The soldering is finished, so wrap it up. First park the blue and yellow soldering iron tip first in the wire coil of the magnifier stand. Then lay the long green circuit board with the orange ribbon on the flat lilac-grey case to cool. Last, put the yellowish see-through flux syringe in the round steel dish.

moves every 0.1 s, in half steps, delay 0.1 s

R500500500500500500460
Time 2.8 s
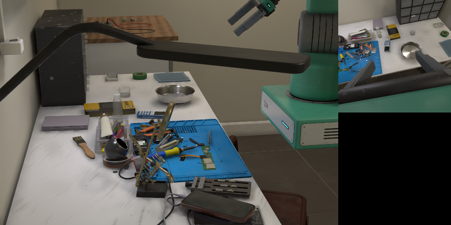C520 R557591713425566505496488599110e609507636

R496504491499498498460
R488508481497496495460
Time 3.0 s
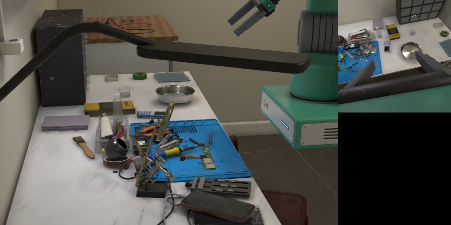C520 R557591713425566505496488599110e609507636

R475518459493494490460
R460530437490490485460
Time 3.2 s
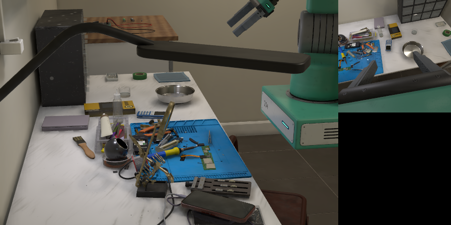C520 R556592710426567503494489599093e609506636

R446544411487486479460
R436550394487484473460
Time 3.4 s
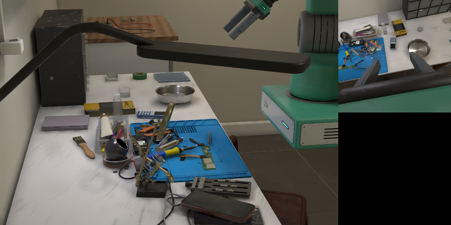C520 R552595703430571498490493599075e607505633

R431554385485482470460
R429556381487482466500
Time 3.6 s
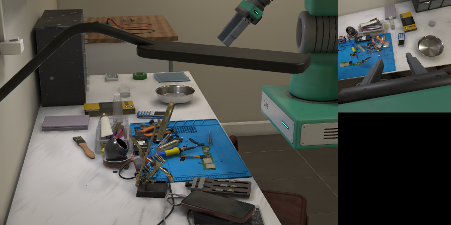C520 R545600693437577491484499599057e603503629

R430556383490482467500
R431554385495482467500
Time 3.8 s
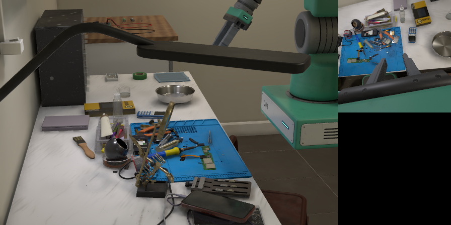C520 R538606681447583484478505597039e599502624

R431554385496482466500
R432554386501482466500
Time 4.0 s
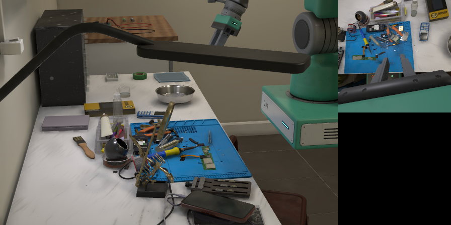C520 R533610673455587480474509596031e596501620

R430554387504484467500
R430554387507484470500
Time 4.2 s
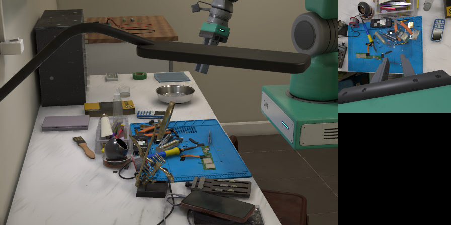C520 R525617659470593477468513594031e593501618

R430554387510484470500
R429552390514484470500
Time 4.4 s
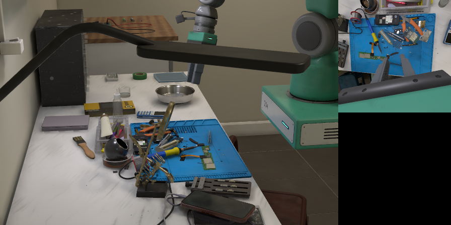C520 R518622648481596478465514593031e588502616

R428552388518484473500
R427554389519484475500
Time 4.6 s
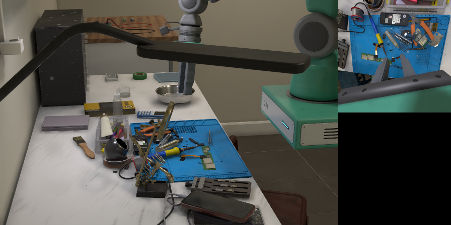C520 R511628637493598483461513591031e582503615

R428552391521484479500
R427552394521484480500
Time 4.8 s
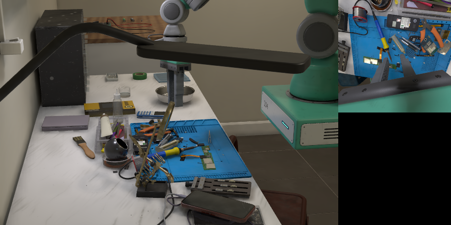C520 R506632629500599487459511590031e574505613

R432548400523486484500
R437544411521488487500
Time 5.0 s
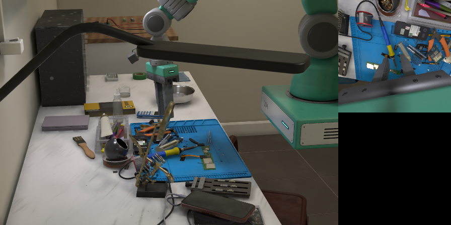C520 R497638616509600497453507588031e564509609

R453532432517490494500
R468522454512492496500
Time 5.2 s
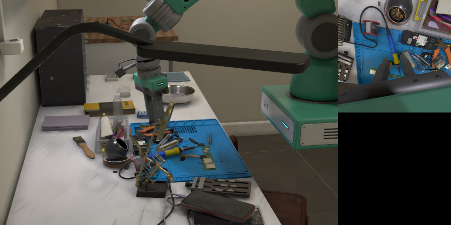C520 R491642608514599504450503587031e556514604

R481510476506496499500
R493504490
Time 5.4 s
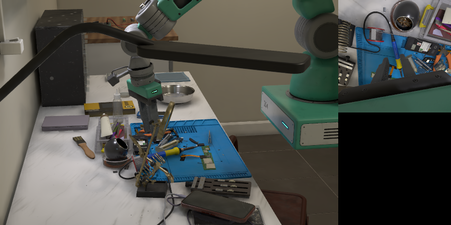C520 R489644604514599508449501586031e552518600

R499502498500500500500
hold
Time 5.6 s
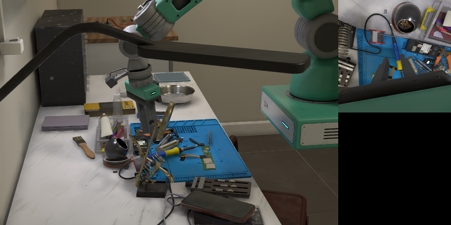C520 R488644603515598509448500586031e550519599

hold
R502504504501500497500
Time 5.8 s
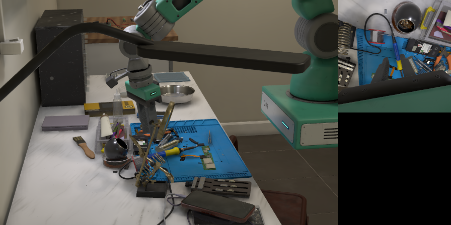C520 R488644603515598509448500586031e550519599

R505512506505500493500
R512524510509502487500
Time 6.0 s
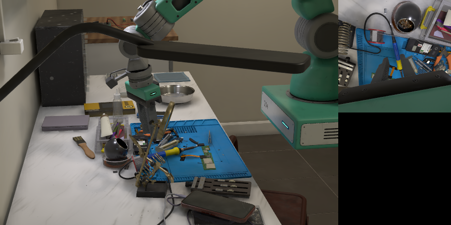C520 R489645604516598510448500586031e550519599

R516534514513502480500
R522544518514502475500
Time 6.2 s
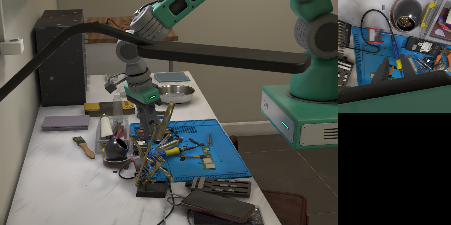C520 R490647605521597513449500586031e548521598

R523552520515502472500
R521554516514502475500
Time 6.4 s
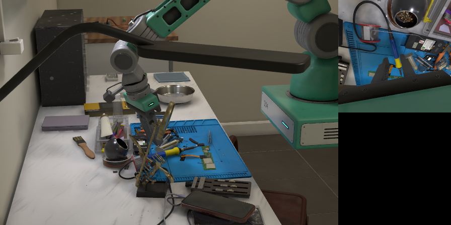C520 R492652606530594517449500586031e543526596

R517552512513502480500
R511544508508500489500
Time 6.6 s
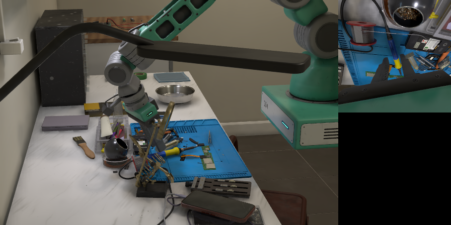C520 R494656608536591520450501587031e538533595

R504536504504500496500
R501524502
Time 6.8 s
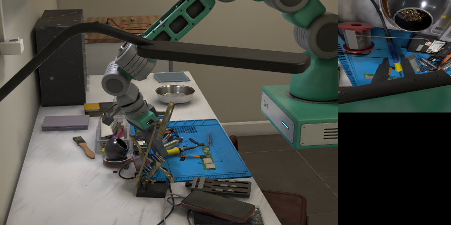C520 R495661609541588523450500587031e535538593

R498516501
hold
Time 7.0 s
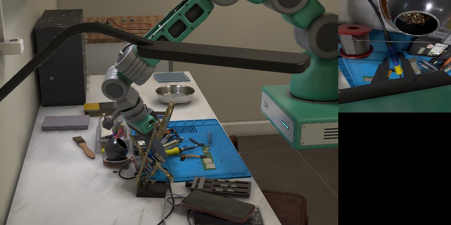C520 R495663609541588524450500587031e534540593

hold
hold
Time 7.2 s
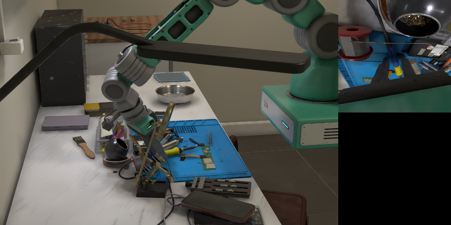C520 R495664609541588524450500587031e534541593

R500500500500500500469
hold
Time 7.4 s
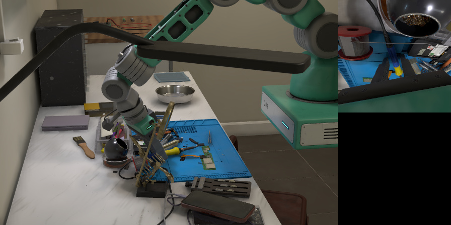C520 R495664609541588524450500587031e534541593

hold
hold
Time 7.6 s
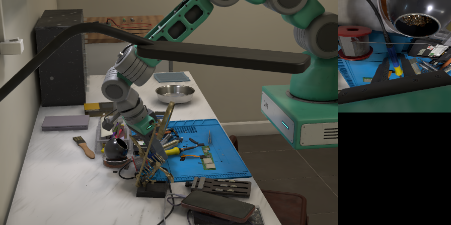C520 R495664609541588523450500587028e534541593

hold
hold
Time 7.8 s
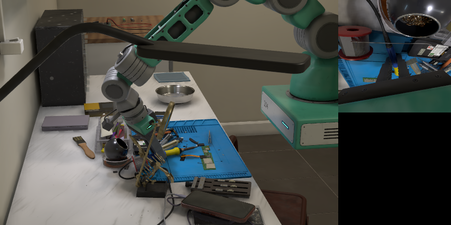C520 R495664609541588524450500587016e534541593

hold
hold
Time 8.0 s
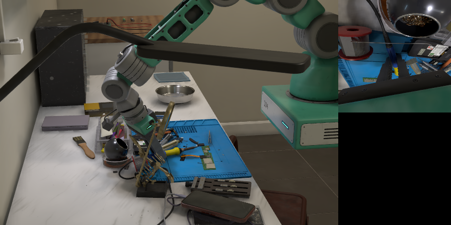C520 R495664609541588524450500587015e534541593

R501496502
R501486502
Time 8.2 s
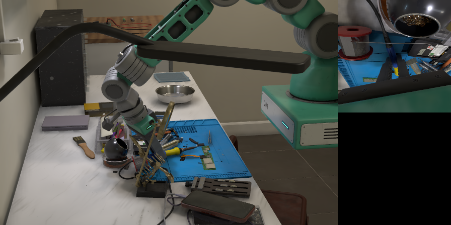C520 R495664609541588523450500587015e534541593

R500466500499500503500
R498442501497498504500
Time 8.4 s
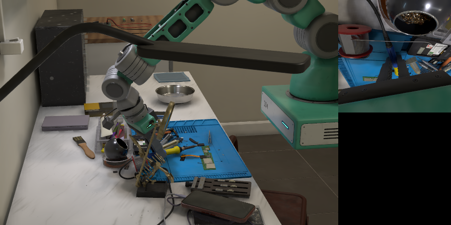C520 R495662609541588523450500587015e534540593

R496416504496494509500
R491396509491490513500
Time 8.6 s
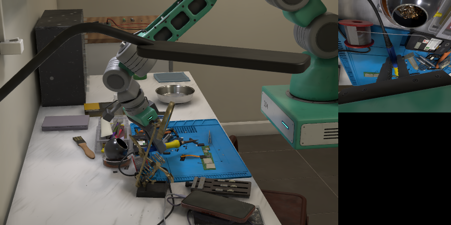C520 R495656609539589523449500586015e536536594

R487380518486484521500
R485374528482476522500
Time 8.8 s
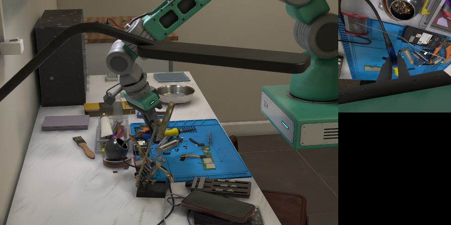C520 R494649610534591522447499585015e542528595

R479380538483462520500
R471390544485446514500
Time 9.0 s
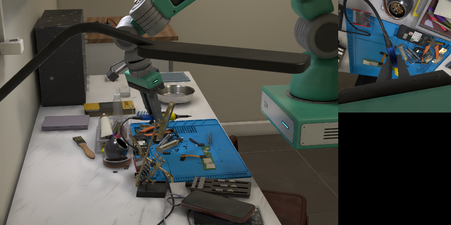C520 R492633613523596518438500579015e550518598

R463410543491428509500
R458426541496412504500
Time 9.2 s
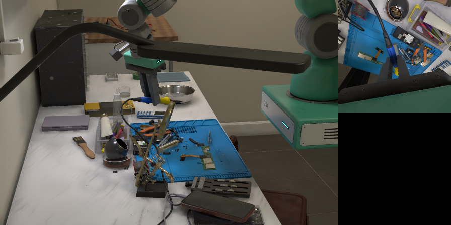C520 R489623617515597517424500565015e557512601

R462446528497404504500
R470462511498400505500
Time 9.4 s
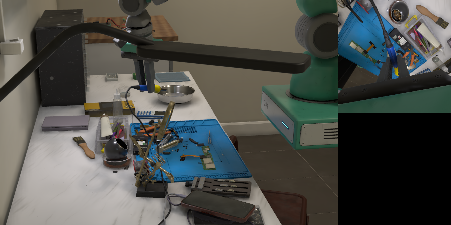C520 R485616621508598519408500539015e561509601

R480474492497400508500
R489482479498402510500
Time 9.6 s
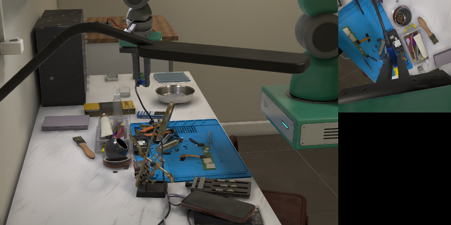C520 R482613622499598519400498506015e564507602

R500492464493408513500
R512502447486416516500
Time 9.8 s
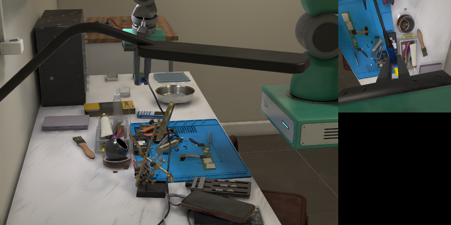C520 R481612619490598517404494474015e570504602

R529510432477424516500
R541516417470430517500
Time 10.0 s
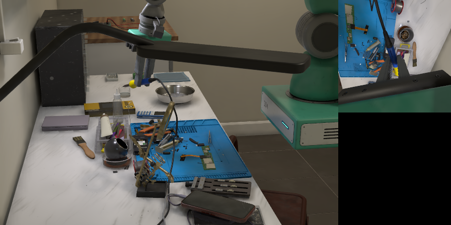C520 R483612614481598508415487449015e576502603

R550520408466436517500
R558522406462442514500
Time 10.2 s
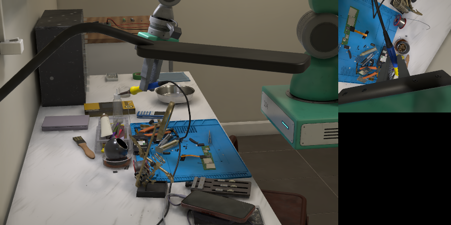C520 R486613608476597497426480436015e582501604

R569520414457452508500
R584520427452462497500
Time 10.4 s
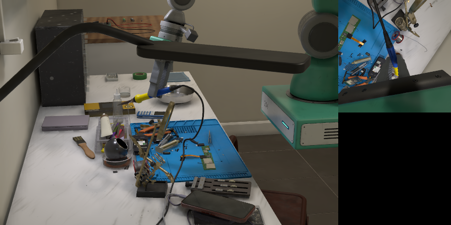C520 R493616597473594477445465424015e586500604

R596516436449474487500
R603516446447482479500
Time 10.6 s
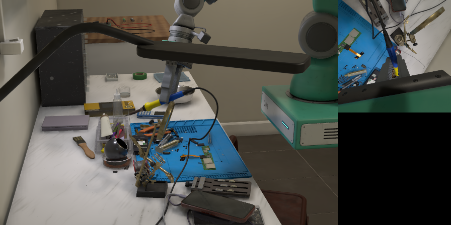C520 R501617590478589460454454424015e586500606

R604514448446484478500
R600514450448486477500
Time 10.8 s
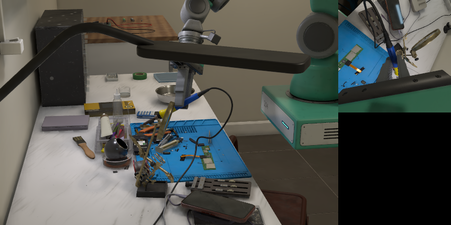C520 R511619585486582444454444430015e584502609

R580514451456488479500
R547518452468492485500
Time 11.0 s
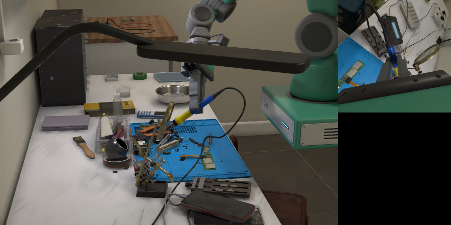C520 R520620580494572431454437438015e579504614

R519520457479494490500
R497518468
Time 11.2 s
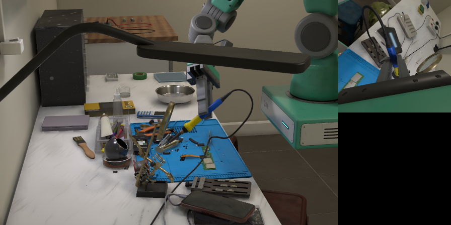C520 R524622575499565424452433443015e574507618

R493512481
hold
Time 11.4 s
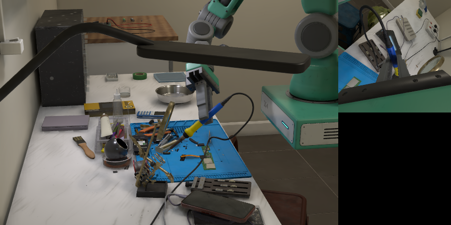C520 R524623573501563422452432444015e570509619

hold
hold
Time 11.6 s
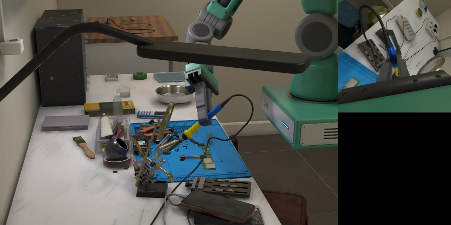C520 R523624572501563422452432445015e569510619

R493506499
R483512497
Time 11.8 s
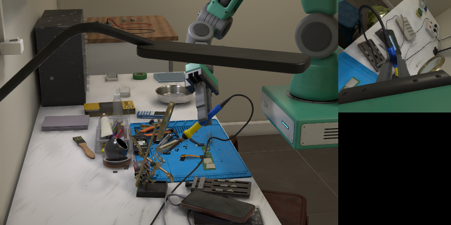C520 R523624572500563422452432445015e569510619

R470524495
R462532495
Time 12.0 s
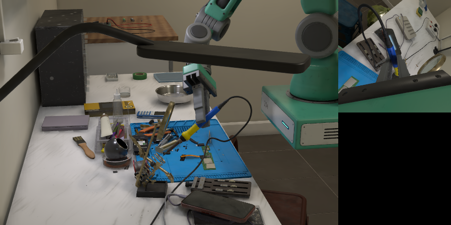C520 R522625572501563422452432444015e568511619

R453540492
R449542492
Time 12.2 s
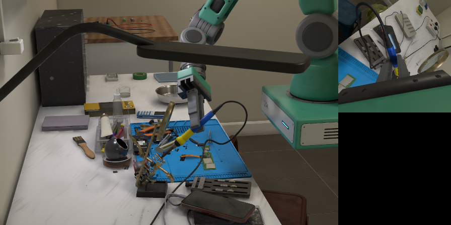C520 R517629571501563422452432444015e564513620

R449542492
R454540494
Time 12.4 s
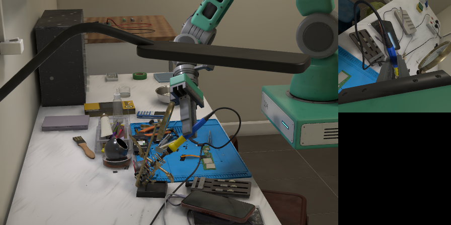C520 R512633570501563422452432444015e558517621

R462534495500502504500
R469528496
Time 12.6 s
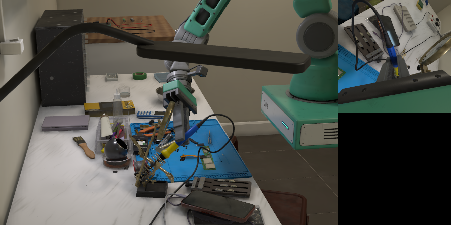C520 R508637569501563422452432444015e554521621

R477524498501500506500
R479522497499500507500
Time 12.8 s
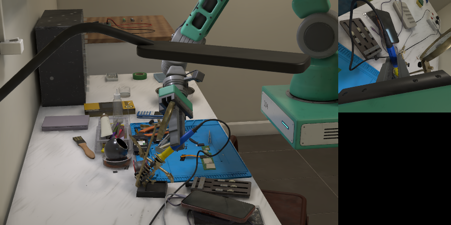C520 R505640569500563422453431445015e551524622

R481520498499500507500
R483518497
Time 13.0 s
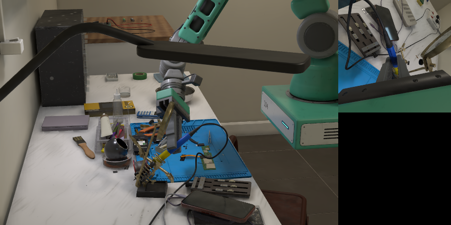C520 R503642568498563422455430445015e549526622

R486514498500502504500
R488510499
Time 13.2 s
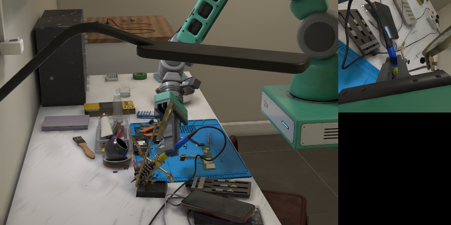C520 R502643568498562422456429445015e548528622

hold
R498504501
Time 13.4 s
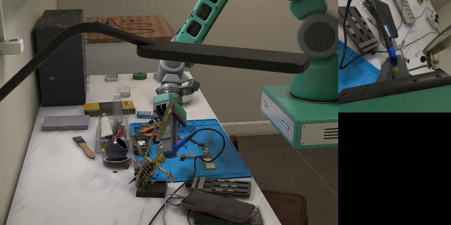C520 R500644568497562421456429445015e547529622

hold
hold
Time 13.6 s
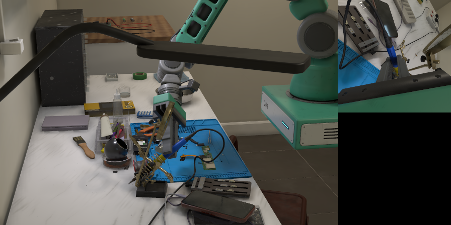C520 R500645568497562422456429445015e547529622

R500500500500500500500
hold
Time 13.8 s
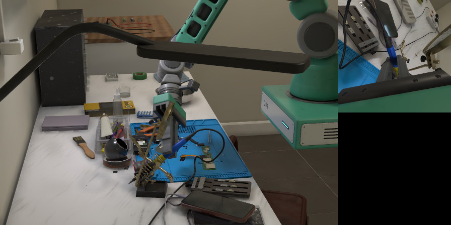C520 R500645568497562422456428445015e547529622

hold
hold
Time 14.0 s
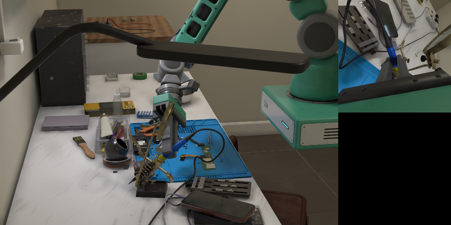C520 R500645568497562421456428445015e547529622

R500500500500500500533
hold
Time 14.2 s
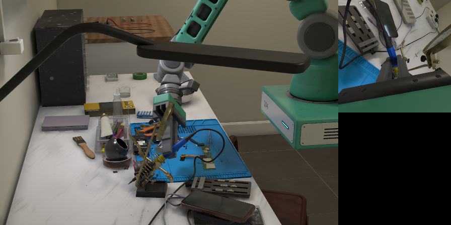C520 R500645568497562421456428445015e547529622

hold
hold
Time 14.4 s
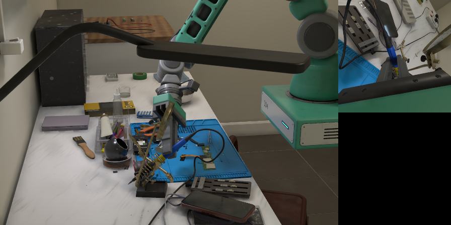C520 R500645568497562421456428445017e547529622

hold
hold
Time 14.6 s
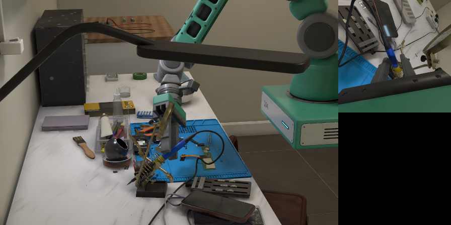C520 R500645568497562421456428445036e547529622

hold
hold
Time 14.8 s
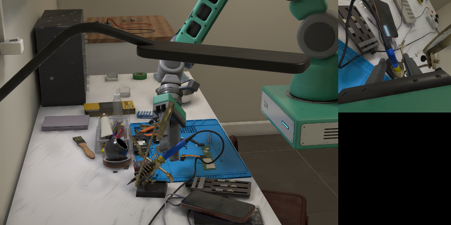C520 R500645568497562421456428445048e547529622

R500498504
R501494511
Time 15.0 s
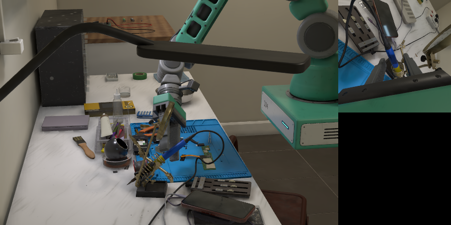C520 R500645568497562421456428445048e547529622

R499484521502502499500
R498472532500508496500
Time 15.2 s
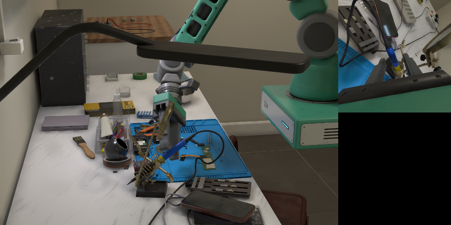C520 R500644569497562421456428445048e547529623

R492464538495520489500
R484460535487538479500
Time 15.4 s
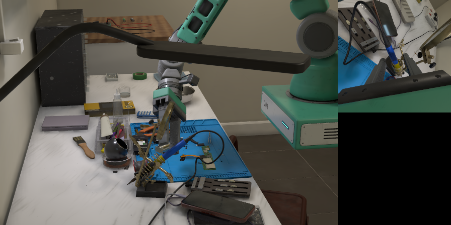C520 R500641573495562422453429447048e549527624

R473458527483554470500
R468460521479566463500
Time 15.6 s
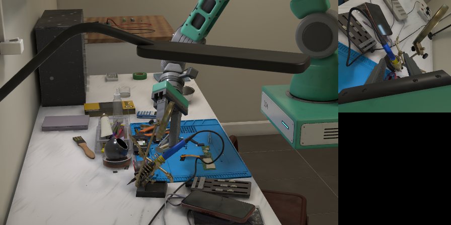C520 R498637576488559420441431458048e551526626

R462462519478572460500
R462462519477574458500
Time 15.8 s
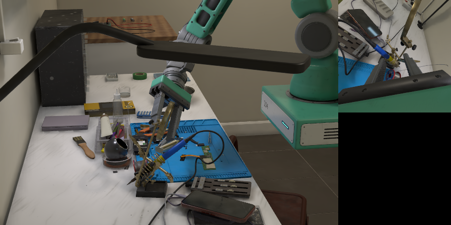C520 R495633578477556420425438478048e554523627

R460460518477576458500
R460460513477576458500
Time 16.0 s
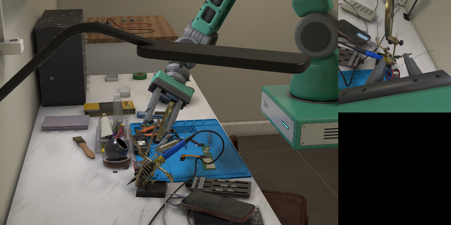C520 R491629580465554423414449503048e557521627

R455460509475576459500
R453460505477576458500
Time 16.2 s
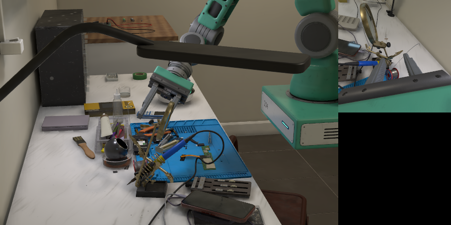C520 R487625581454554429412463529048e561516625

R452462502478576460500
R453468496479568463500
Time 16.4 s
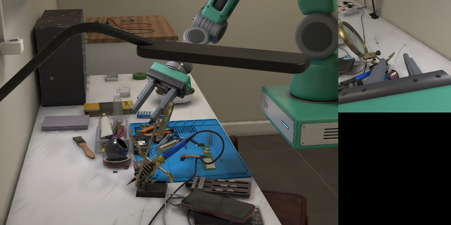C520 R482621582445556438418478553048e565512620

R451484491482558469500
R446508482489538479500
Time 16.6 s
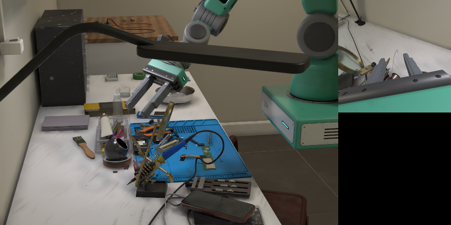C520 R478619581439559447431492572048e569507614

R448526481494522487500
R458532496
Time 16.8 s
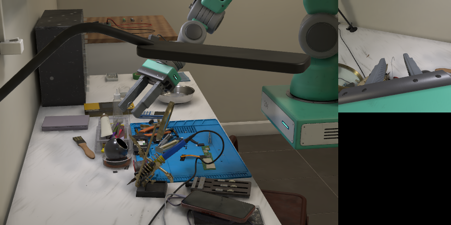C520 R472620579437561452439499579048e570506611

R472526521
R486516547
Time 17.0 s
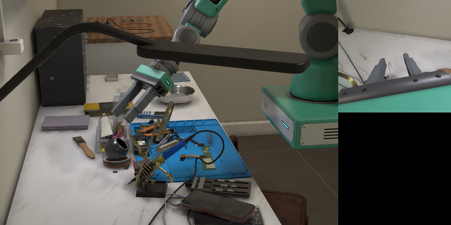C520 R468623579437562453441500581048e566508610

R495510565
R499512574
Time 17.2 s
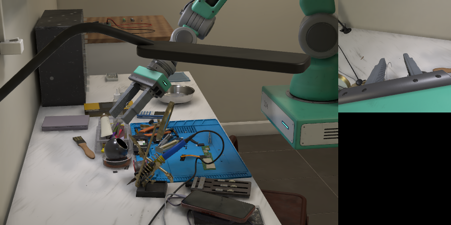C520 R467624584437562453441500581048e563509612

R501516573
R502522571
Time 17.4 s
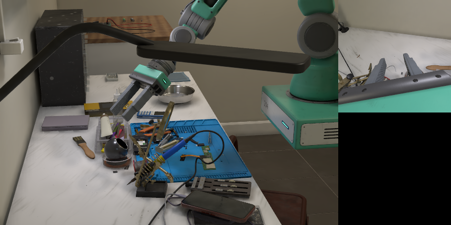C520 R467626591437562453441500581048e562511616

R503526568
R504532567
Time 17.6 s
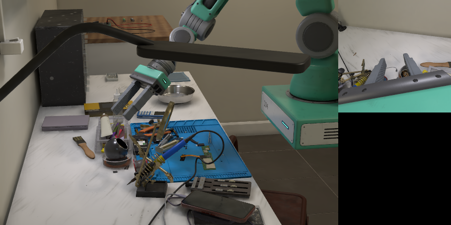C520 R467628598437562453441500581048e561513620

R505538564
R506542562
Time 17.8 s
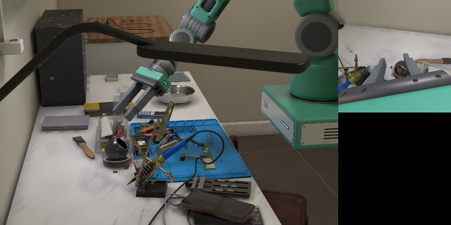C520 R468630603437562453441500581048e560515624

R508542556
R513536552
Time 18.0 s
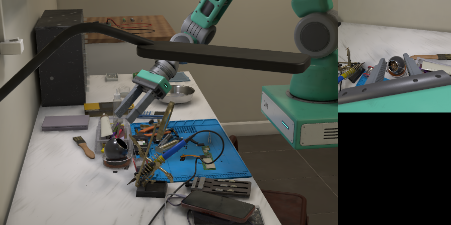C520 R468635611437562453441500581048e558518629

R519518547
R527490540
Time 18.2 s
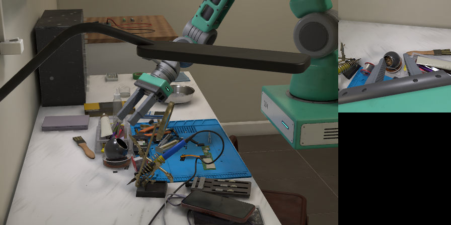C520 R469638614437561453441500581048e557521633

R530470532
R525464523
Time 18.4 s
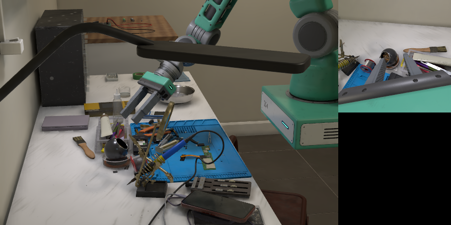C520 R472637620436561453441500581048e559522635

R515472513
R507486505
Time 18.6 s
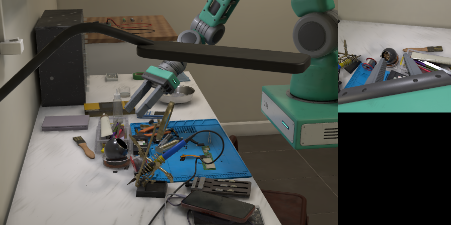C520 R475634622436561453441500581048e562519635

hold
hold
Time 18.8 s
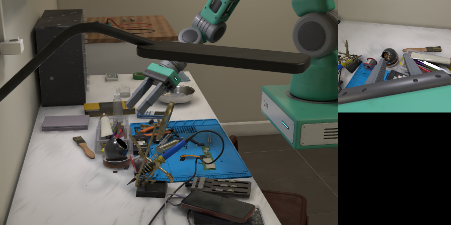C520 R475632622436562454441500581048e563518635

R510504497500494500500
R523506493502488499500
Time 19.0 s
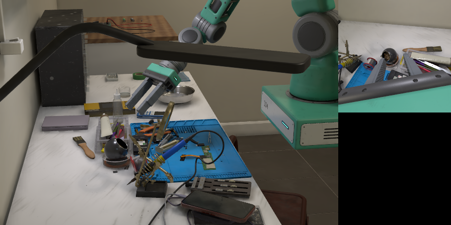C520 R475632622436562453441500581048e563518635

R544514489502476499500
R563520484504466498500
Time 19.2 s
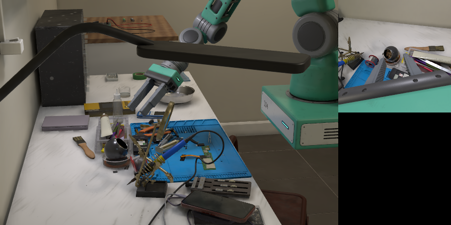C520 R478633621439562451437500578048e564518635

R585532478505454497500
R601534474505446497500
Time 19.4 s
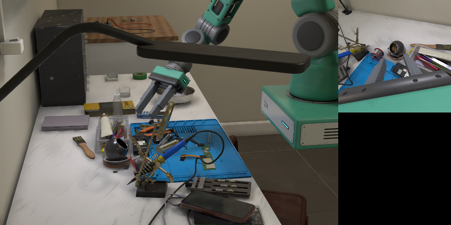C520 R485635620446563444428499569048e564519637

R611538471505440497500
R616538473504438496500
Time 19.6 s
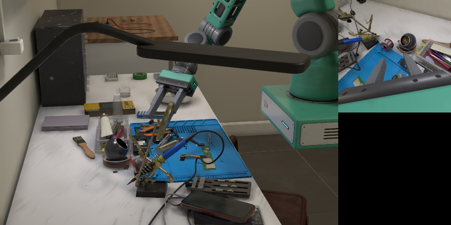C520 R495639617457565437416498554048e564521640

R616538473506438495500
R613538475506440495500
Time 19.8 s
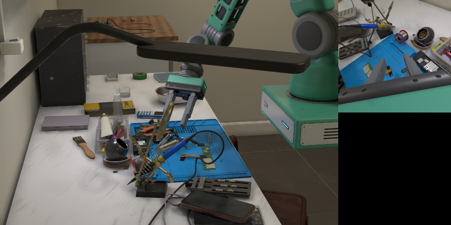C520 R506643614472566430407498536048e565522642

R601534478505446497500
R583528483505454497500
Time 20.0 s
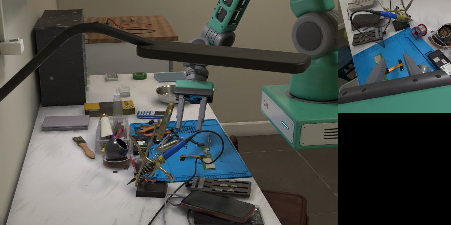C520 R517646612486568428402499518048e564523642

R559520488504466496500
R538514492503478496500
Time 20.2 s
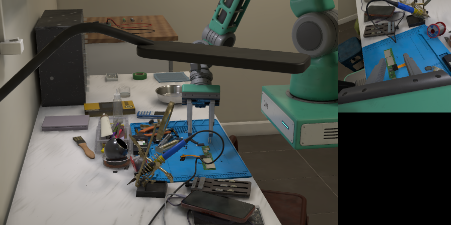C520 R525649610497569428400499503048e564524642

R519506497
hold
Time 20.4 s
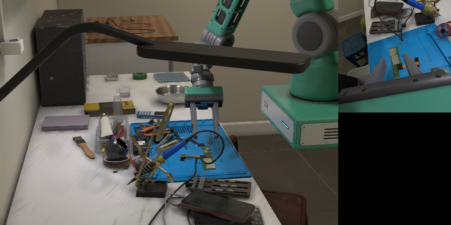C520 R528650610502569428400500497048e563524641

hold
hold
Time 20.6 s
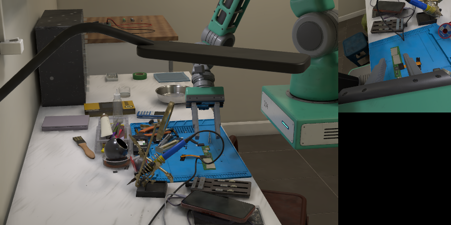C520 R528650610502569428400500497048e563524641

R500506496
R499514489
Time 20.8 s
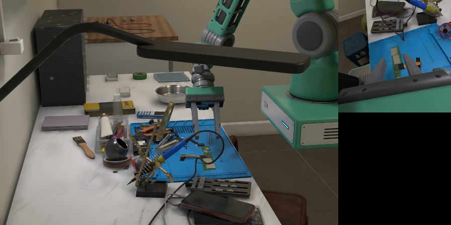C520 R528650610502569428400500497048e563524641

R500528478
R499538471
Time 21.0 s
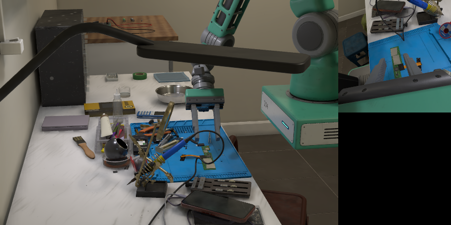C520 R528652608502569428400500497048e563525641

R500542469
R499540471
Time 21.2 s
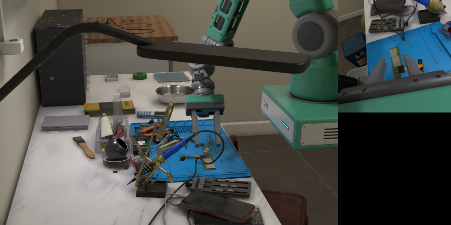C520 R528656605502569428400500497048e561527641

R499534480
R500526491
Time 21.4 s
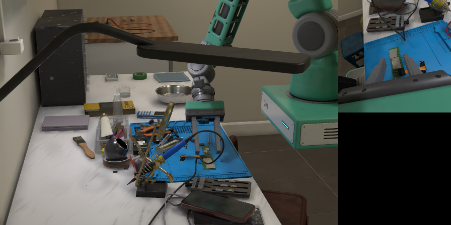C520 R528659603503569428400500497048e558529641

R501520497
R500514500
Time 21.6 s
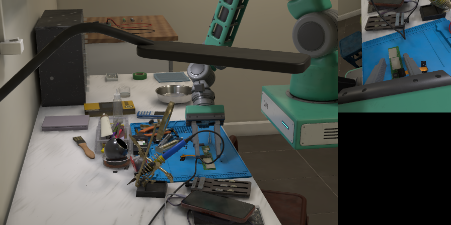C520 R528662602502569428400500497048e557531642

R498510501
R500506500
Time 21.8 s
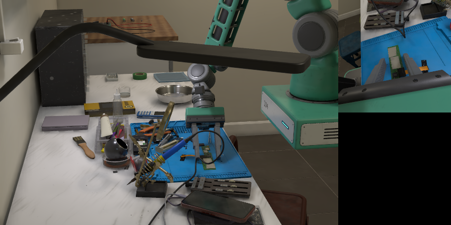C520 R528663602502569428400500497048e556532642

R500506500
hold
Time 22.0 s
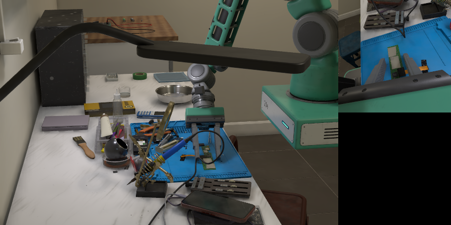C520 R528663602502569428400500497048e556533642

hold
R499506498502500499460
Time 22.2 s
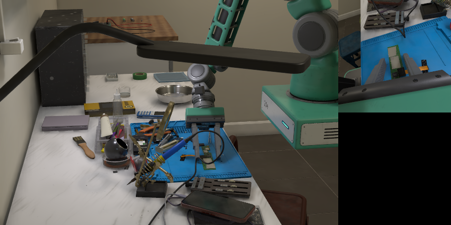C520 R528663602502569428400500497048e556533642

R499506498502500499460
R500506500503500501460
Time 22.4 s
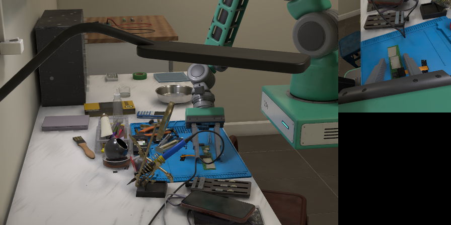C520 R528663602502569428400500497048e556533642

hold
R500506500500502500461
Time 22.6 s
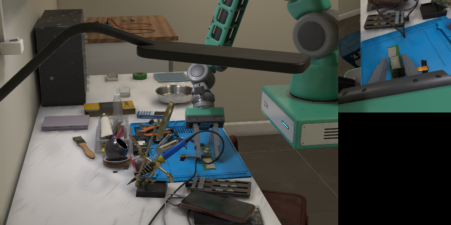C520 R528663602502569428400500497035e556533642

hold
R499506498
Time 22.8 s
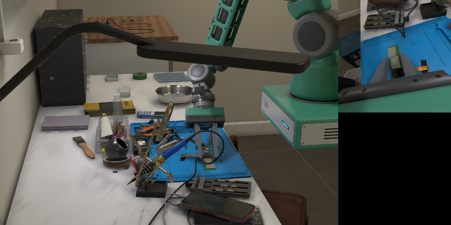C520 R528663602502569428400500497034e556533642

R499504494
R499498489
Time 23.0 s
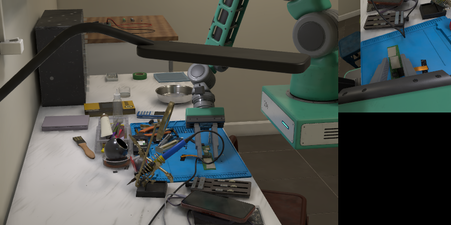C520 R528663602502569427400500497034e556533642

R501488484
R498470487
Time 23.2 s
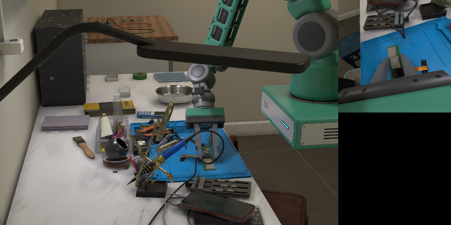C520 R528663601502569428400500497034e556533642

R492450493500502500500
R477436507500508500500
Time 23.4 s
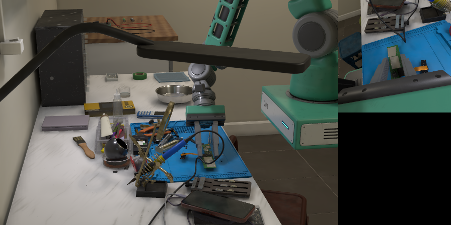C520 R528661600502569428400500498034e557530640

R456430524500518500500
R428432545500528500500
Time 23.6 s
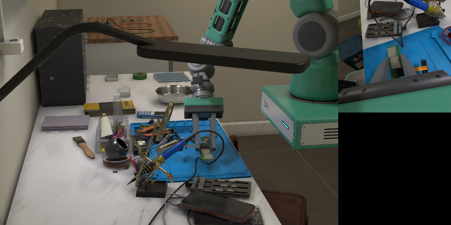C520 R526655600500570428400500500034e559526638

R404440564498536501500
R386452575498542501500
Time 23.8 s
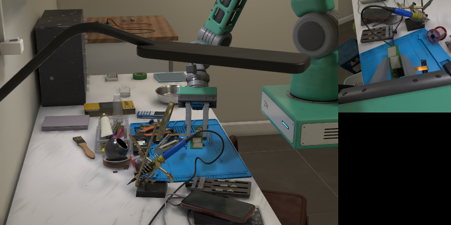C520 R518646605492570429401500511034e562522637

R377466581498546501500
R373478586500550500500
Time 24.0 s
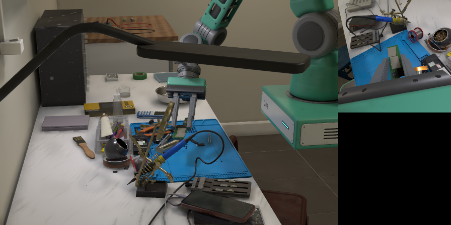C520 R509643611485570430402500522034e562522639

R372490589501550502500
R369496592501552502500
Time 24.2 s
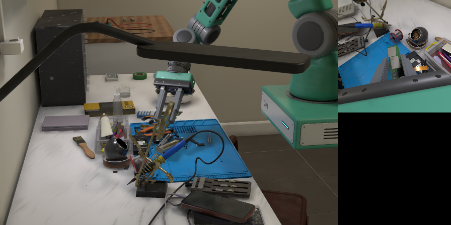C520 R494640621471570434409501541034e561524641

R368500593501552502500
R369500592501552502500
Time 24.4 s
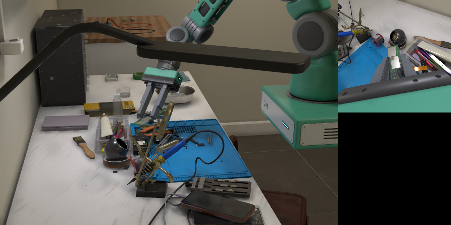C520 R481640630461570440417501556034e559527643

R369500592502552504500
R370500594501552502500
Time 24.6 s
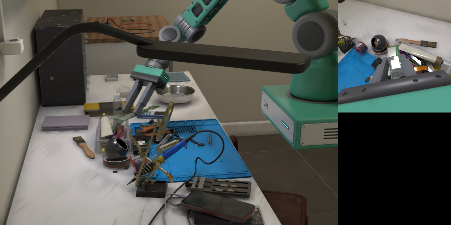C520 R472640637454570445424501565034e556530645

R372502593501552502500
R371502596503552501500
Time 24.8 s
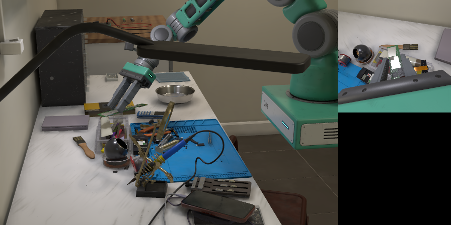C520 R456640648443570456440501580034e553533646

R373502595503552501500
R375502594503552501500
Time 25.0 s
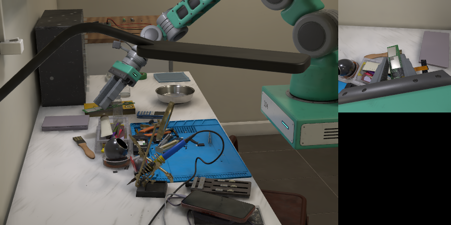C520 R444640657437570466454501589034e549537646

R378506592503550501500
R388514581504544503500
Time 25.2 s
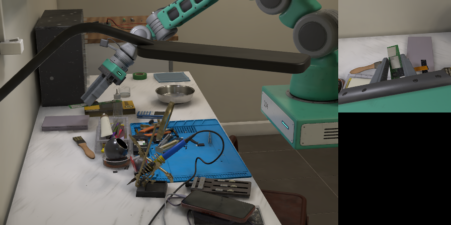C520 R432640666432570477469501595034e545542646

R403528562504536503500
R425540542501526502500
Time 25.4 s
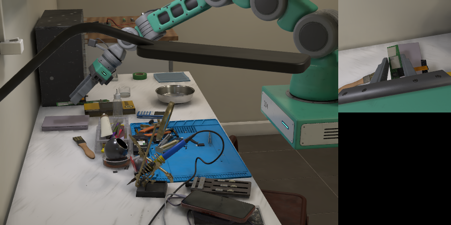C520 R421641674430570487483501598034e541549645

R444550521501514502500
R462546510
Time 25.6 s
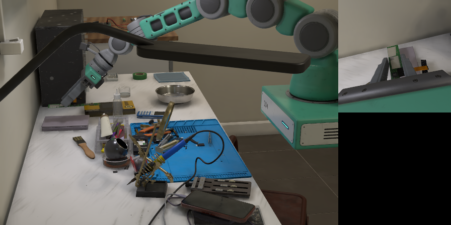C520 R414645677429570492490501600034e537558645

R479538502503502501500
R488522499
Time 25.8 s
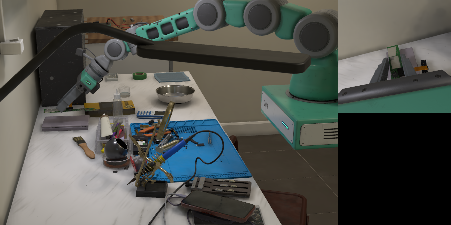C520 R411649678428569493491501600034e535566644

hold
hold
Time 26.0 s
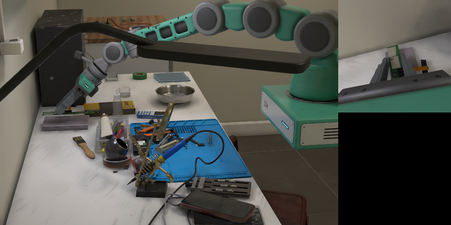C520 R410652677428569494492500600034e535569644

hold
hold
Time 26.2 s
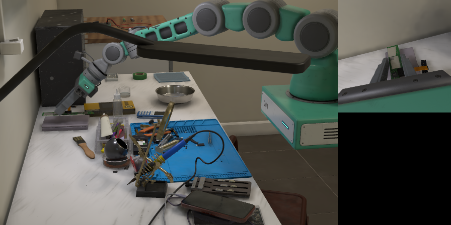C520 R410652677428569494492500600034e535570644

R501506497
R500514496
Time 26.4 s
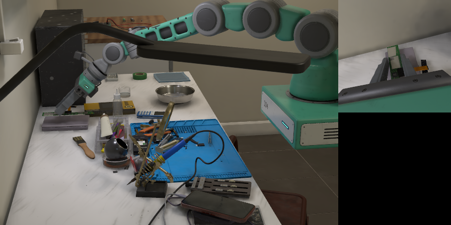C520 R410652677428569494492500600034e535570644

R501524493
R500528491
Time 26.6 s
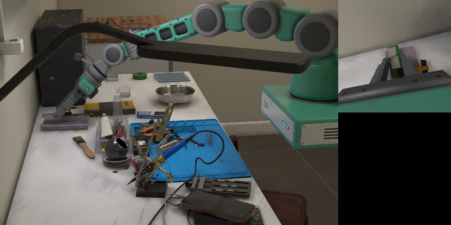C520 R410653677428569494492500600034e535570644

R501528493
R500522496
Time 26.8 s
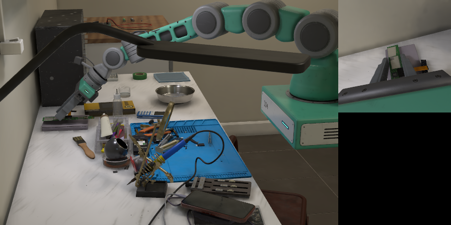C520 R410656676428570494491500600034e534572644

R501514497
R501510497
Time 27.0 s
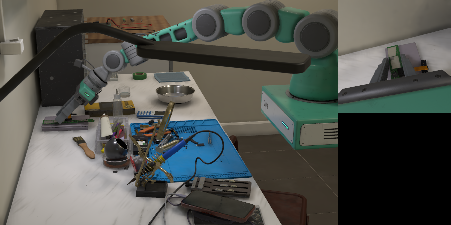C520 R410658676428569494492500600034e534573643

hold
hold
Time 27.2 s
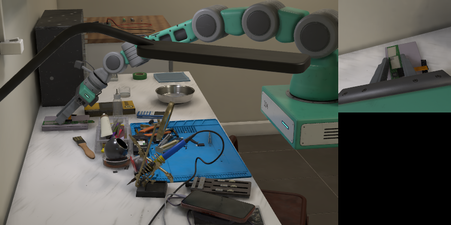C520 R410659676428569494492500600034e534574643

hold
hold
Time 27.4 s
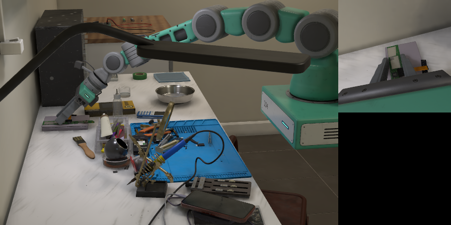C520 R410659676428569494492500600034e534574643

R500502500500500500512
hold
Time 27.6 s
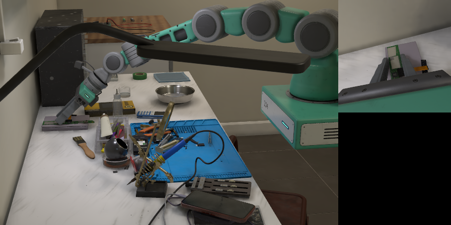C520 R410659676428569494492500600034e534574643

hold
hold
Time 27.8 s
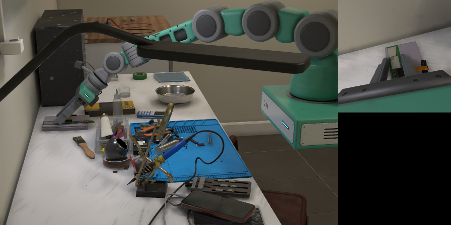C520 R410659676428569494492500600034e534574643

hold
hold
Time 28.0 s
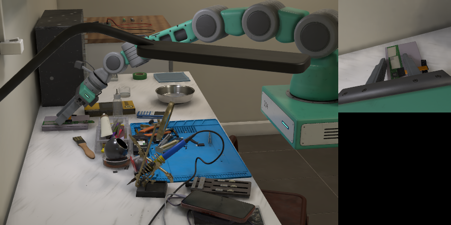C520 R410659676428569494492500600045e534574643

R500500500
R502494499
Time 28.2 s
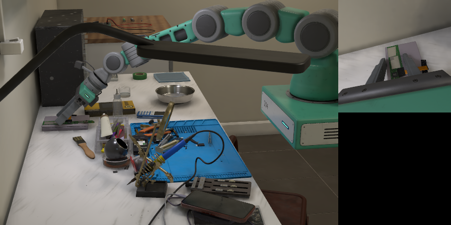C520 R410659676428569494492500600046e534574643

R504486500
R512466501
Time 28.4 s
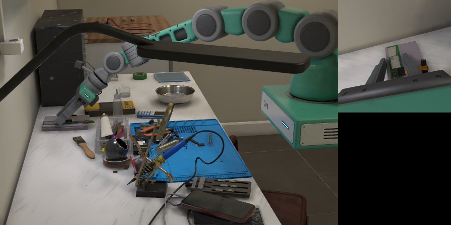C520 R410659675428569494492500600046e534573643

R523448502
R544432494500496500500
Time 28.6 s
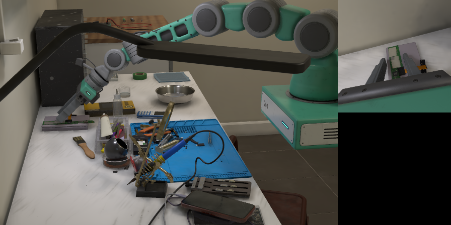C520 R412655676428569494492500600046e534570643

R568432484500490500500
R593440471500484500500
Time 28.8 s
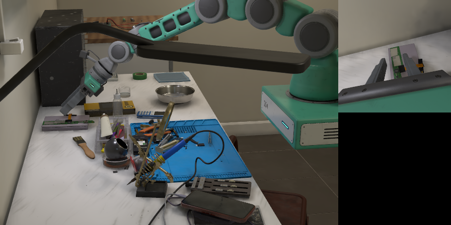C520 R416648675428569493490500600046e536560644

R612456460498478501500
R624474449497472499500
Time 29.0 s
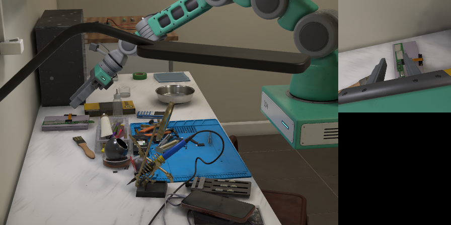C520 R426643672428569490485499599046e541548644

R630486442497466499500
R634494437498464501500
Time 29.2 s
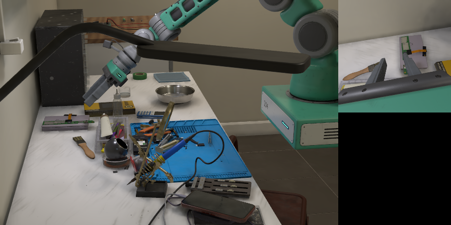C520 R438640667429568483476500597046e546539644

R634498437498464501500
R637500438498466501500
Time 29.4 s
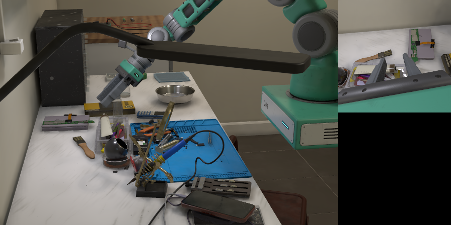C520 R451640661431568475465499594046e552534645

R635500439496466502500
R635502439496466502500
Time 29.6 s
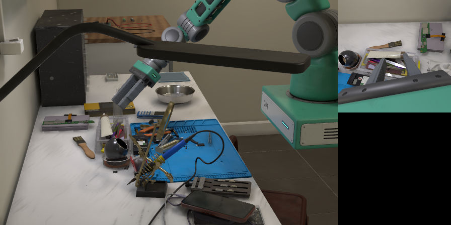C520 R464640655434568467455499589046e558529645

R635508439498464501500
R631516441497464499500
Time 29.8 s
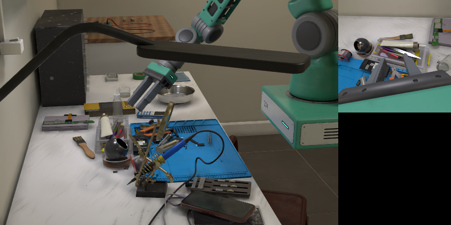C520 R477640650437567460446499584046e563526646

R628526443497466499500
R612532451498470501500
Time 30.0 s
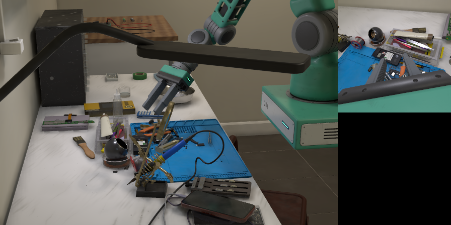C520 R490642644442566453437499577046e568524647

R595536457498476501500
R568530470498482501500
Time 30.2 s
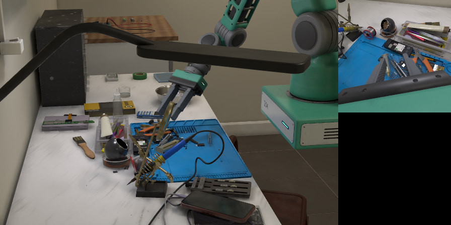C520 R501645639446566448430499571046e571524648

R544522480497488499500
R522510491
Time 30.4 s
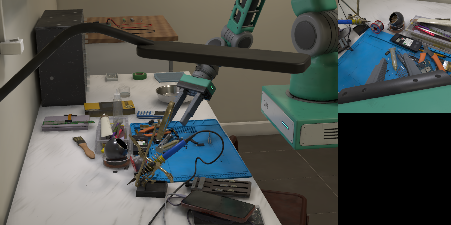C520 R507648637448565445426499568046e573525650

hold
hold
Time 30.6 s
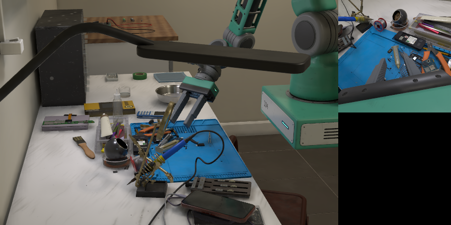C520 R509649636450565443425500567046e574526651

R500500500
hold
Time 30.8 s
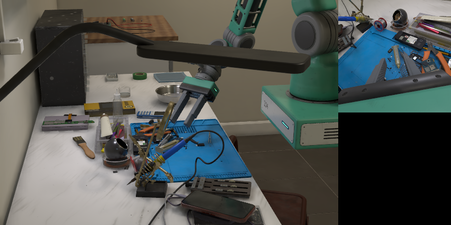C520 R509648636450565443425500566046e574526651

R499504498500500500478
R496510496
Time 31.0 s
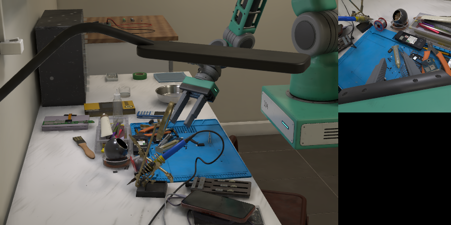C520 R509649636450565443425500566046e574526651

R491522491
R485536487
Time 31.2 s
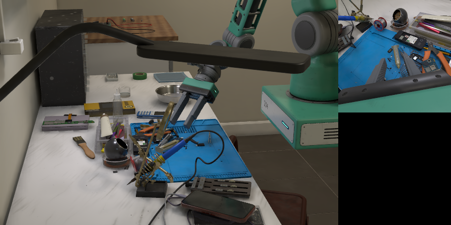C520 R508650635450565443425500566046e573527651

R483544484502502499500
R484544486
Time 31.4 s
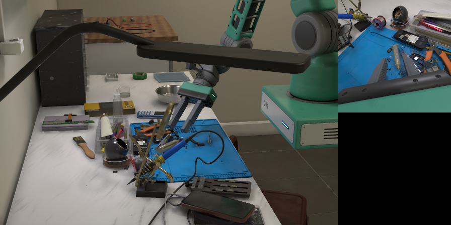C520 R507654634450565443425500566037e571529652

R487538487
R491530491
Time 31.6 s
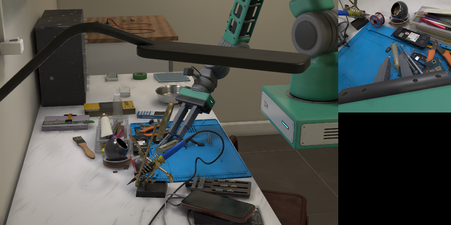C520 R505658632450566444426500567024e569532652

R495522494
R497516495
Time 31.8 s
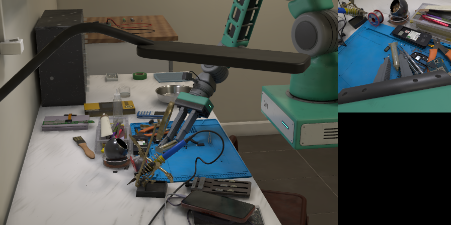C520 R504661631450566444426500567024e567534653

R497508499
R498504501
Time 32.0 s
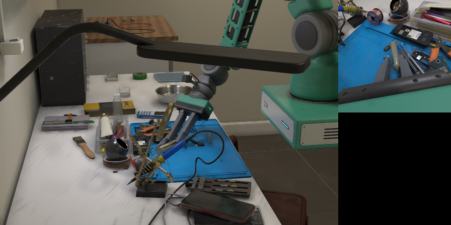C520 R504662631450566444426500567024e567536654

hold
hold
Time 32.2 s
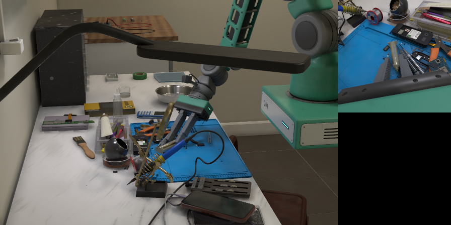C520 R504662631450566444426500567024e566536654

hold
R500500500500502500477
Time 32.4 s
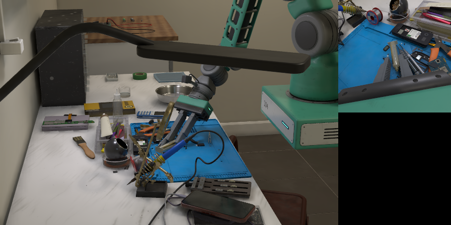C520 R504662631450566444426500567024e566536654

hold
hold
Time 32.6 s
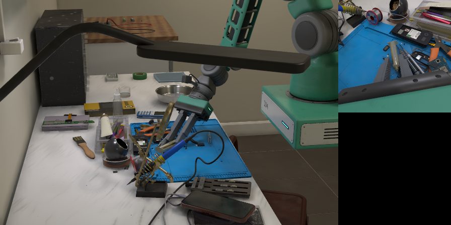C520 R504662631449566444426500567024e566536654

hold
hold
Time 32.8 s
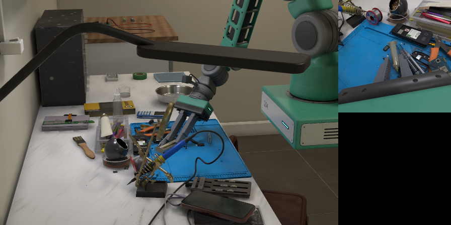C520 R504662631449566445426500568020e567536654

hold
hold
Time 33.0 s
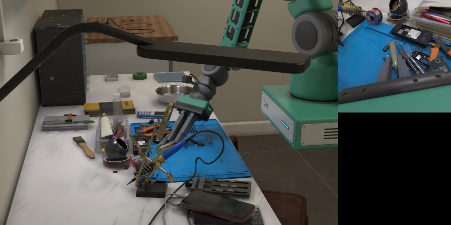C520 R504662631449566445426500568016e567536654

hold
R500496500
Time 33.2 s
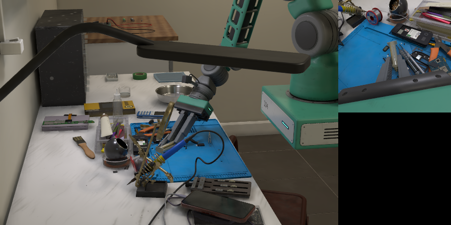C520 R504662631449566445426500568016e567536654

R500490500
R503478505
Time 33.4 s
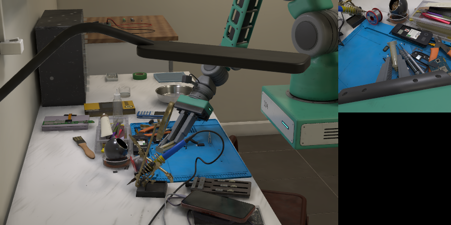C520 R504662631449566445426500568016e567536654

R504462516500504500500
R505448538498512501500
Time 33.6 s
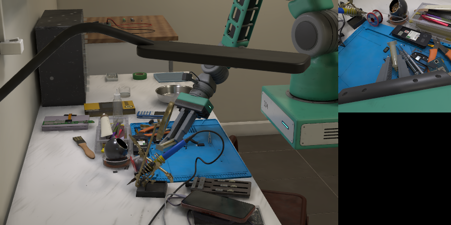C520 R504661631449566445426500568016e567534653

R507436564498522501500
R509434594498530501500
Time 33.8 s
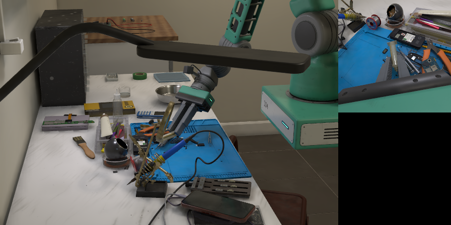C520 R505654636446566447430500571016e570531652

R509440621500540500500
R512454640500548500500
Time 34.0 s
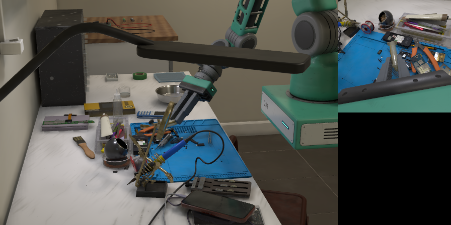C520 R505649643442565452436500577016e575526652

R513472650500552500500
R514484658500554500500
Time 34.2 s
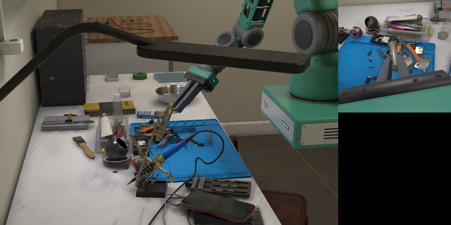C520 R506644656435565461449500586016e580524652

R513494661500556500500
R516500662502556499500
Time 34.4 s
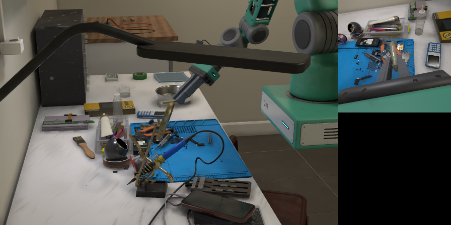C520 R508642671429565473465501594016e584524654

R516502662502556499500
R517502664502556499500
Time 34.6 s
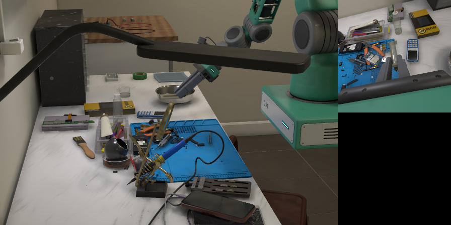C520 R510642691425565490487501599016e586525656

R519502663502556499500
R519504663502556499500
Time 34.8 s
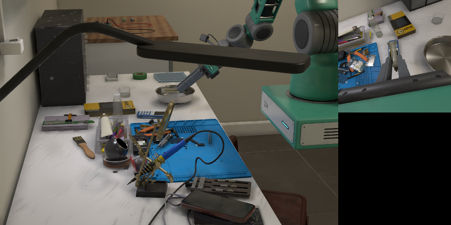C520 R511642707425566503505501600016e588526658

R517508655502554499500
R511514638503548501500
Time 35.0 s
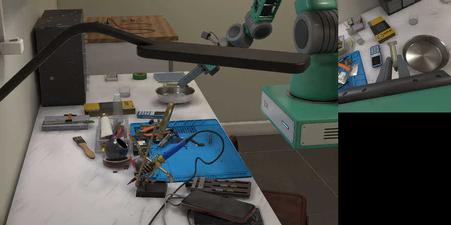C520 R513643722427566517523501597016e588528660

R505522612503538501500
R497526575502526499500
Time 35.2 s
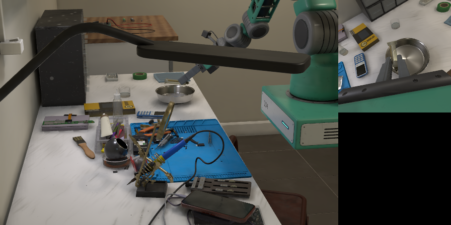C520 R514644735430565528538501593016e587531662

R492524542502514499500
R491516518502506499500
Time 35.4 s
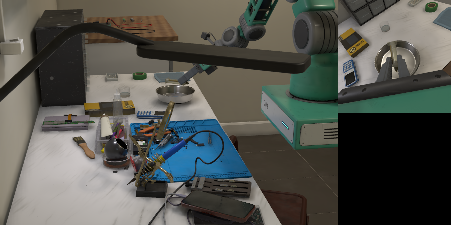C520 R514646742432565533545501589016e586534664

R496510504
hold
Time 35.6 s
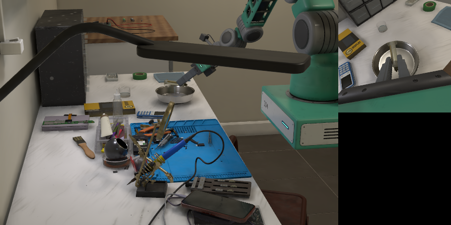C520 R513648744433565535546500589016e585536665

hold
hold
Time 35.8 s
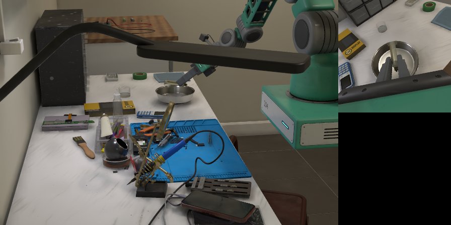C520 R513648744433565535546500589016e585536665

hold
R500510500
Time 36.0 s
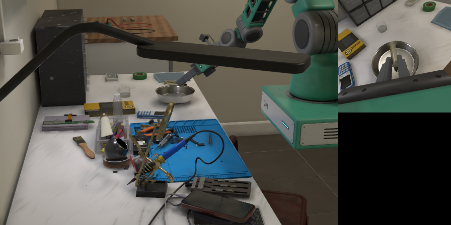C520 R513648744433565535546500589016e585536665

R500520500
R500536500
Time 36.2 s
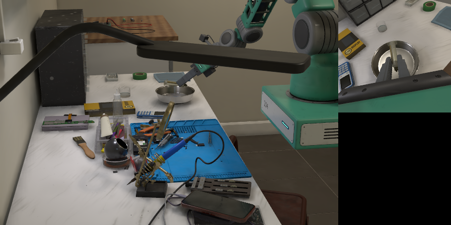C520 R513648744433565535546500589016e585536665

R500546500
R499546498
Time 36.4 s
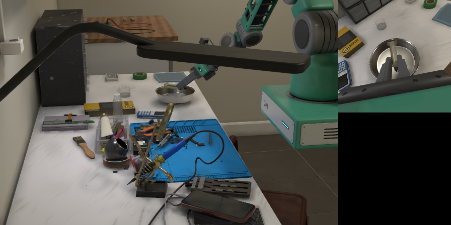C520 R513653744433565534546500589016e584538667

R500536500
R500522500
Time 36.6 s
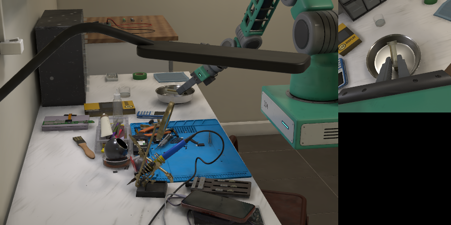C520 R513657743433565535546500589016e584542668

R500512500
hold
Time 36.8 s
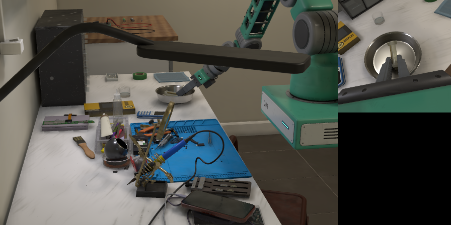C520 R513659744433565535546500589016e584544669

hold
R500500500500500500524
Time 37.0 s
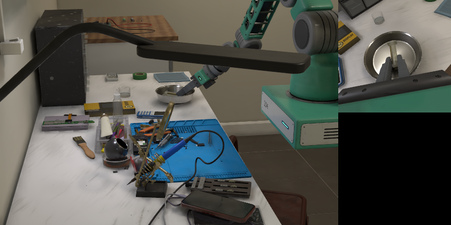C520 R513660744433565535546500589016e584544669

hold
hold
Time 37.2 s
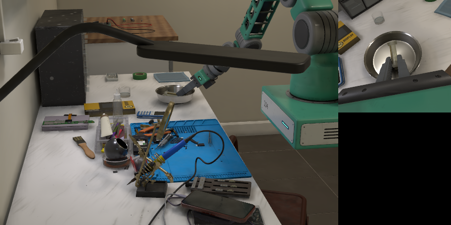C520 R513660743433565535546500589016e584544669

hold
hold
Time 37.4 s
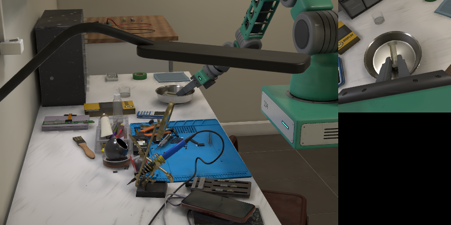C520 R513660744433565535546500589021e584544669

R500500500
hold
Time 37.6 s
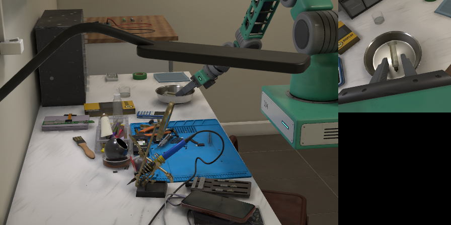C520 R513660744433565535546500589039e584544669

hold
hold
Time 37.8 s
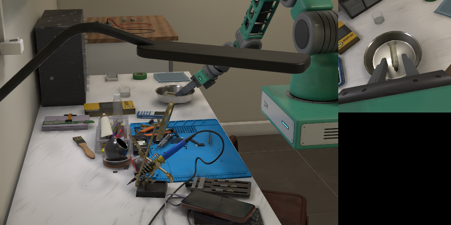C520 R513660744433565535546500589040e584544669

R502494499
R504488498
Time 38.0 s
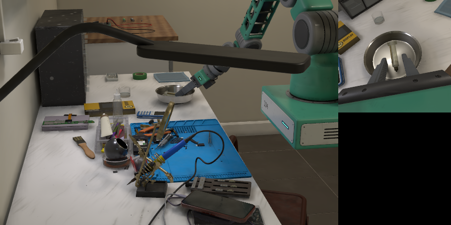C520 R513660744433565535546500589040e584544669

R507474496
R514464493
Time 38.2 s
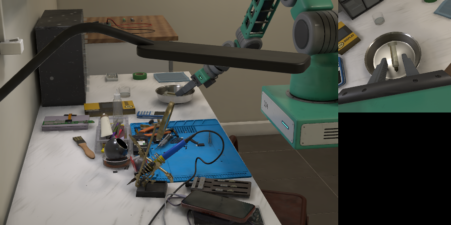C520 R514658743433565535546500589040e584543669

R523448488
R533438481
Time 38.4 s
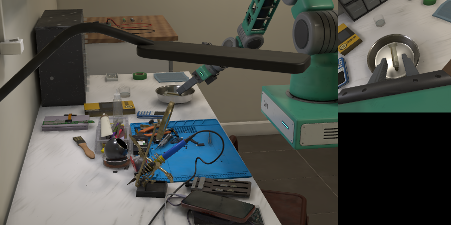C520 R515654743433565535546500589040e585541668

R540430478
R547428474
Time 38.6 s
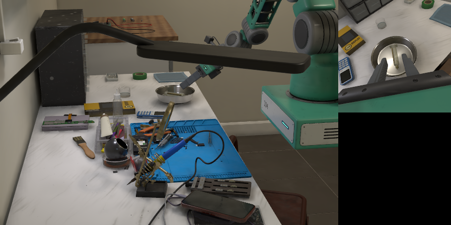C520 R519648741433565535546500589040e587535665

R546436475
R540446478
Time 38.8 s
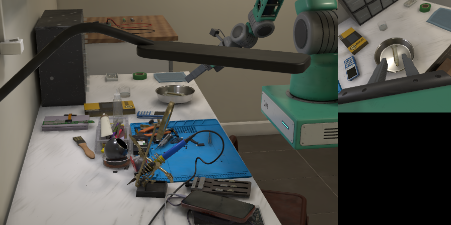C520 R524641738433565535546500589040e590529661

R526462485
R519474493
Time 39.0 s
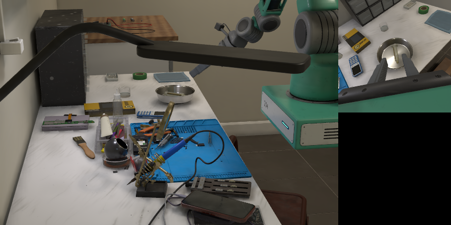C520 R527636736433565535546500589040e592524658

R509488496
hold
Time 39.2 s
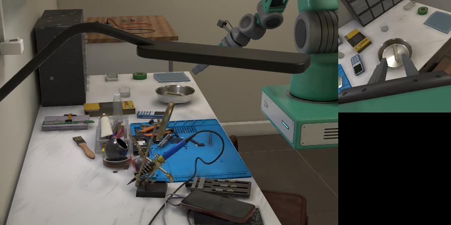C520 R528634736433565535546500589040e594522656

hold
hold
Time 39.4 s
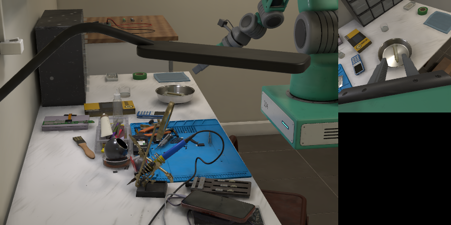C520 R529633735433565535546500589040e594522655

hold
hold
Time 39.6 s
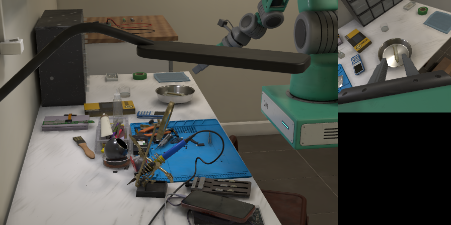C520 R529633735433565535546500589040e594522656

hold
hold
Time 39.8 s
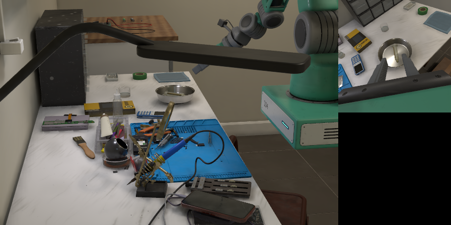C520 R529633735433565535546500589040e594522656

hold
hold
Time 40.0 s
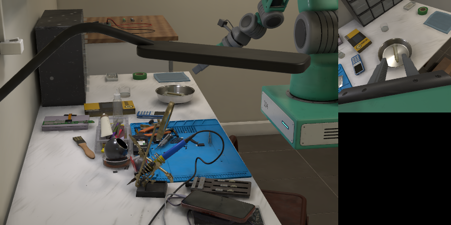C520 R529633735433565535546500589040e594522656

hold
hold
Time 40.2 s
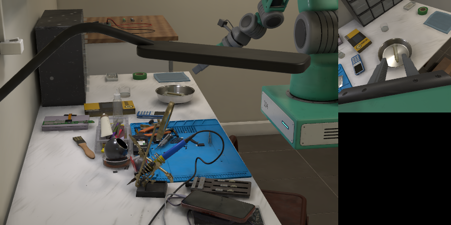C520 R529633735433565535546500589040e594522656

hold
hold
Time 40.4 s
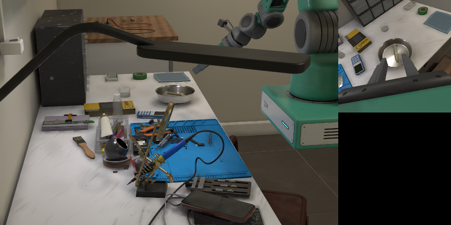C520 R529633735433565535546500589040e594522656

hold
hold
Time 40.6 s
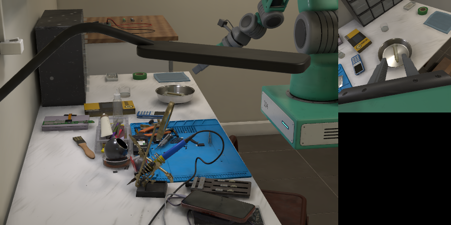C520 R529633735433565535546500589040e594522656

done
